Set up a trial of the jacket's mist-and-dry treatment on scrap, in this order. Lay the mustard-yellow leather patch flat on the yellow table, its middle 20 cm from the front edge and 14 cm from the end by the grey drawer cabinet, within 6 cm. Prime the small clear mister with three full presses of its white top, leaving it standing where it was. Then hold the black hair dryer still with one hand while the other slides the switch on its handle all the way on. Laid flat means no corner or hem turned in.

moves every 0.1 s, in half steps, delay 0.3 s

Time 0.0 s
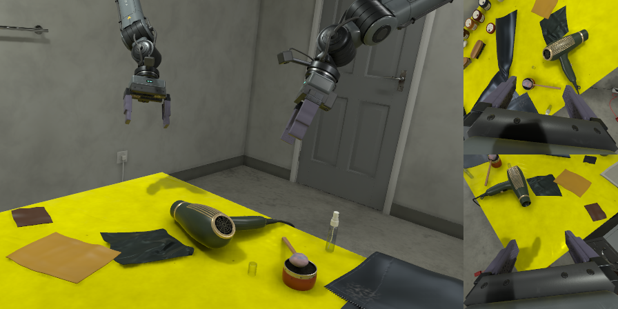C516 R450560513516579441409489460094e407463610 L536545446463587469500534594094e628450485

hold
R488498499497506499500 L494498519502502504500
R470494497496516497500 L485496546507504510500
R446492500494528496500 L477494579511508517500
R425490502491536496500 L471490604513510522500
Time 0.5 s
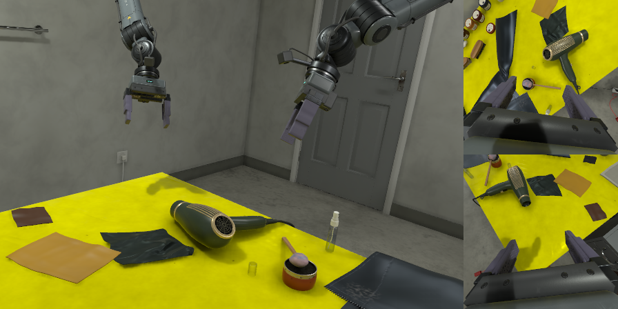C516 R449560513516579440409489461094e407463610 L536545446463587469500534594094e628450485

R416488506489540496500 L472488619516510523500
R411486509487542497500 L476488622517508525500
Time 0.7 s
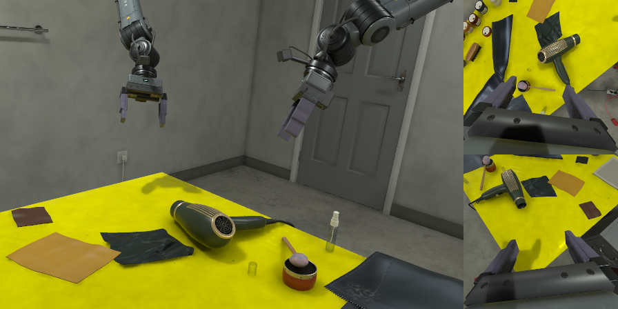C516 R445559513512577438406489468094e407463612 L533545452458586472501531595094e629449485

R409486514487542496500 L480486617516506528500
R409486519487540496500 L486486615516504528500
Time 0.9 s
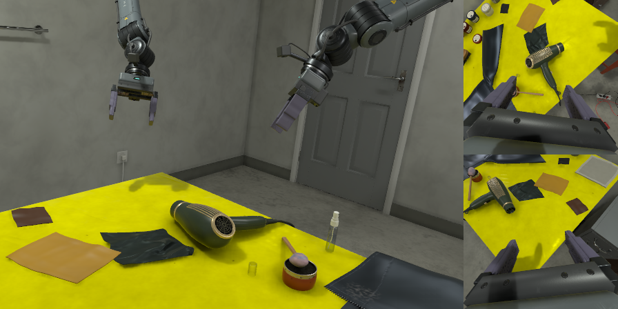C516 R436558513504575434402490483094e407463615 L530544465450584479502526597094e631448486

R406486522486540498500 L492486609515502526500
R405486530484540499500 L496486603515500526500
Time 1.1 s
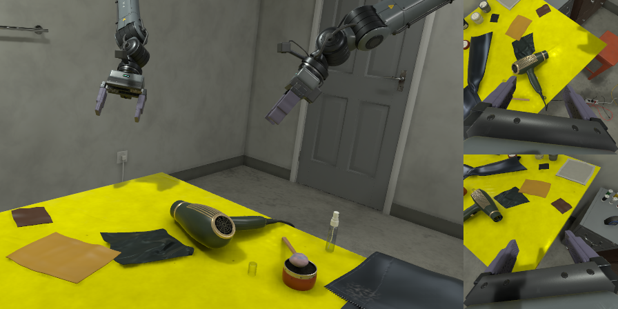C516 R426557514494572430400491499094e407462620 L528542478441580486503520598094e634447488

R406486536484538499500 L501486596515498526500
R407486538484536499500 L506488589513496525500
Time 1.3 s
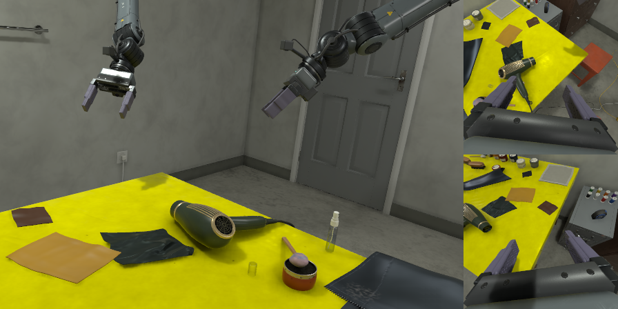C516 R416555516485568429401493515094e407462624 L526540491433574491502514599094e636446491

R420488536484532499500 L508488574511494521500
R437490531487526500500 L509490554508494516500
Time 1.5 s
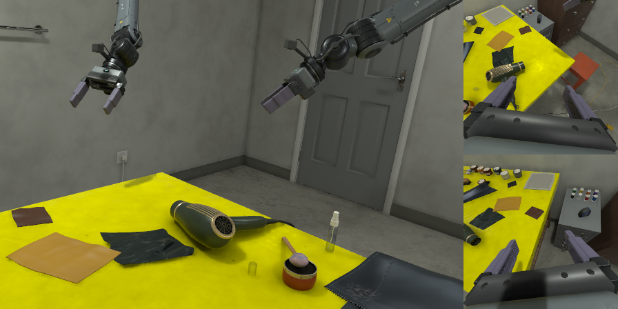C516 R405554520474564428405495530094e407462628 L526539502426567495501508600094e638447494

R462494519492516502500 L506494530504496509500
R486498507
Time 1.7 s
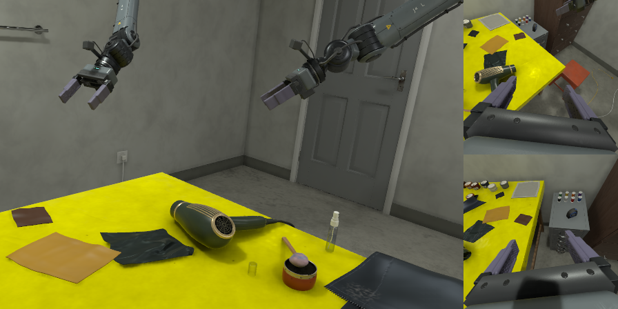C516 R395552524465560428410498543094e408461631 L527538511421561496498504600094e640448498

R497498499498502501500 L498500501501500502500
hold
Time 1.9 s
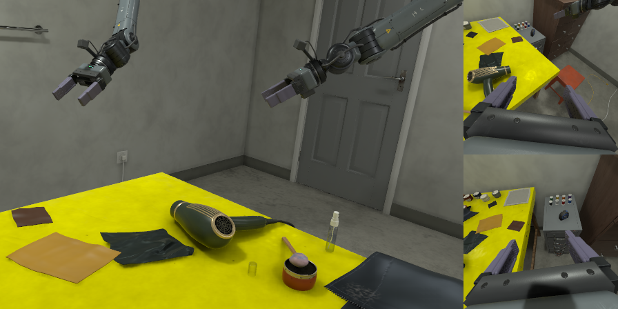C516 R389551527459557429414500550094e408461633 L528536516418557496496501600094e641449501

L500500500
B501503501
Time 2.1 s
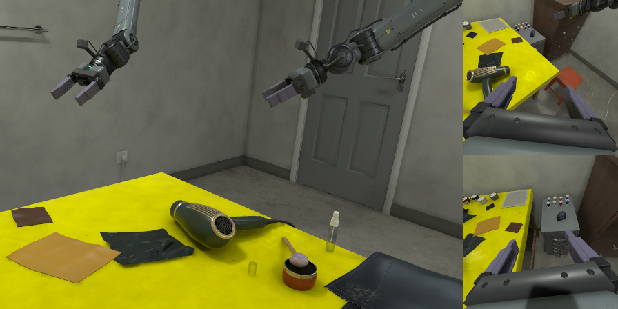C516 R389551528457556429414500551094e409461634 L528536517417556496495500600094e641449502

B505510504
B511521507
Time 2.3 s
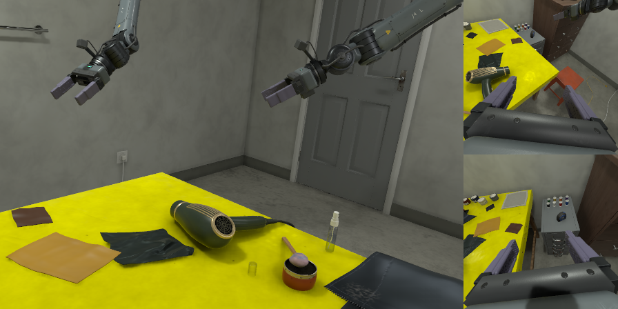C516 R388551528457556429414500552094e409461634 L528536517417556496495500600094e641449502

B516532510
B520540513
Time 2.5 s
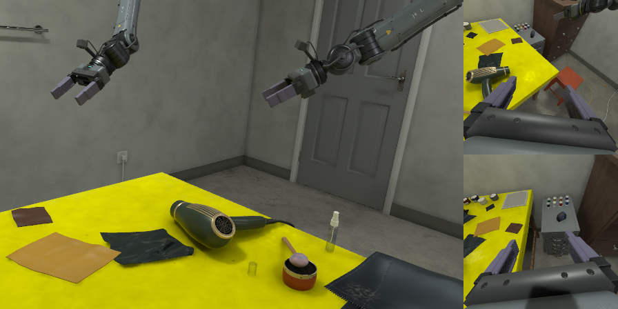C516 R389551527457556429414500552094e409462633 L528536516417556496495500600094e642449502

B523547516
B525553518
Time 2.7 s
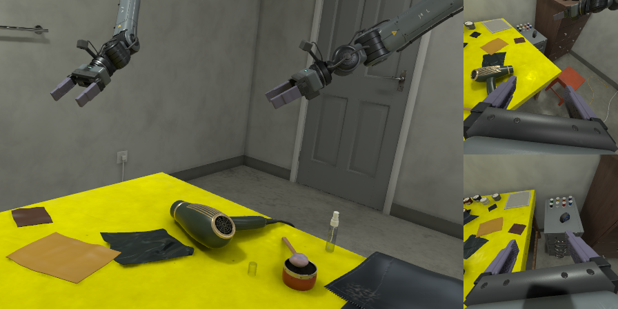C516 R392551520458556428414500550094e410461628 L531536511417556495494500600094e644449499

B527557520
B528558520
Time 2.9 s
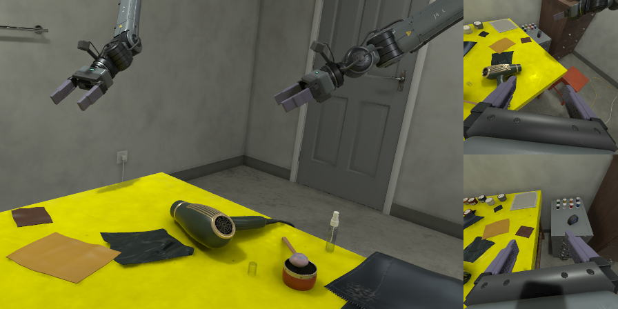C516 R398551507460556427413500548094e413461617 L537536501417556493492500600094e650449492

B528557519
B526554518
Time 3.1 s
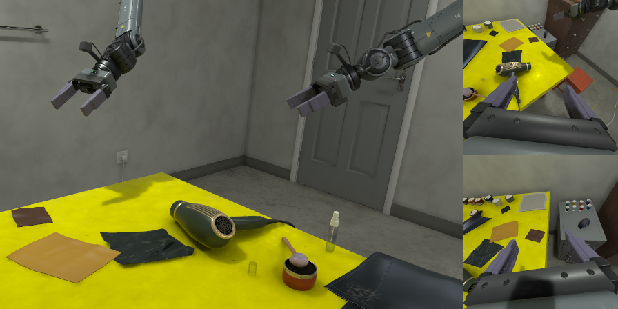C516 R406551491462556426411500546094e418462602 L545536489417556491489500599094e657449484

B524550517
B522544516
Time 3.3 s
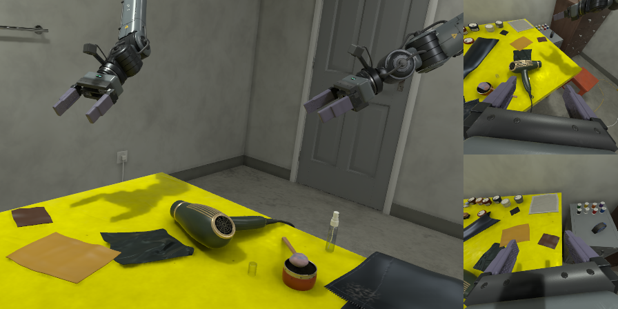C516 R415551473464556425410500543094e423462585 L555536476418556488486500599094e667449475

B518537513
B513528509
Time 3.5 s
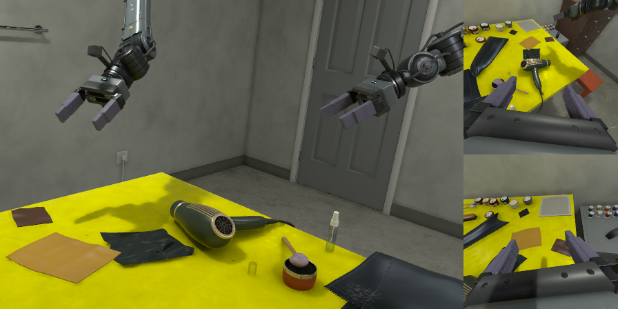C516 R423551458466556424409500541094e429462570 L563536465418556486483500599094e675449467

B509518506
hold
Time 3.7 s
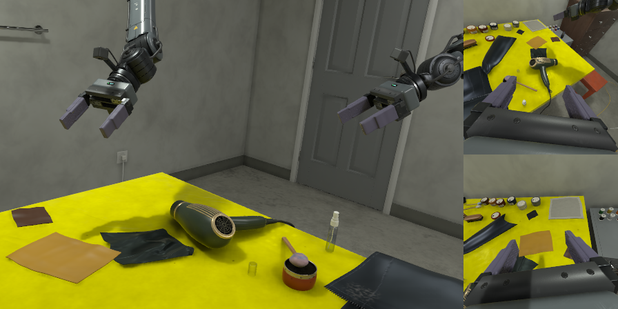C516 R429551449468556423408500539094e434462557 L569536458418556484481500598094e683449460

hold
hold
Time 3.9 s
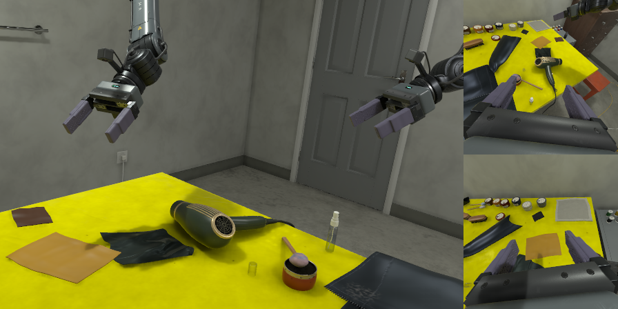C516 R435551439469556423407500537094e437462549 L575536451419556483480500598094e688449455

hold
hold
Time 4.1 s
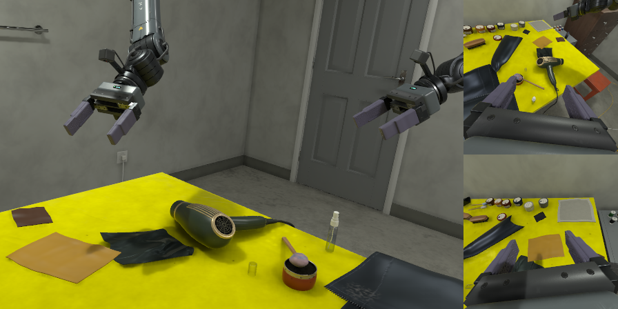C516 R436551438469556423407500537094e438462546 L575536450419556483479500598094e689449454

R500500500
hold
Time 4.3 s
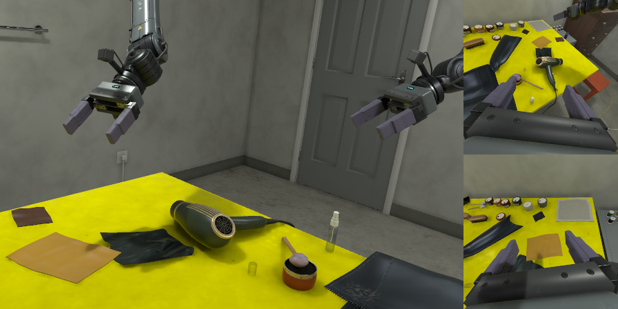C516 R435551439469556423407500537094e438461547 L575536451419556483479500598094e689449454

hold
hold
R500508500e500508500 L500508500e500508500
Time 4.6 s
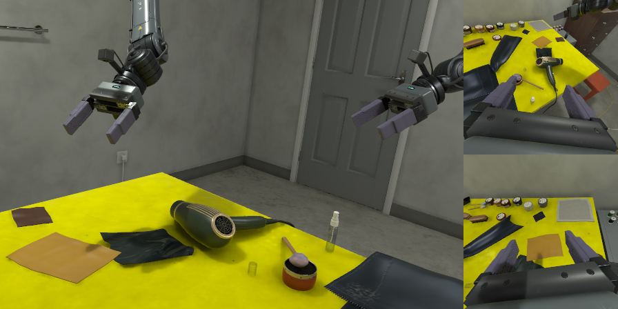C516 R435551439469556423407500537094e438462547 L575536450419556483479500598094e689449454

R500522500e500522500 L500522500e500522500
R500536500e500536500 L500536500e500536500
R500548500e502544499 L500548500e499546503
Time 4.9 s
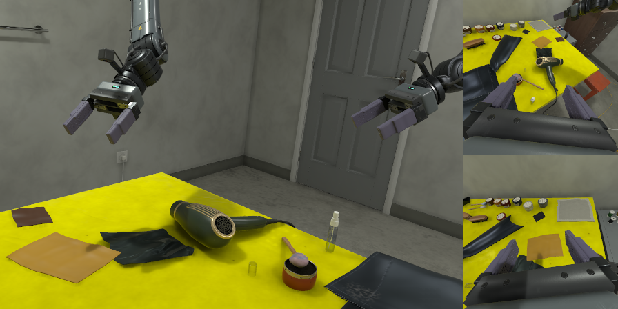C516 R436551439469556423407500537094e438462546 L575536450419556483479500598094e689449454

R500552500e504548496 L500552500e497550504
R500546500e502544499 L500546500e499544503
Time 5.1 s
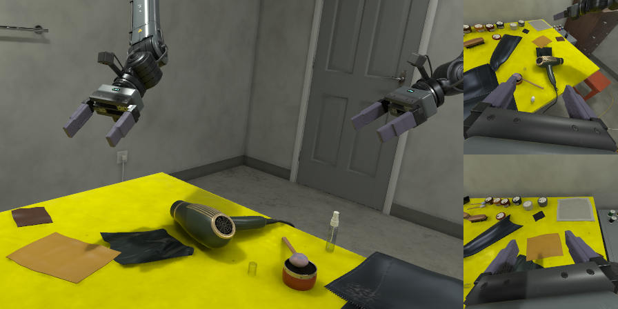C516 R435553439469556423407500537094e438464546 L575539450419556483479500598094e689451454

R500540500e500540500 L500540500e500540500
R500538500e500540500 L501538502e500538500
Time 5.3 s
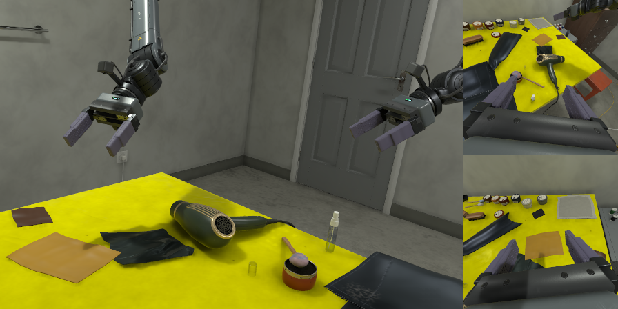C516 R435558438469556423407500537094e439469546 L575544450419556483479500598094e689457455

R500540500e500540500 L500538500e500538500
R501540502e500540500 L500538500e500540500
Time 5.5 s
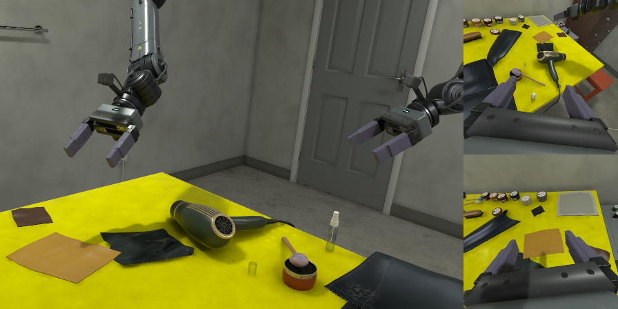C516 R435564438469556423407500537094e439474546 L575549450419556483479500598094e689462455

R500532500e497534504 L500532500e502534495
R500516500e496522504 L500518500e504522494
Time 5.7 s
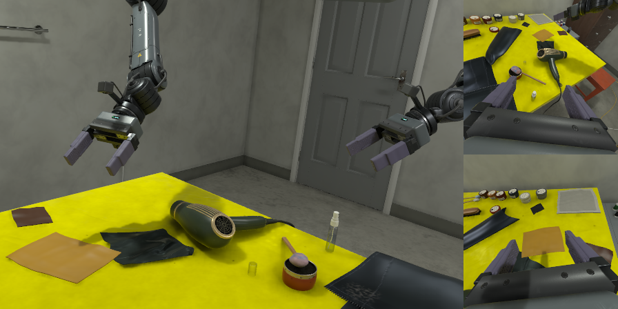C516 R435568438469556423407500537094e439478546 L575554450419556483479500598094e689466455

hold
hold
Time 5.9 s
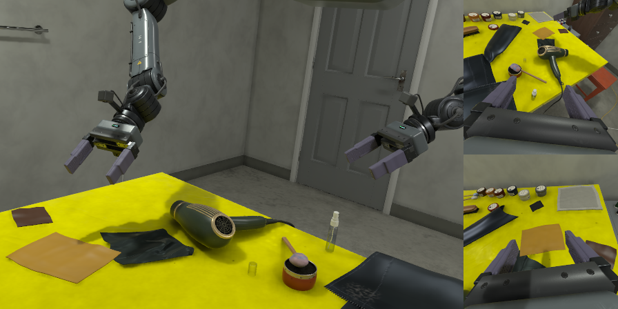C516 R436573439469556423407500537094e439483546 L575558450419556483479500598094e689470455

hold
R500502500
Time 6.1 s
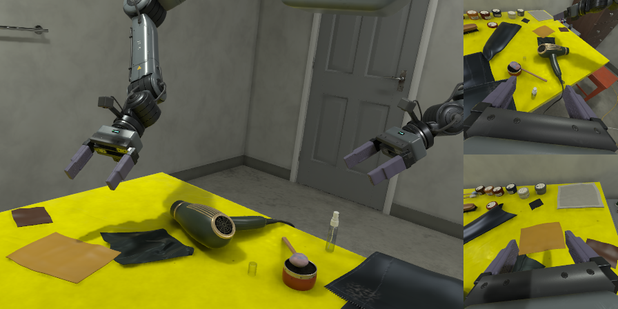C516 R436575439469556423407500537094e438485546 L575560450419556483479500598094e689473454

R500502500500500500491
R498512492
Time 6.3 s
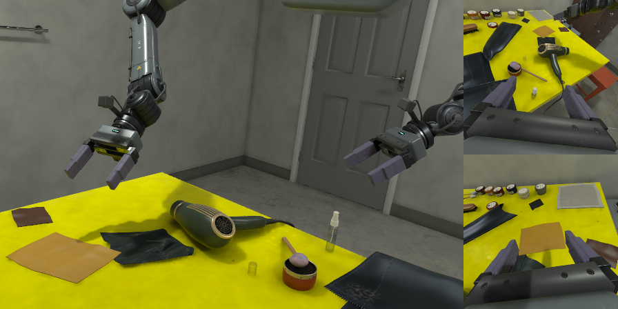C516 R436575439469556423407500537094e438485547 L575560450419556483479500598094e689473454

R496530479500500500475
R495552462
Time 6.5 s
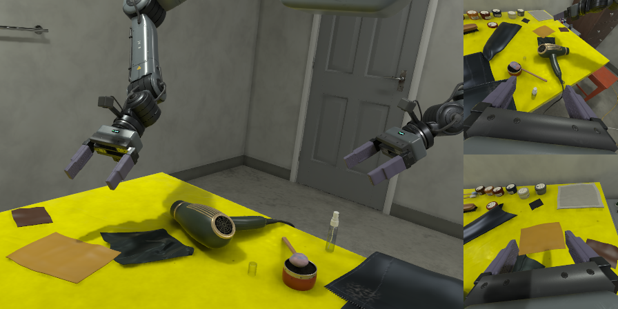C516 R435575439469556423407500537094e438485546 L575560450419556483479500598094e689473454

R491568451498498501460
R489576447498498501473
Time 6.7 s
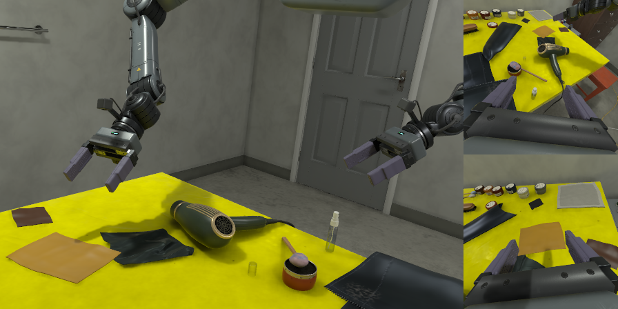C516 R435576438469556423407500537094e439486546 L575560450419556483479500598094e689473454

R489580447500500500484
R492572457500500500500
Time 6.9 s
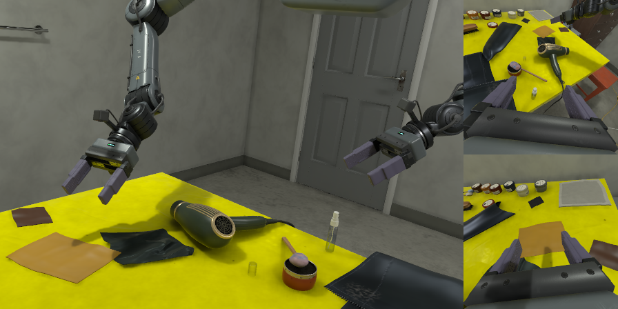C516 R434583433469555423407500537073e441490541 L575560450419556483479500598094e689473454

R496556473
R495540489
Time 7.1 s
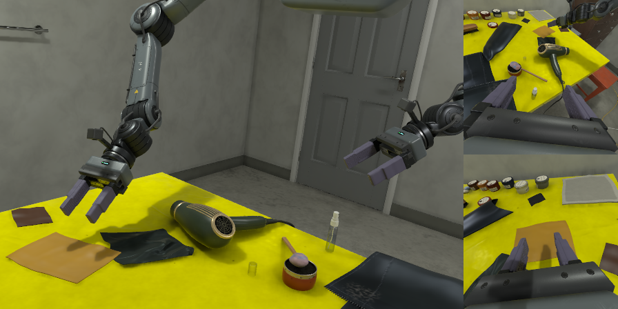C516 R433592427470555422407500536049e447496534 L575560450419556483479500598094e689473454

R496526496
R497514499
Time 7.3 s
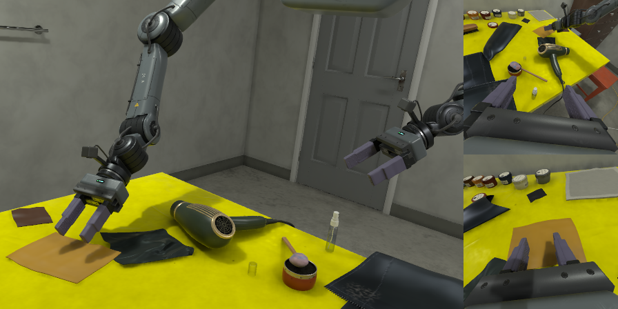C516 R432599422470554422407500536049e454502526 L575560450419556483479500598094e689473455

R500506500
hold
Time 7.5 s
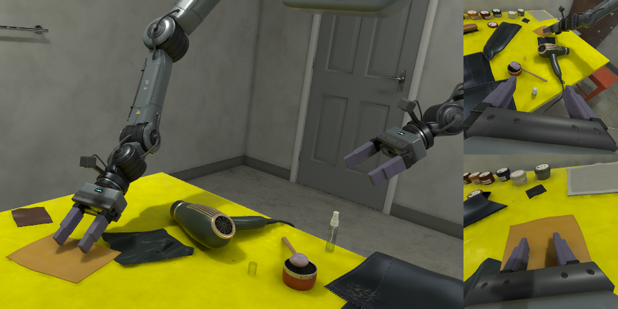C516 R432603421470554422407500536049e458505521 L575560450419556483479500598094e689473454

hold
R502506504502500499490
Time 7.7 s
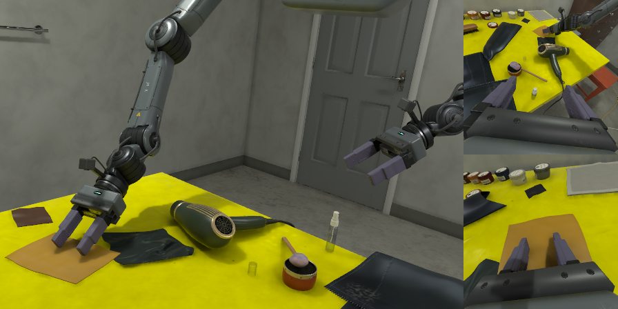C516 R432604421470554422407500536049e460505520 L575560450419556483479500598094e689473454

R502506504502500499490
R501506502502500499490
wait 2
R504506503502500499490
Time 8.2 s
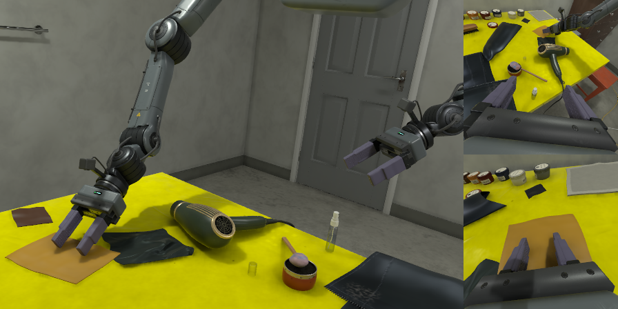C516 R432604421470554422407500536049e460505520 L575560450419556483479500598094e689473454

R504506503502500499490
R504506503500500500490
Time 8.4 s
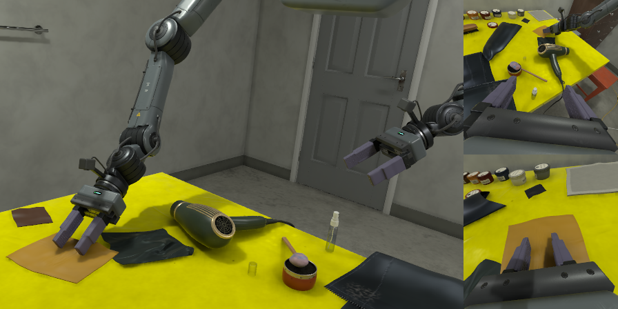C516 R431604421469554422407500536040e460505520 L575560450419556483479500598094e689473454

R504506503502500499490
R504506503502500499490
R502506504502500499490
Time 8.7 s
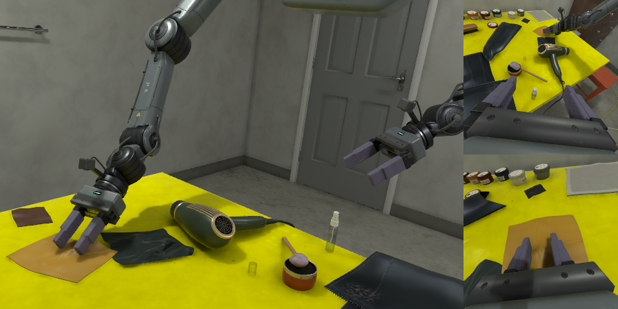C516 R431604421469554422407500536040e460505520 L575560450419556483479500598094e689473454

R504506503502500499490
R504506503502498499490
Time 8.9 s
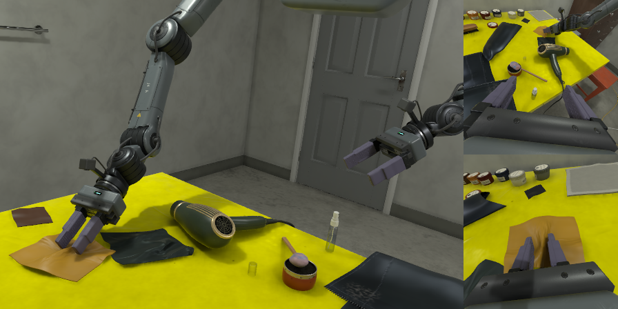C516 R432604421469554422407500537030e460506520 L575560450419556483479500598094e689473454

R504506503502498499490
R502506504502500499493
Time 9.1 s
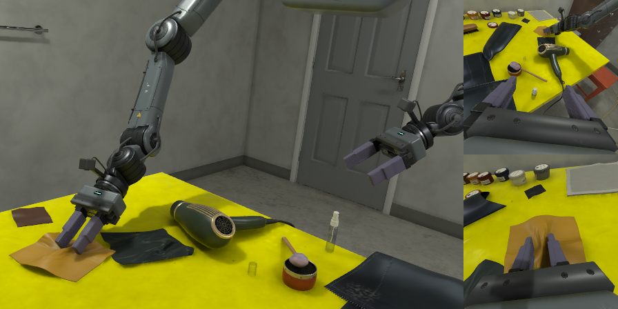C516 R431604421469554422407500537025e460506520 L575560450419556483479500598094e689473454

hold
R504508504502500499497
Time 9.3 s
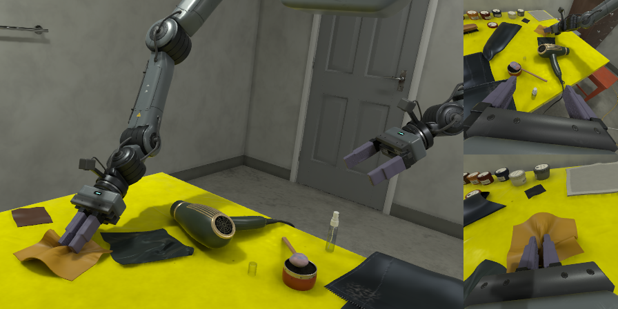C516 R432604421470554421407500536015e460506520 L575560450419556483479500598094e689473454

hold
R503502505502500499505
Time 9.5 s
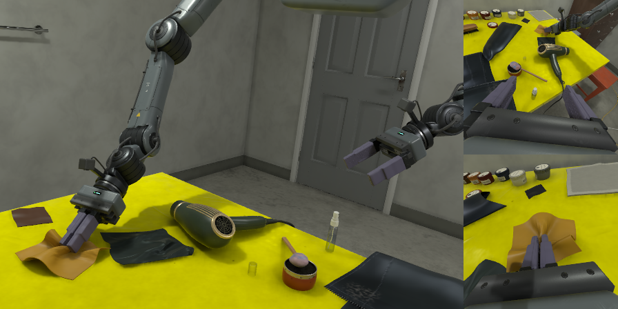C516 R431604421470554421407500536007e460506520 L575560450419556483479500598094e689473454

R503494505
hold
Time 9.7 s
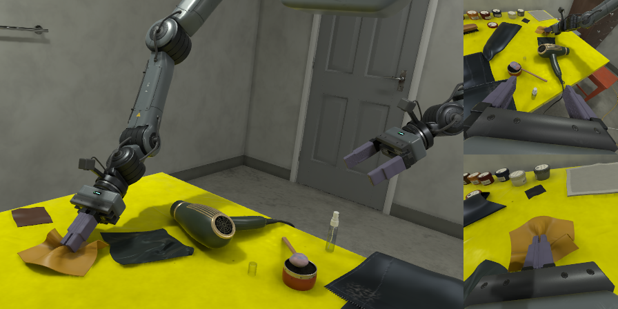C516 R431604420470554421407500536003e461506520 L575560450419556483479500598094e689473454

hold
hold
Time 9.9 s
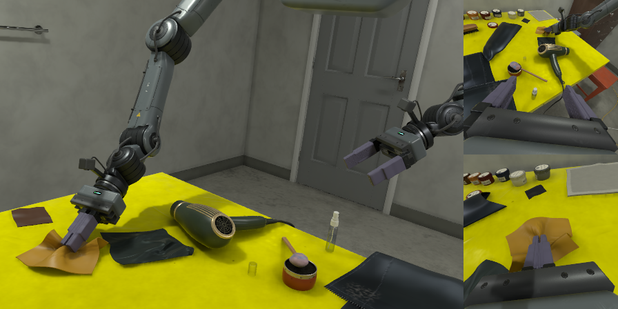C516 R432603420470554421407500536003e460505520 L575560450419556483479500598094e689473454

R500500500500500500497
hold
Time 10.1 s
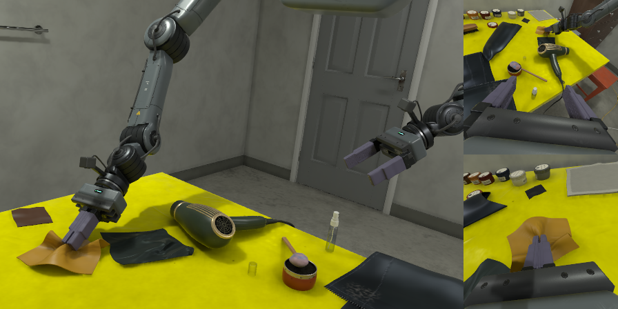C516 R432603421470554422407500536003e459505521 L575560450419556483479500598094e689473454

hold
R500490500500500500509
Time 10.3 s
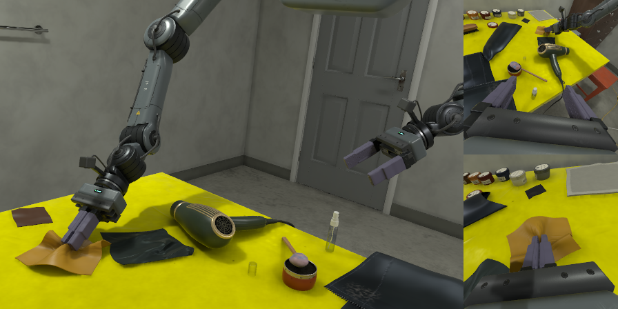C516 R432603421470554422407500536005e459505521 L575560450419556483479500598094e689473454

R500480500
R498476501
R500478500
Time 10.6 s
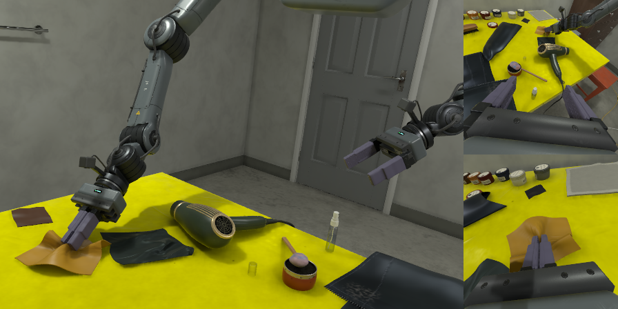C516 R432603421470554422407500536003e459505521 L575560450419556483479500598094e689473454

R500486500
hold
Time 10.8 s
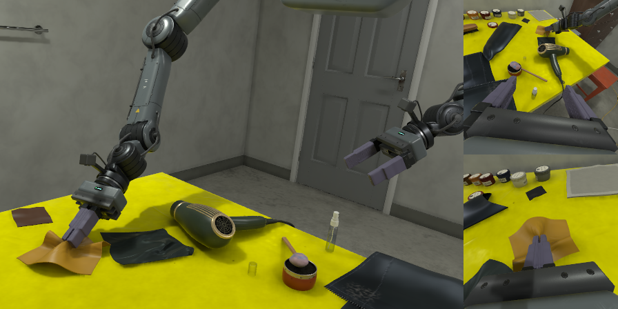C516 R432601421470554422407500536002e457504522 L575560450419556483479500598094e689473454

hold
hold
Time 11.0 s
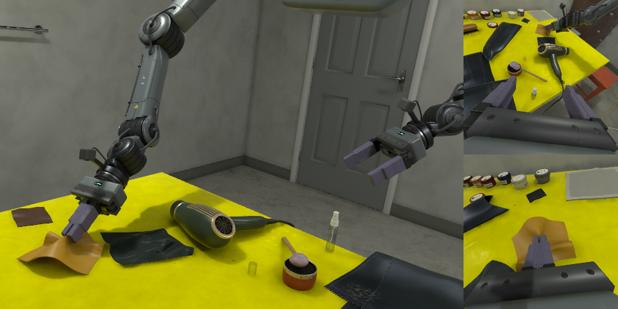C516 R432598421470554422407500536002e455502524 L575560450419556483479500598094e689473454

hold
hold
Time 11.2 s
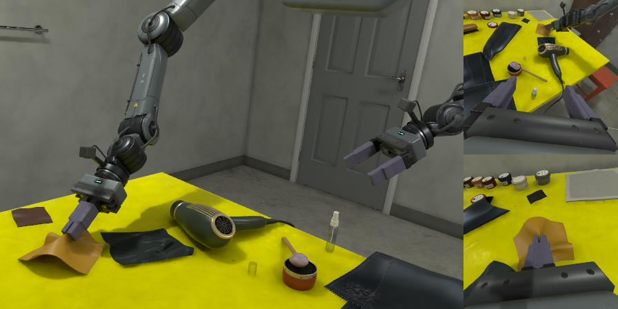C516 R432598421470554422407500536002e454502524 L575560450419556483479500598094e689473454

hold
R490500516
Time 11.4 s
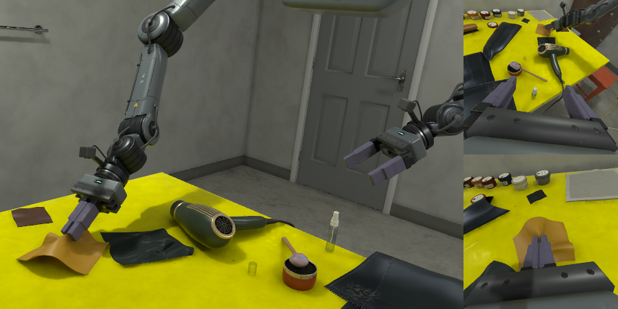C516 R432598421470554422407500536004e454502524 L575560450419556483479500598094e689473454

R477500534
R463500556502500499500
R461500569
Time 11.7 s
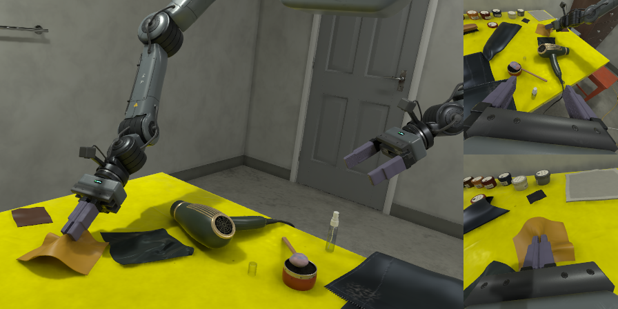C516 R432598421470554422407500536004e454502524 L575560450419556483479500598094e689473454

R471502580502500499500
R490502583504500498500
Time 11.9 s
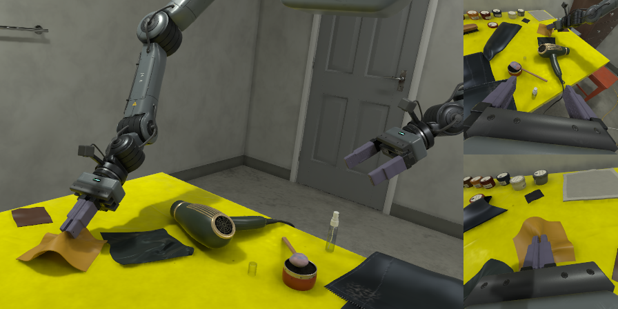C516 R429598425470554422407500536004e453501527 L575560450419556483479500598094e689473454

R513504585
R530502583502500499500
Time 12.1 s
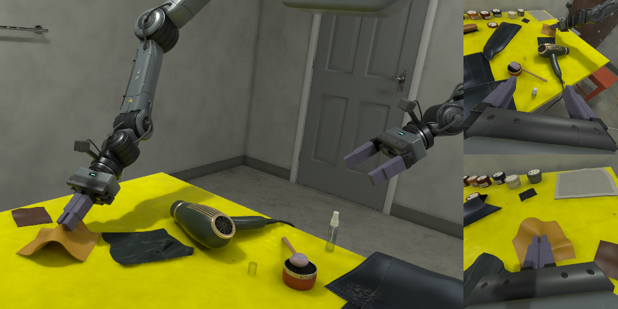C516 R425597432470555422407500536004e450499532 L575560450419556483479500598094e689473454

R542504584
R543502581502500499500
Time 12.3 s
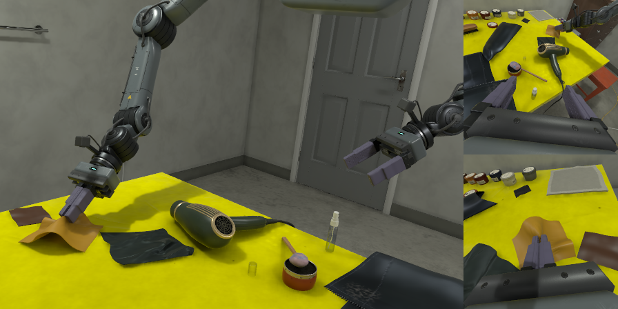C516 R423598439470556423407500536004e447497539 L575560450419556483479500598094e689473454

R545504580
R545504580502500499500
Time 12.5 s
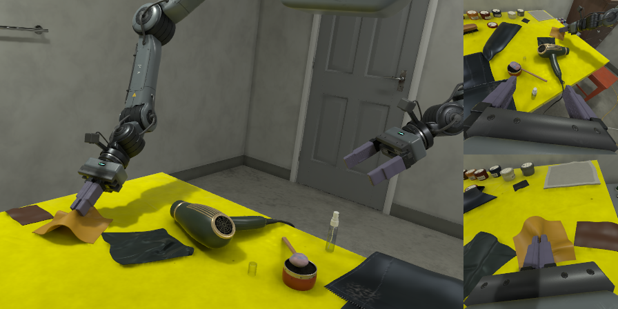C516 R427598451470557423407500536004e446495545 L575560450419556483479500598094e689473454

R546504582
R545502580503500501500
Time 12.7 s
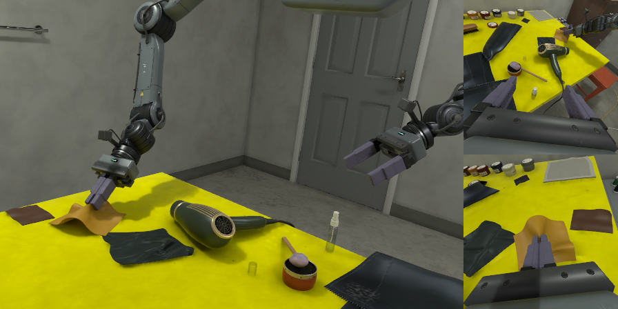C516 R431598460470558424407500536004e445493551 L575560450419556483479500598094e689473454

R547502580e503490532
R544504579502500499500
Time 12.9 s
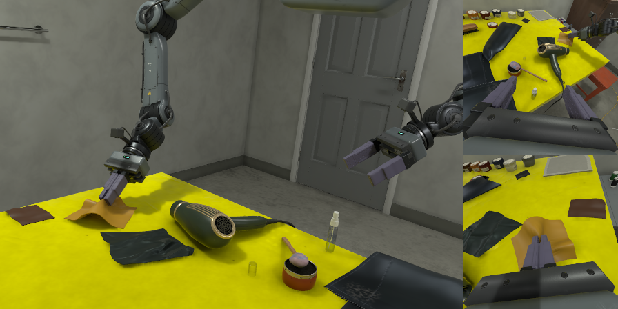C516 R436599469471558424407500536004e445492556 L575560450419556483479500598094e689473454

R537514564
R526522547
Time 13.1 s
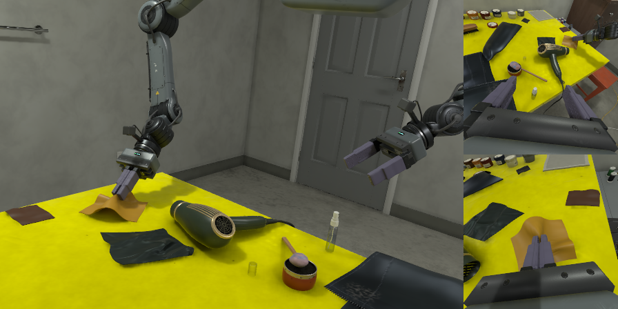C516 R441599478470559425407500536004e446491561 L575560450419556483479500598094e689473454

R513524522
R505522506
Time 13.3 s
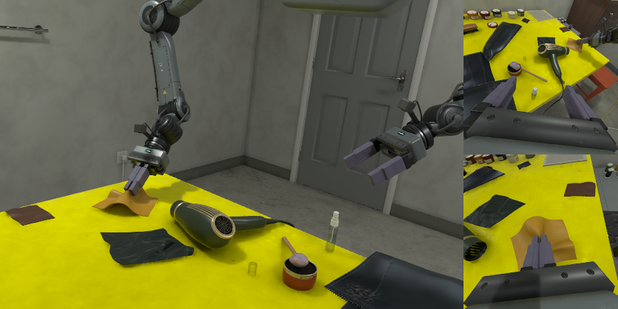C516 R446599487471560425407500536004e446490564 L575560450419556483479500598094e689473454

R499514498
hold
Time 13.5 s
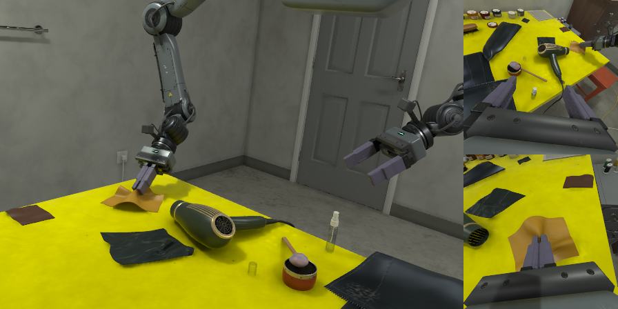C516 R449601493471560426407500536005e448492566 L575560450419556483479500598094e689473454

hold
hold
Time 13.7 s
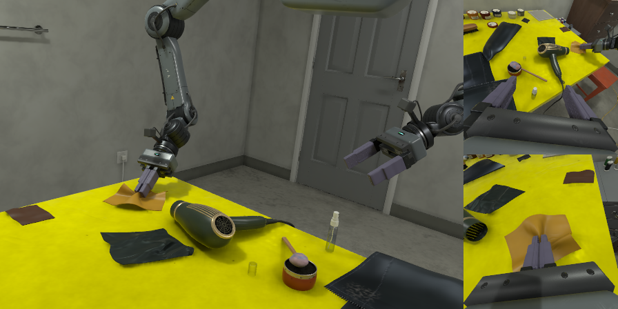C516 R450604493471559425407500536005e450494566 L575560450419556483479500598094e689473454

R501506502504500498540
R501506502504500498540
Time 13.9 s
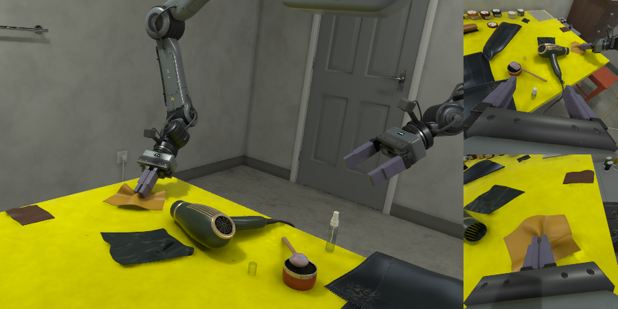C516 R450604493471559425407500537005e450494566 L575560450419556483479500598094e689473454

R501506502502498499540
R501506502502498499540
R501506502503500501540
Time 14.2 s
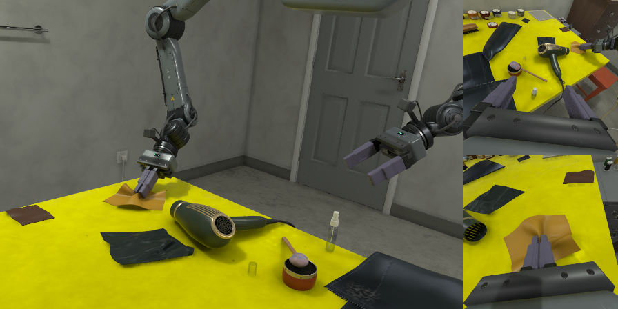C516 R450604493471560425407500537005e450494566 L575560450419556483479500598094e689473454

R503506501503500501540
R503506501502500499540
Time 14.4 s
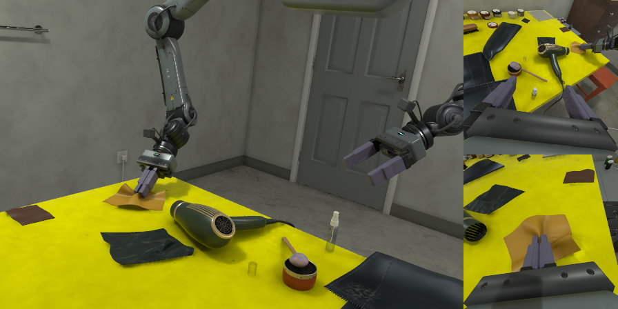C516 R450604493471560425407500536005e450494566 L575560450419556483479500598094e689473454

R503506501502500499540
hold
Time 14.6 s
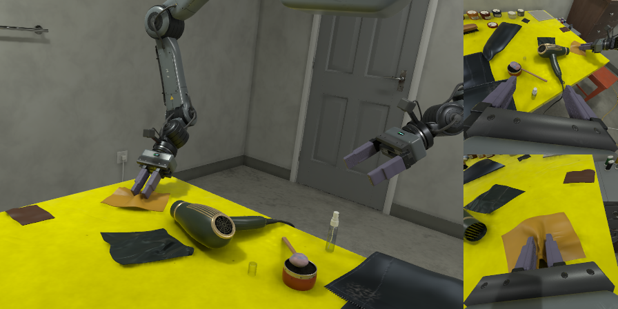C516 R450604493471560425407500536023e450494566 L575560450419556483479500598094e689473454

hold
hold
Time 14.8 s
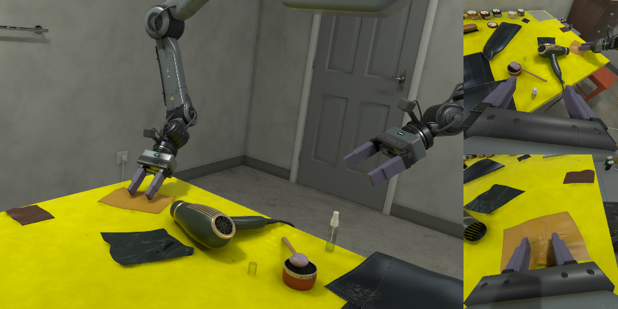C516 R450604493471560425407500536045e450494566 L575560450419556483479500598094e689473454

hold
R500496504
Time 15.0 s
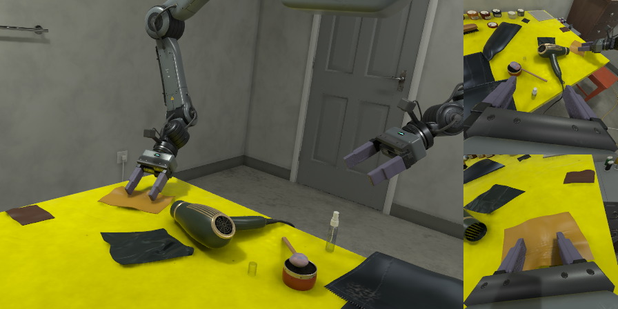C516 R450604493471560425407500536070e450494566 L575560450419556483479500598094e689473454

R503474510
R516448510500500500490
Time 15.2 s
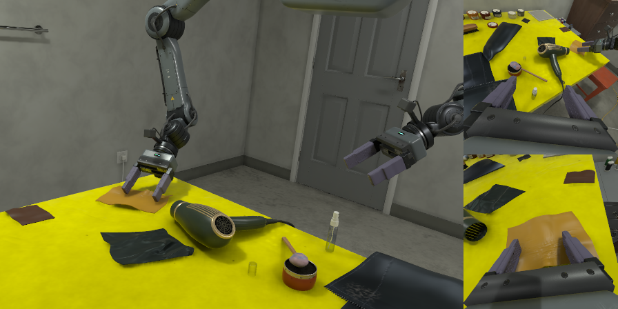C516 R450604493471560425407500536083e450494566 L575560450419556483479500598094e689473454

R540434504500500500492
R564436495500500500479
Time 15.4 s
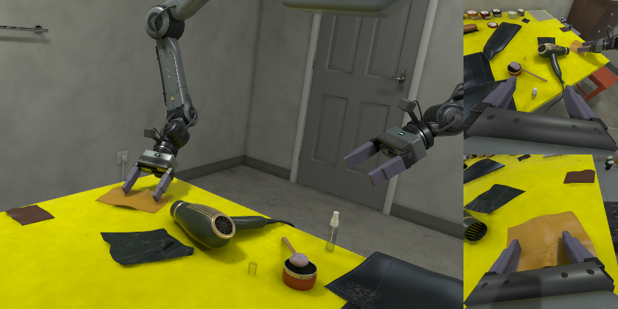C516 R450603494471560425407500536084e449493566 L575560450419556483479500598094e689473454

R581446484
R589454478499500498468
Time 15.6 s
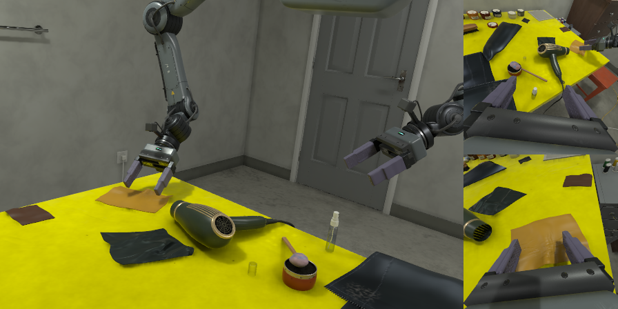C516 R451598495471560425407500536084e447490568 L575560450419556483479500598094e689473454

R594458478e517524494
R594460478500500500462 L500506500500500500495
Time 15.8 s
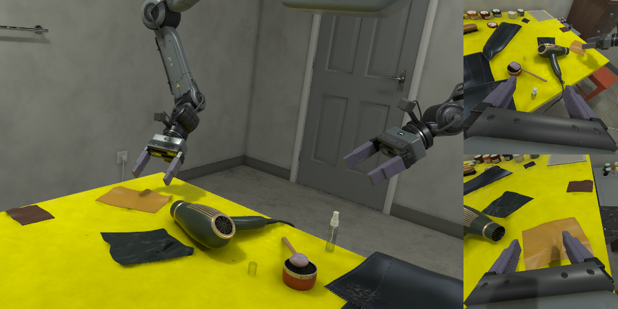C516 R458591494471560426407500536083e446487570 L575560450419556483479500598094e689473454

R592464474 L501520497500502500500
R594470473498498501476 L503534496501504497487
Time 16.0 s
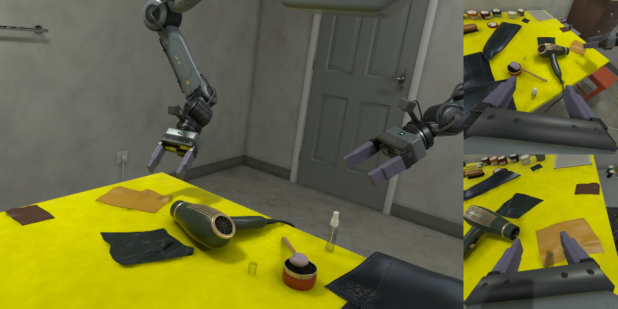C516 R468585492471560426407500536076e447488571 L575560450419556483479500598094e689473454

R597474471498494501500 L504548496501506497500
R598480469500488500495 L504556496501506497492
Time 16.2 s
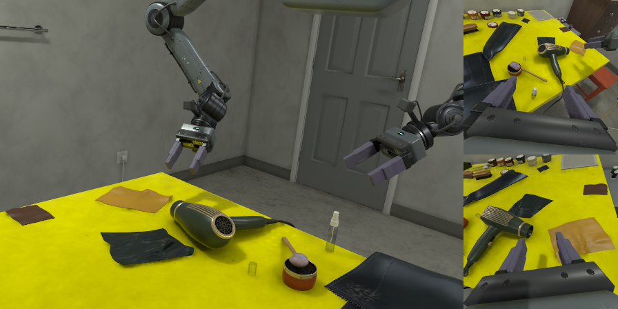C516 R476582490471561426407500536059e450491570 L575561450419556483479500598094e689473455

R599486466502478499500e529534474 L504560496500506496500
R601492465502472499495e522528469 L504558494500508496491
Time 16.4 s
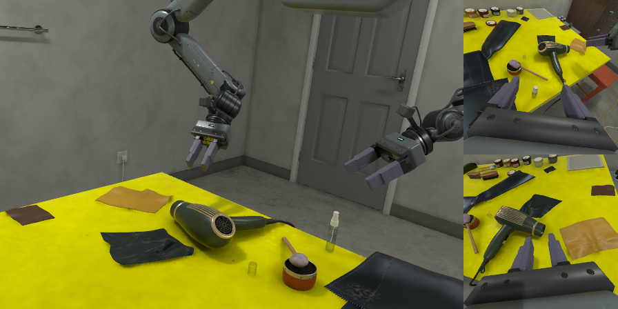C516 R489577487472560425407500536028e454497569 L575565450419556484481500598081e688475455

R599496461500472500500e525528470 L504558494501508497500
R602500462499472498495e529530468 L506558495501506497492
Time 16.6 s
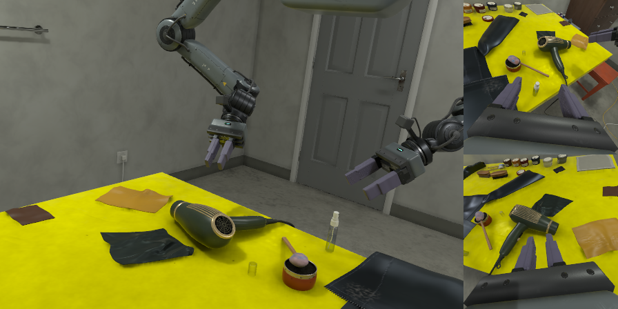C516 R500575484475560424405500532023e459502567 L575571449419557486483500599073e687479456

R602504462499470498500e529530463 L503558496500506496500
R600504463497472499496e529528461 L497554495501506497500
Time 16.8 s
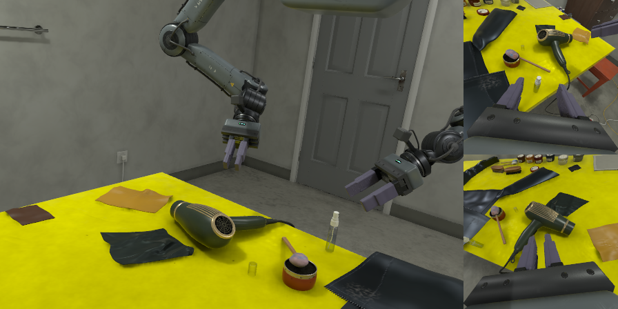C516 R511574480483561423402500522018e462505564 L576577449420558488486500599064e685482457

R601502461497472499500 L491550496
R604500461497472499500 L490542498
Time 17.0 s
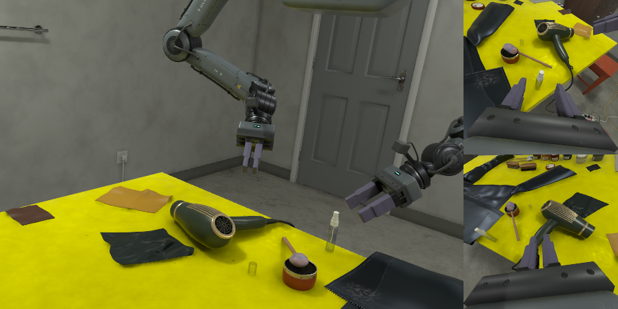C516 R522574475491561421401500511013e465508560 L576584448420559490488500599056e683486457

R600502463497472499500 L489532501
R591502468497474499492 L494522501
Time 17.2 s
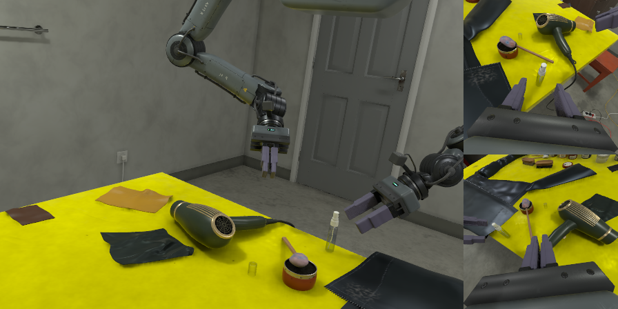C516 R533575471500560420400500501008e469512556 L576590448420560492491500600056e680489458

R574500474497478499500 L496510497
R549500482497486499500
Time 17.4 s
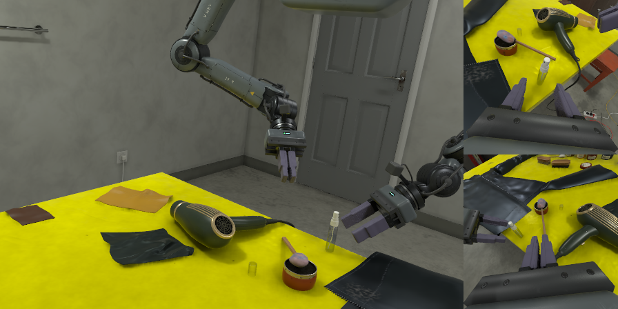C516 R545575467508559420401500490008e473514552 L575595447420560493491500600056e677493459

R521502492
R504500500500498500500
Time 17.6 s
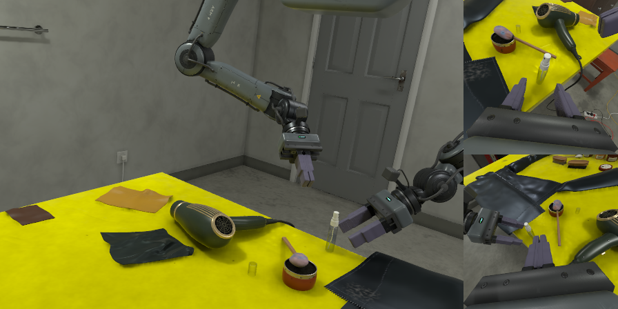C516 R553575464515559420402500482001e477517547 L574597448420560493491500600056e676495459

hold
hold
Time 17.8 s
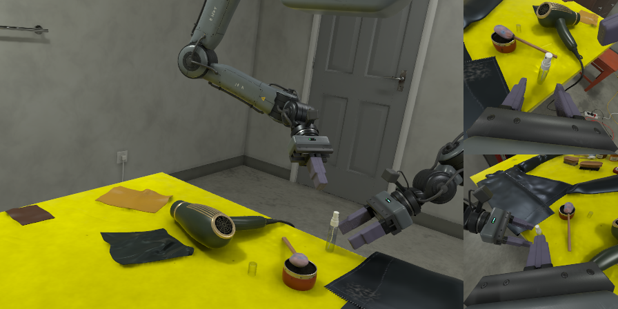C516 R561575461521557421403500475000e479518544 L574598447420560493491500600056e675495459

hold
R504502485 L475508499
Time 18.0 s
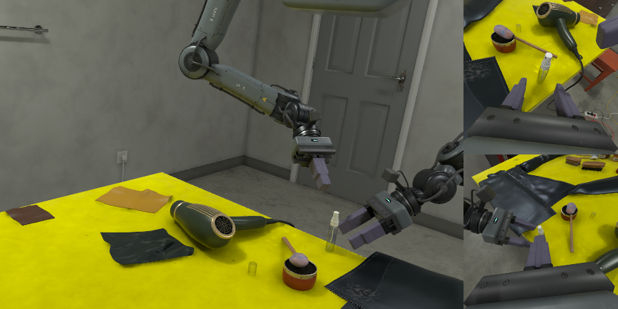C516 R562575461522557421404500474000e479518544 L574598447420560493491500600056e675495459

R509504469 L452516497
R512506453 L445516496
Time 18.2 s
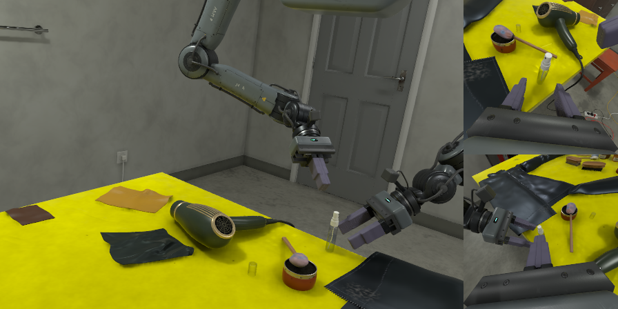C516 R562575461522557421404500474000e479518544 L574598447420560493491500600056e675495459

R518508446 L456512497
R517510449 L477508498499500498500
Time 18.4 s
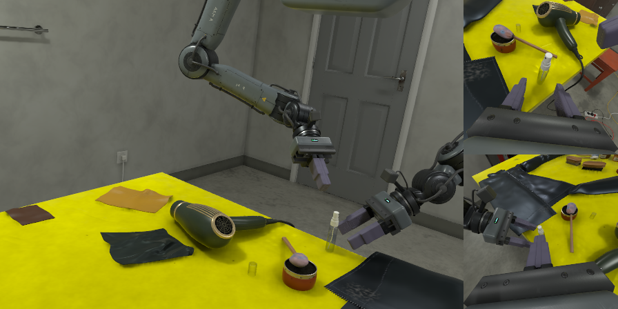C516 R562575460522557421404500474000e479518543 L572598447420560493491500600056e674497460

R512514458
R509514473
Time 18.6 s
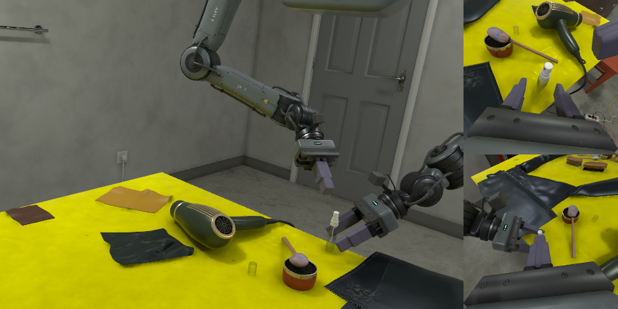C516 R563576456521557421404500474000e481519540 L567600447420560493491500600056e670500460

R506510486
R502506495
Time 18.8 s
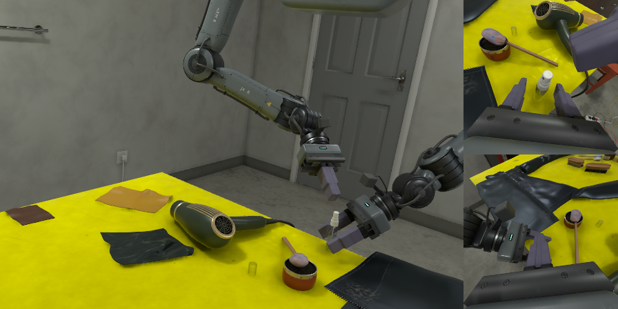C516 R565577449521557421403500474000e484520536 L563601447420560493491500600056e668502460

hold
hold
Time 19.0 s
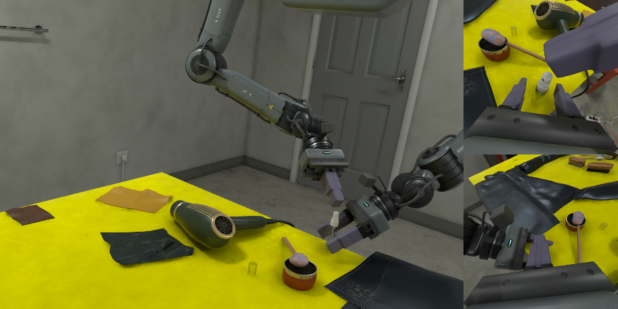C516 R567579446522557421404500474000e486520534 L562601446420560493491500600056e668502460

L500500500500500500462
hold
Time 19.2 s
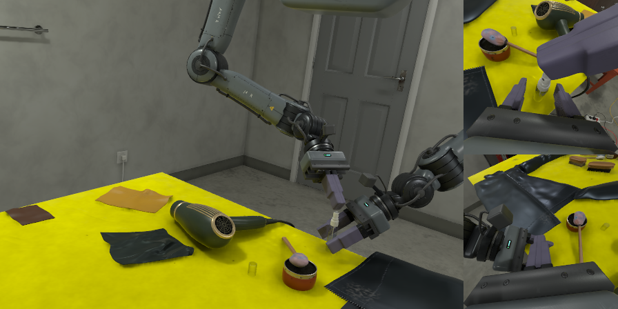C516 R567579445521557421404500474000e486520534 L562601447421560493491500600056e668502460

hold
hold
hold
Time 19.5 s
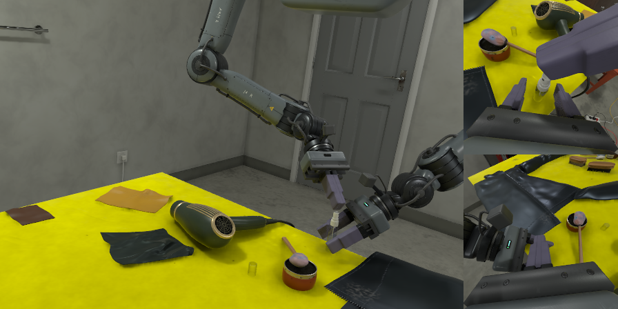C516 R567579445522557421404500474000e486520534 L562601447420560493491500600056e668502460

hold
hold
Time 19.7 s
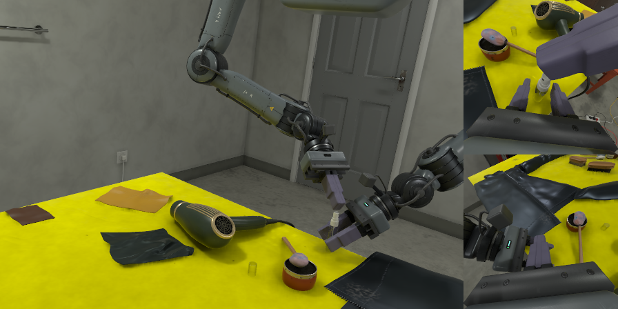C516 R567579445522557421404500474000e486520534 L562601447420560493491500600035e668502460

L500500500500500500495
hold
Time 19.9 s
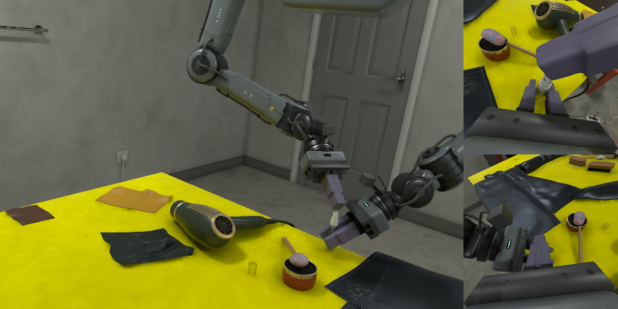C516 R567579445522557421404500474000e486520534 L562601447420560493491500600022e668502460

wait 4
R500508500
R500516500
R499518503
R498518505
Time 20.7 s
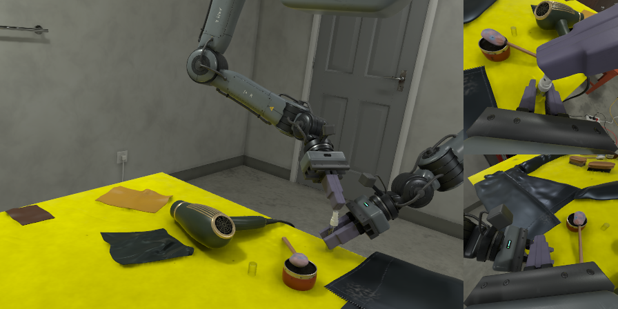C516 R567580445522557421404500474000e486520534 L562601447420560493491500600022e668502460

R498516505
R498512505
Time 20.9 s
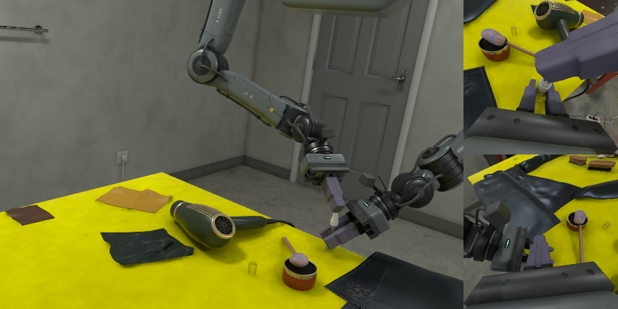C516 R567581445522557421404500474000e487520534 L562601447420560493491500600022e668502460

R497502504
R498492501
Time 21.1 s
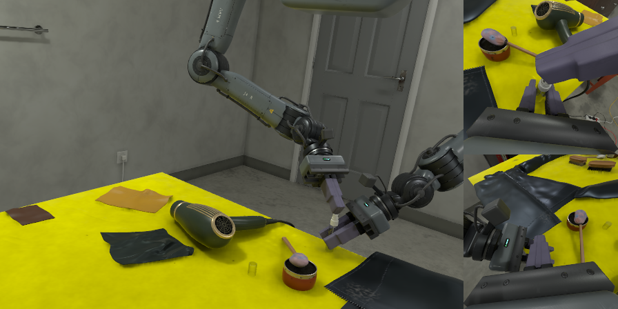C516 R567582445522556420403500474000e487520534 L562601446421560493491500600022e668502460

R499486498
R500490500
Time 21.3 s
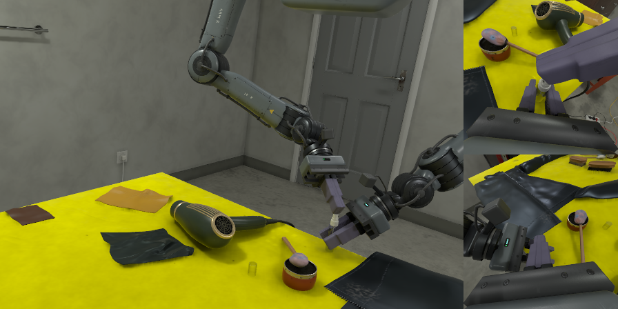C516 R567582445522556420403500474000e487520534 L562601446420560493491500600022e668502460

R500502500
R500516500
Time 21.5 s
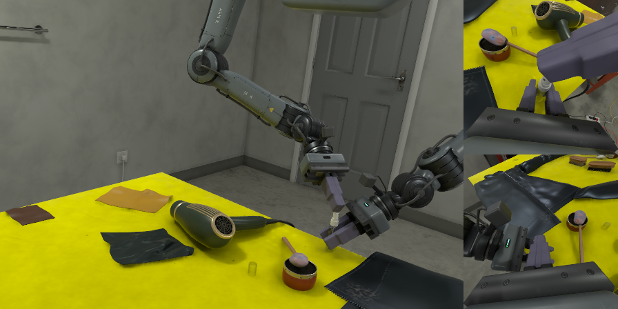C516 R567580445522557421404500474000e487520534 L562601446421560492491500600022e668502460

R501520502
R500518504
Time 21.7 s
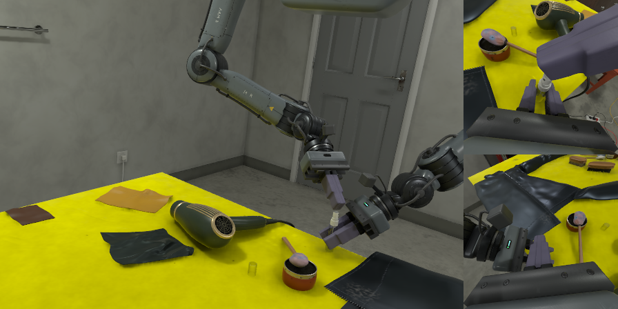C516 R567579445522557421404500474000e486520534 L562601447420560493491500600022e668502460

R498516505
R496512506
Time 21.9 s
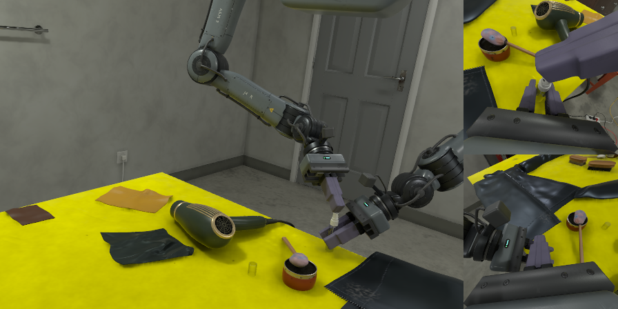C516 R567581445522557421403500474000e487520534 L562601447421560493491500600022e668502460

R497502504
R498492501
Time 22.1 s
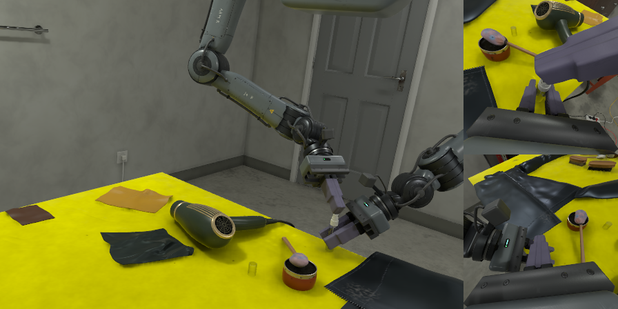C516 R567582445522556420403500474000e487520534 L562601447420560493491500600022e668502460

R499486498
R499490498
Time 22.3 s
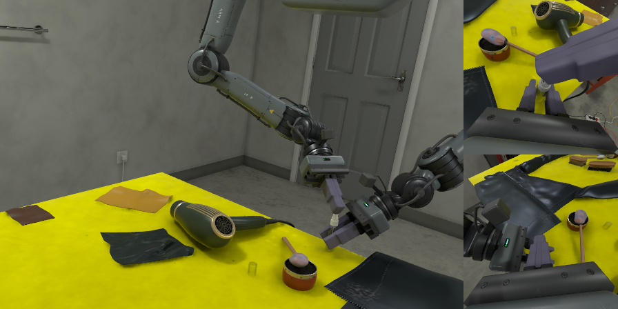C516 R567582445522556420403500474000e487520534 L562601447420560493491500600022e668502460

R500502500
R500516500
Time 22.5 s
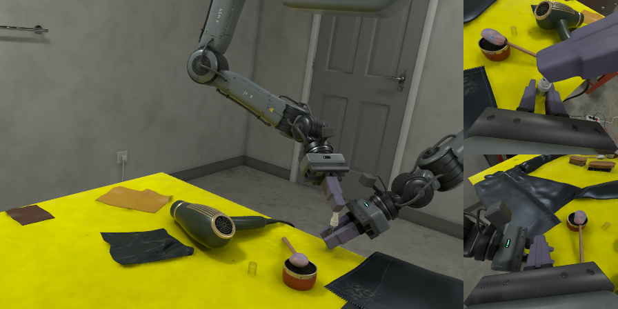C516 R567581445522557421404500474000e487520534 L562601447420560493491500600022e668502460

R501520502
R500518504
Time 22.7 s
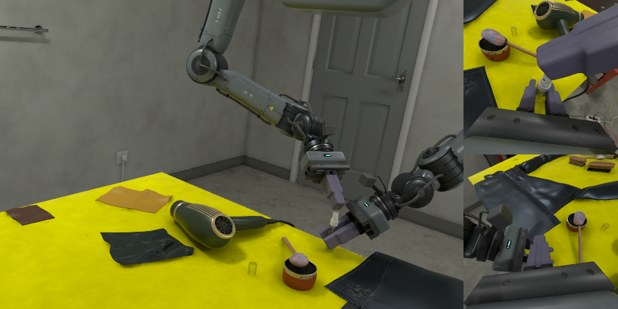C516 R567579445522557421404500474000e486520534 L562601446420560492491500600022e668502460

R498516505
R496514506
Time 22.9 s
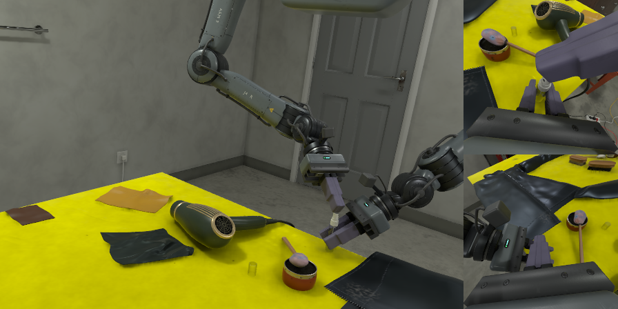C516 R567581445522557421404500474000e487520534 L562601446421560492491500600022e668502460

hold
hold
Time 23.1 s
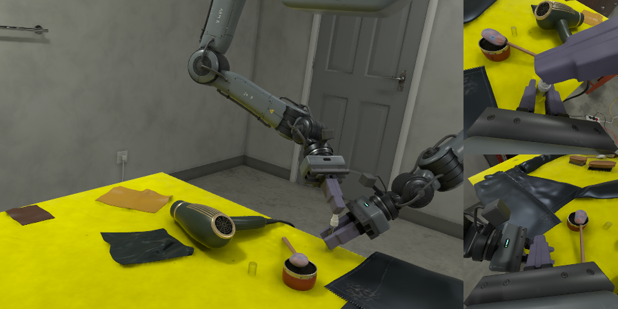C516 R567582445522556420403500474000e487520534 L562601446420560493491500600022e668502460

R496500509 L500500500500500500540
R492486515 L500500500500500500540
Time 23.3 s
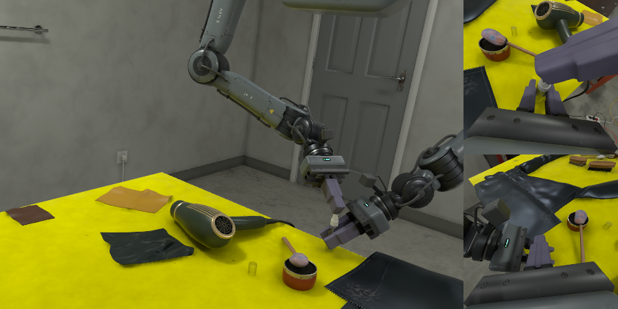C516 R567582445522556420403501474000e487520534 L562601446421560493491500600022e668502460

R473474522 L500500500500500500540
R450470530 L500500500500500500540
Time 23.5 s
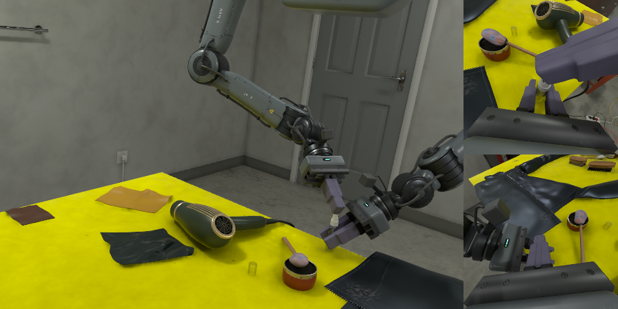C516 R567582445522556420403500474000e487520534 L562601446420560493491500600022e668502460

R429482538 L498500501500500500540
R418496541e425466533 L498500501500500500533
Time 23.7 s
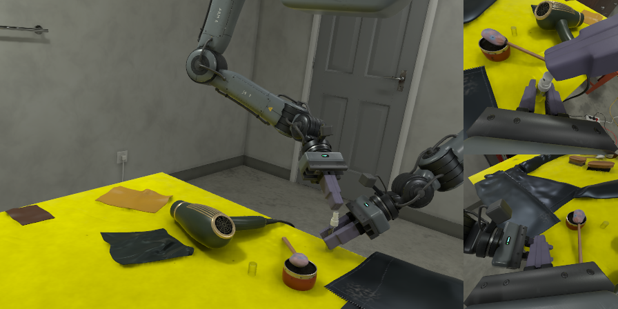C516 R566579447522557421404500474000e486520535 L563601446421560493491500600022e668502460

R413502541
R411504540 L503498501
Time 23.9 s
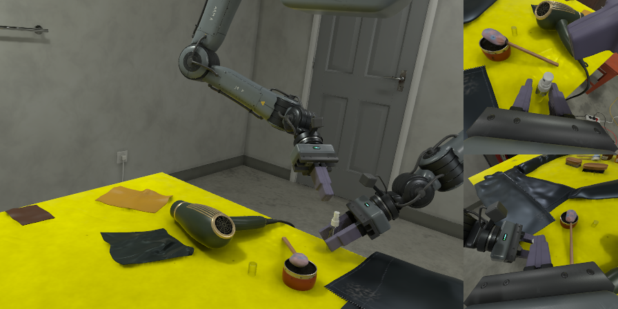C516 R559576451522557421404500474000e480518538 L563601446421560493491500600042e668502460

R411508542 L521494503
R413512541500500500510 L544488507
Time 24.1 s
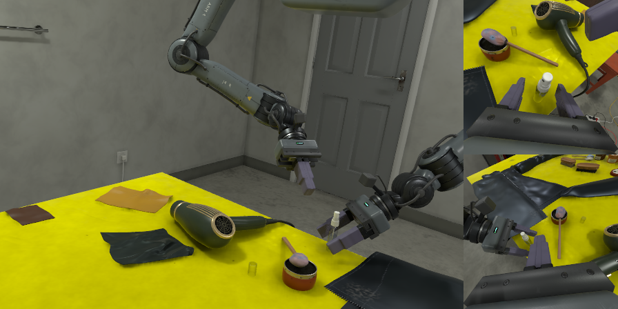C516 R550576455522558421404500474000e472515541 L563601447421560493491500600062e668502460

R417522539500502500508 L560480526
R419532539500506500515 L558476549
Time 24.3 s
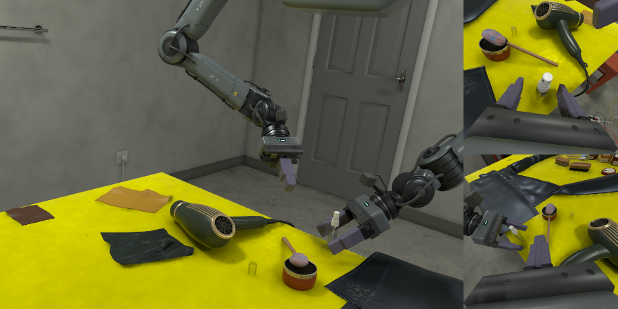C516 R539577460521557421404500474000e464510546 L563601447420560493491500600067e668502460

R424544540500508500500 L526476574500498500500
R427552537500510500517 L487480585500494500500
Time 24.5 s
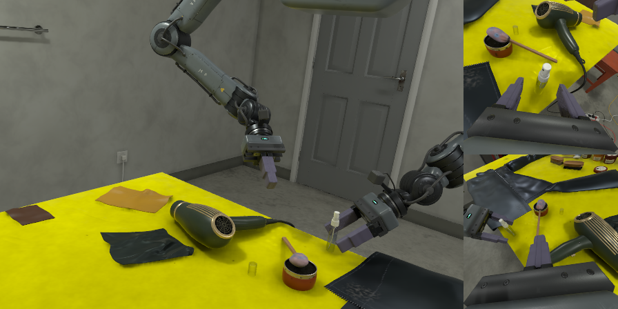C516 R530578464521558421403500474000e457505550 L569599448421560493491500600067e671499460

R439546530500508500500 L443488564500482500500
R455534522500506500500 L417494535500472500500
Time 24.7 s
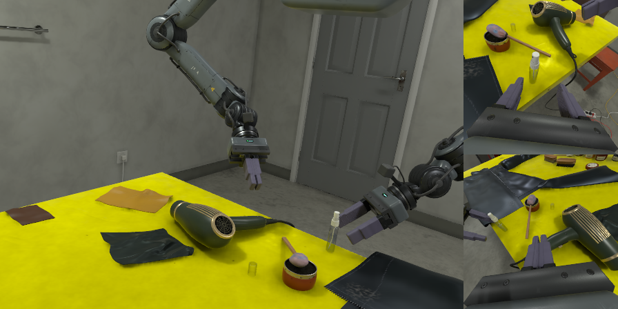C516 R521582468519558421403500476006e453501554 L575596454421561492491500600067e676495461

R476518510 L401498516500466500500e441560561
R492506502 L397500509500466500500e424564540
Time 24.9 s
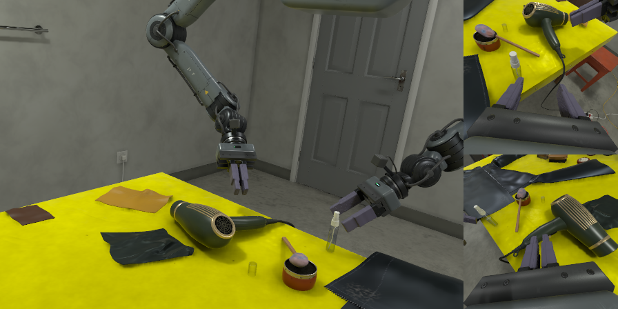C516 R514588472517558420402500480017e453500557 L571594463421561490487500599067e677494465

L395500505498466501500e409564528
L400500505498466501500e402560522
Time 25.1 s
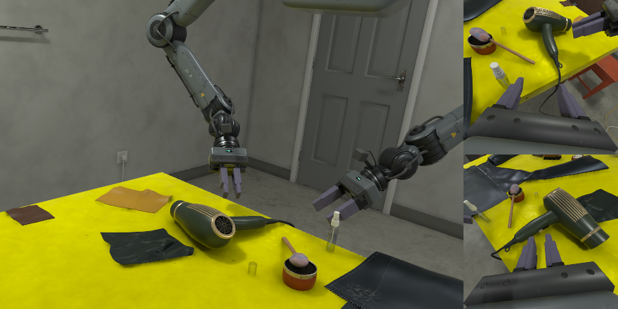C516 R509591475515557420402500482020e452499558 L561594466423560480475500597067e673500473

L417500508499472503500e409548514
L438498506499480503500e429532515
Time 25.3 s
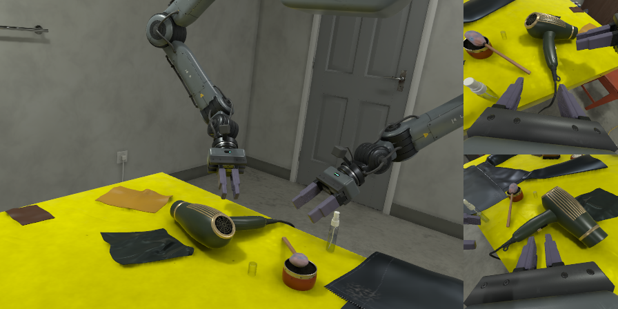C516 R509591474515557420402500482020e452499558 L550594467426560470463500593067e665507478

L470500502
L491500500500496500500
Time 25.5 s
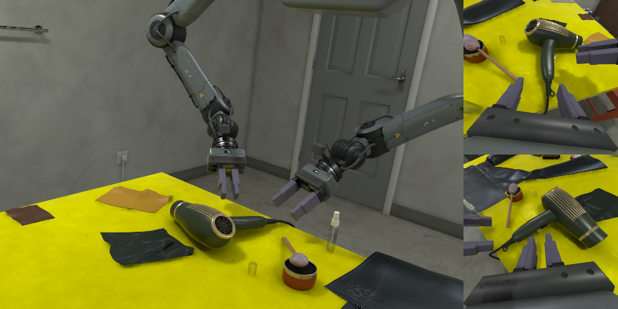C516 R509591474515557420402500482020e452499558 L539594468430559461452500588067e654514480

L502500499
hold
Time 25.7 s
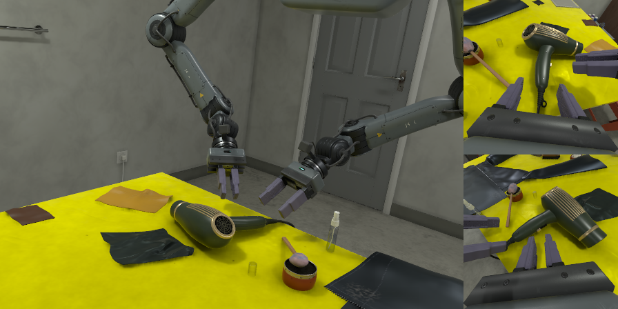C516 R509591474515558420402500482020e452499558 L533593468432559457446500584067e646517482

R499504498 L497502499
R502518486500494500500 L487512493e484506486
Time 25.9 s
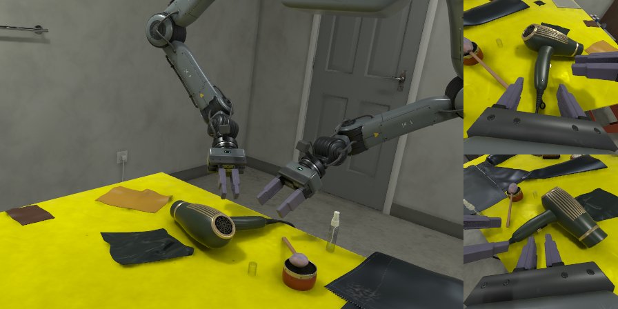C516 R509591474515558420402500482020e452499558 L533594468432559456445500584067e644518483

R504534473500488500500 L476522483e467512474
R503540465500486500500 L466530477e457514481
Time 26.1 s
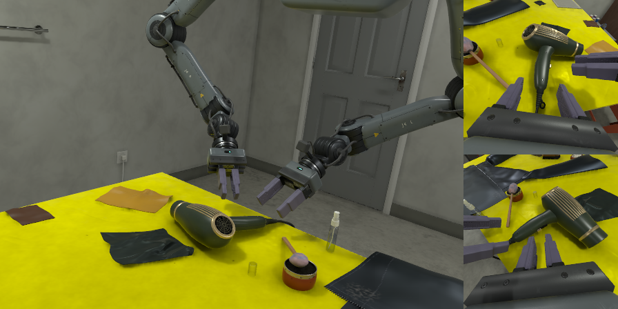C516 R509591474515558420402500482020e452499558 L533594468432559456445500584067e644518483

R502538468500486500500 L467536479500498500500
R503524483 L476532488
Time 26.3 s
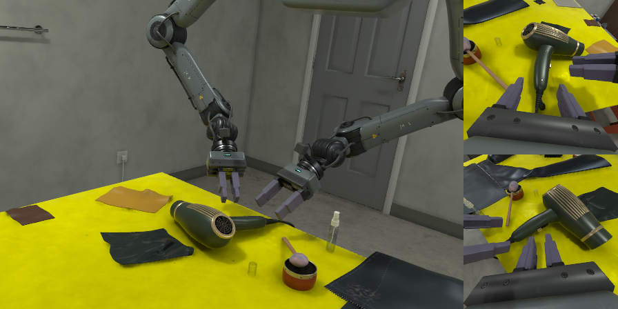C516 R510594473518558420402500479020e453500557 L531596467432559456446500584067e643518482

L487522493
L496512497
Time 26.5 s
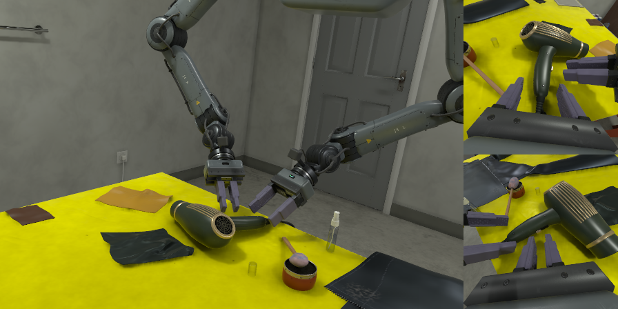C516 R510599468522557421404500473020e454502553 L527599464432558456445500584067e638520479

R501500502
hold
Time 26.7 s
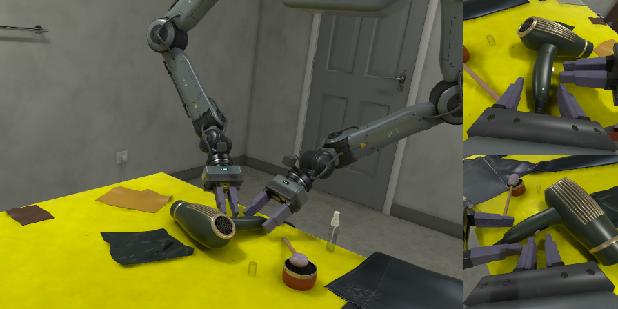C516 R510601467524557422404500471020e455503550 L525602463432558455445500583067e634521480

L500498500500500500460
L500500500500500500460
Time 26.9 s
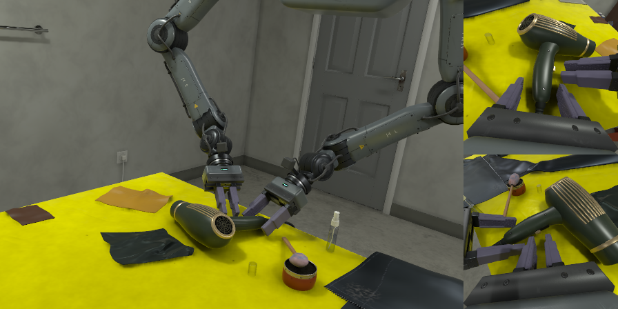C516 R510601467524557422404500471020e455503550 L525603463432559455445500583067e633521480

L500500500500500500460
R500500500500498500500 L500500500
L500500500500500500460
L500500500500500500460
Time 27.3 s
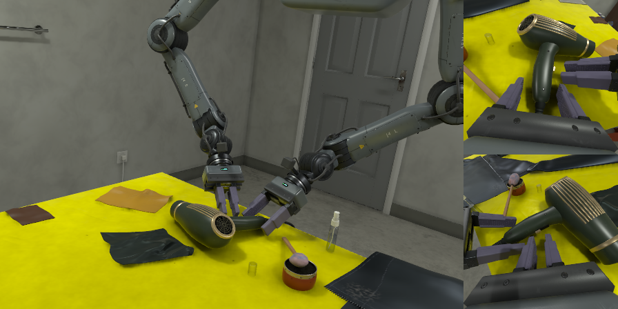C516 R510601467524557422404500471020e455503551 L525603463432559455445500583067e633521480

L500500500500500500466
hold
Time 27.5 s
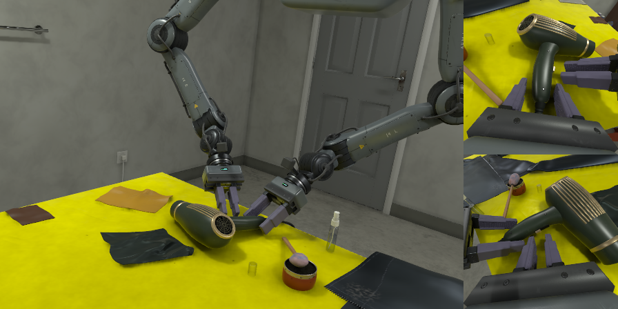C516 R510601467524558422404500471020e455503550 L525603463432558455445500583048e633521480

hold
hold
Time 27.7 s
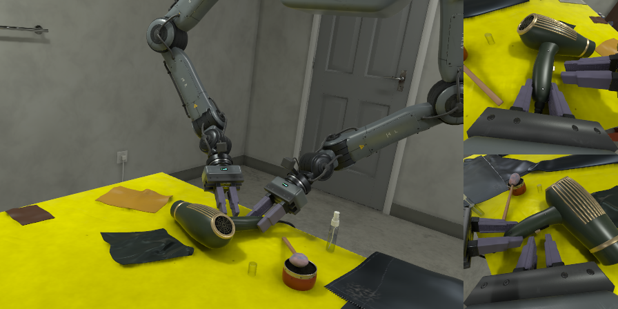C516 R510601467524558422404500470020e455503550 L525603463432558455445500583034e633521480

R505504493
R510506484500502500500e509510482
R513508480
R509508482
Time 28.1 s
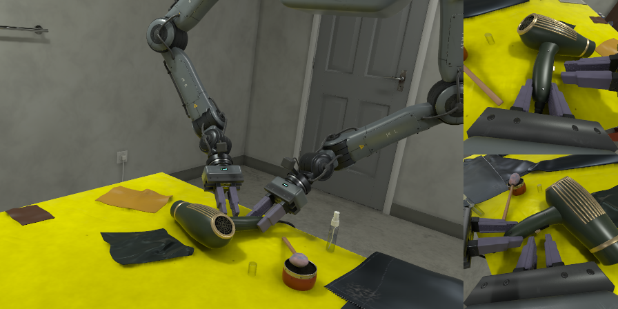C516 R510601467524558422404500470020e454503550 L525603463432558455445500583034e633521480

R503504487
R493500490
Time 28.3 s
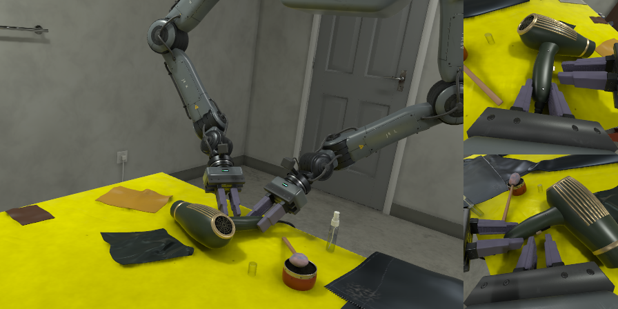C516 R511601466524557422404500471020e455504549 L525603463433559455444500583034e632521480

R485498487
R476496483
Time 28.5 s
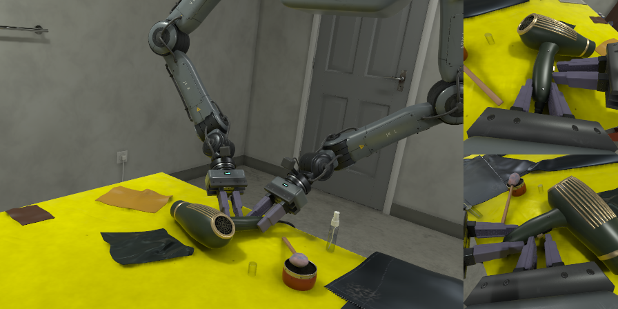C516 R513602464524557422404500471020e457505547 L525603463433559455445500583034e633521480

R472496480
R477498485
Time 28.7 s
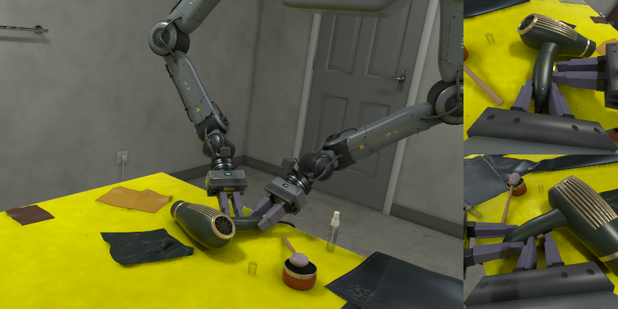C516 R512602464524558422404501471021e456505547 L525603463433559455444500583034e632521480

R484500490
R487500491
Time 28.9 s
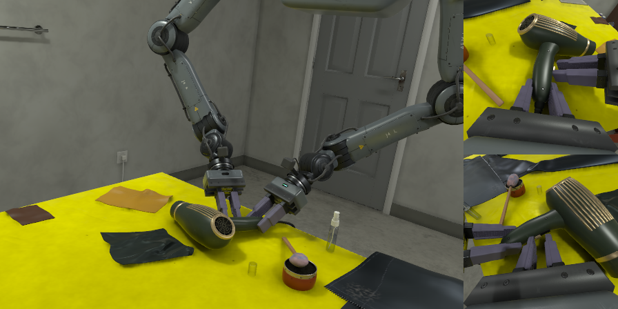C516 R511602463524558422404501471021e455504546 L525603462433558455444500583034e632521480

hold
hold
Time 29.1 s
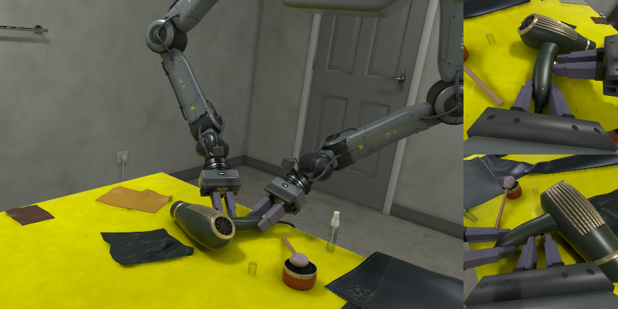C516 R508602461524557422404501471020e455504546 L525603463433558454444500583034e632521480

hold
R493500495
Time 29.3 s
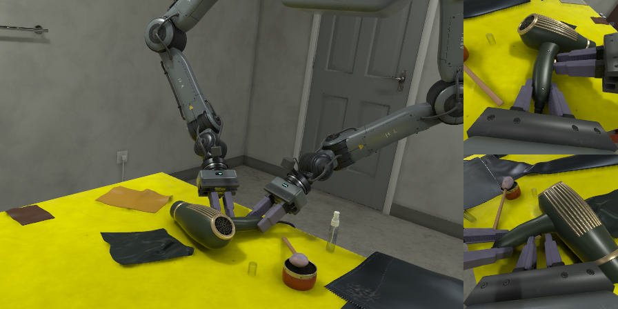C516 R507602460524557422404501471021e454503546 L525603463433558454444500583034e632521480

R494500496 L502500504500502500536
R493498504
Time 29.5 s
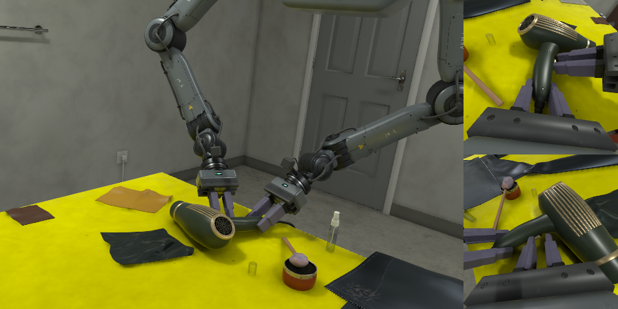C516 R507602460525557422404501470021e454503546 L524603462433558454444500583034e632521480

R494496514
R492484533
R495470547500502500503
R489460550
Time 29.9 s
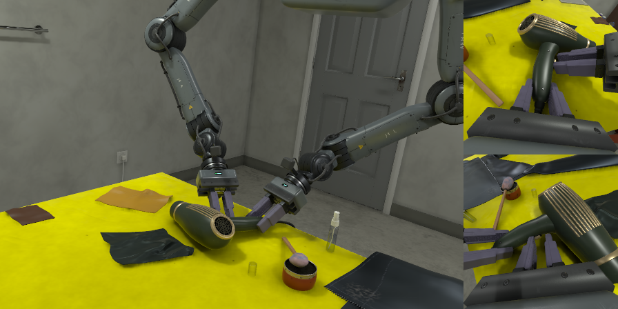C516 R507601460524557422404501471021e454503546 L524603462433558454444500583034e632521480

R486454547500500500521
R486456543
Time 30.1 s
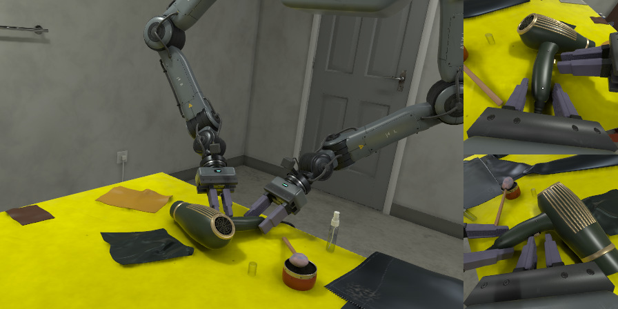C516 R506600464524557422404500471020e452501548 L525603463433558455444500583056e632521480

R490462538500500500540 L500498500
R491464536 L504488503
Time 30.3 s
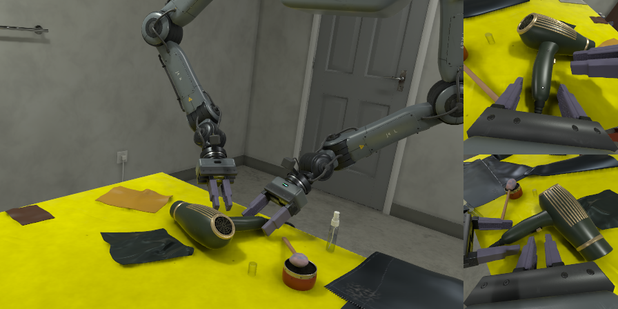C516 R505597468523558422404500472020e450498553 L525603463433558455444500583070e632521480

R490464534498500501529 L509474504
R492470529 L513458507
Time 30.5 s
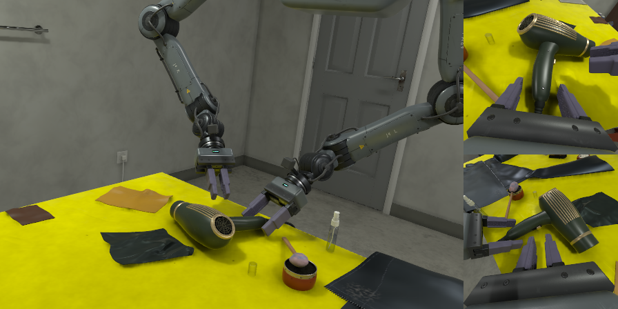C516 R503591473523558422404500472020e446494557 L525603463432558455445500583070e633521480

R495478521499500498500 L515448508
R498490510 L521440512
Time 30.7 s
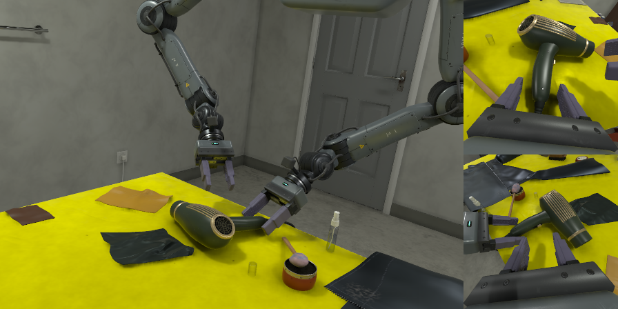C516 R502586478523558422404500472056e444490560 L525602463432558455445500583070e633521480

R499498503 L525436514
L524446512
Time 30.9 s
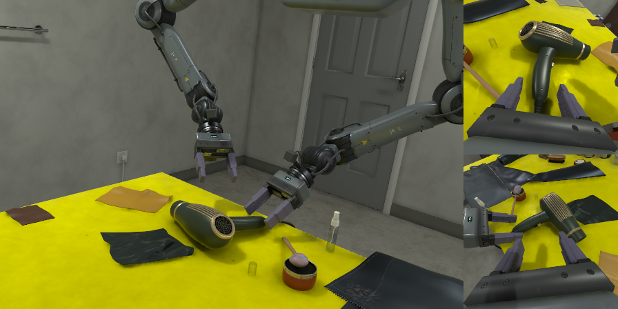C516 R501584481523558422404499472070e443487563 L526599464432558455445500583070e637520479

L518460509500500500500
L507478505
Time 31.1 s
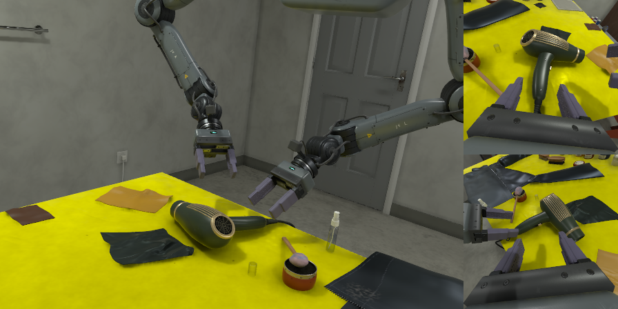C516 R501581483523557421404500472070e442485564 L528593465433559455445500583070e641519479

hold
hold
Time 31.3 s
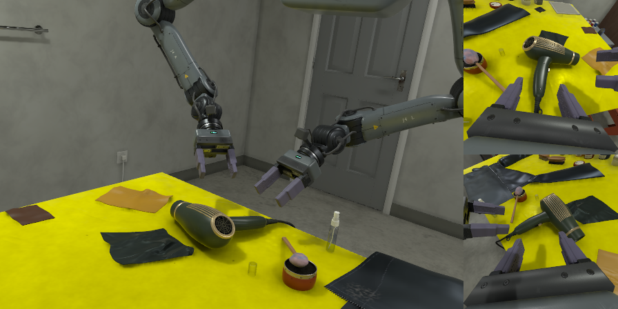C516 R501581483523557421404500472070e442485564 L531586466433559455445500583070e645518479

hold
L500500500
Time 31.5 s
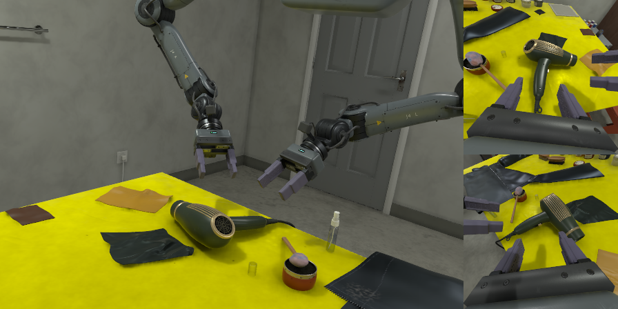C516 R501581483523557421404500472070e442485564 L532582467433559455445500583070e647517479

hold
hold
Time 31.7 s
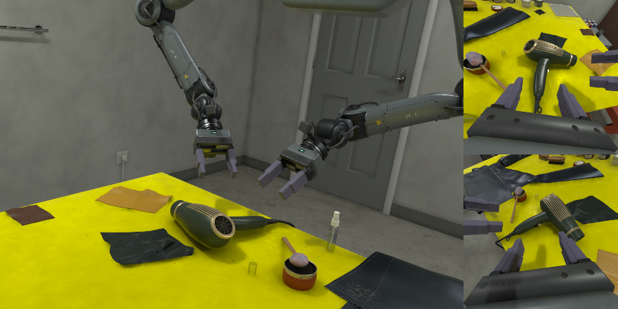C516 R501581483523557421404500472070e442486564 L532582467433559455445500583070e647517479

hold
hold
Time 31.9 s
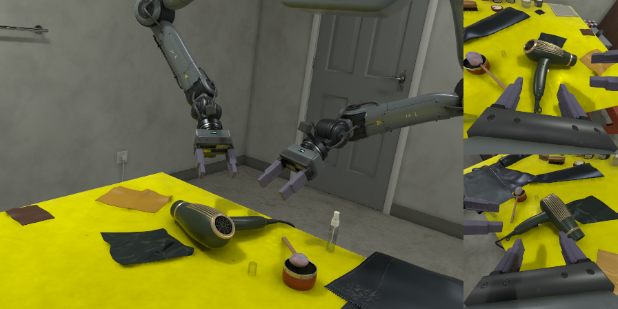C516 R501581483523557421404500472070e442486564 L532582467432559455445500583070e647517479

hold
hold
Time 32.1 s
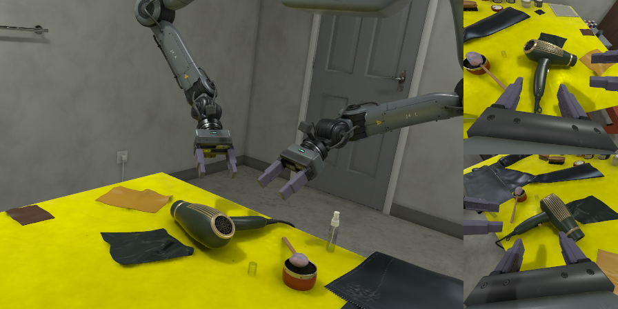C516 R501582483523557421404500472070e442486564 L532582467432559455445500583070e647517479

hold
hold
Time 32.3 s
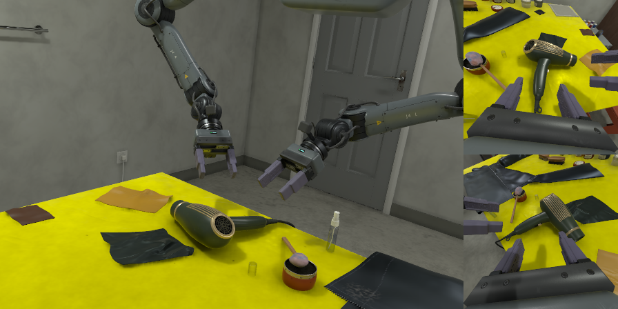C516 R501582483523557421404500472070e442486564 L532582467432559455445500583070e647517479

done
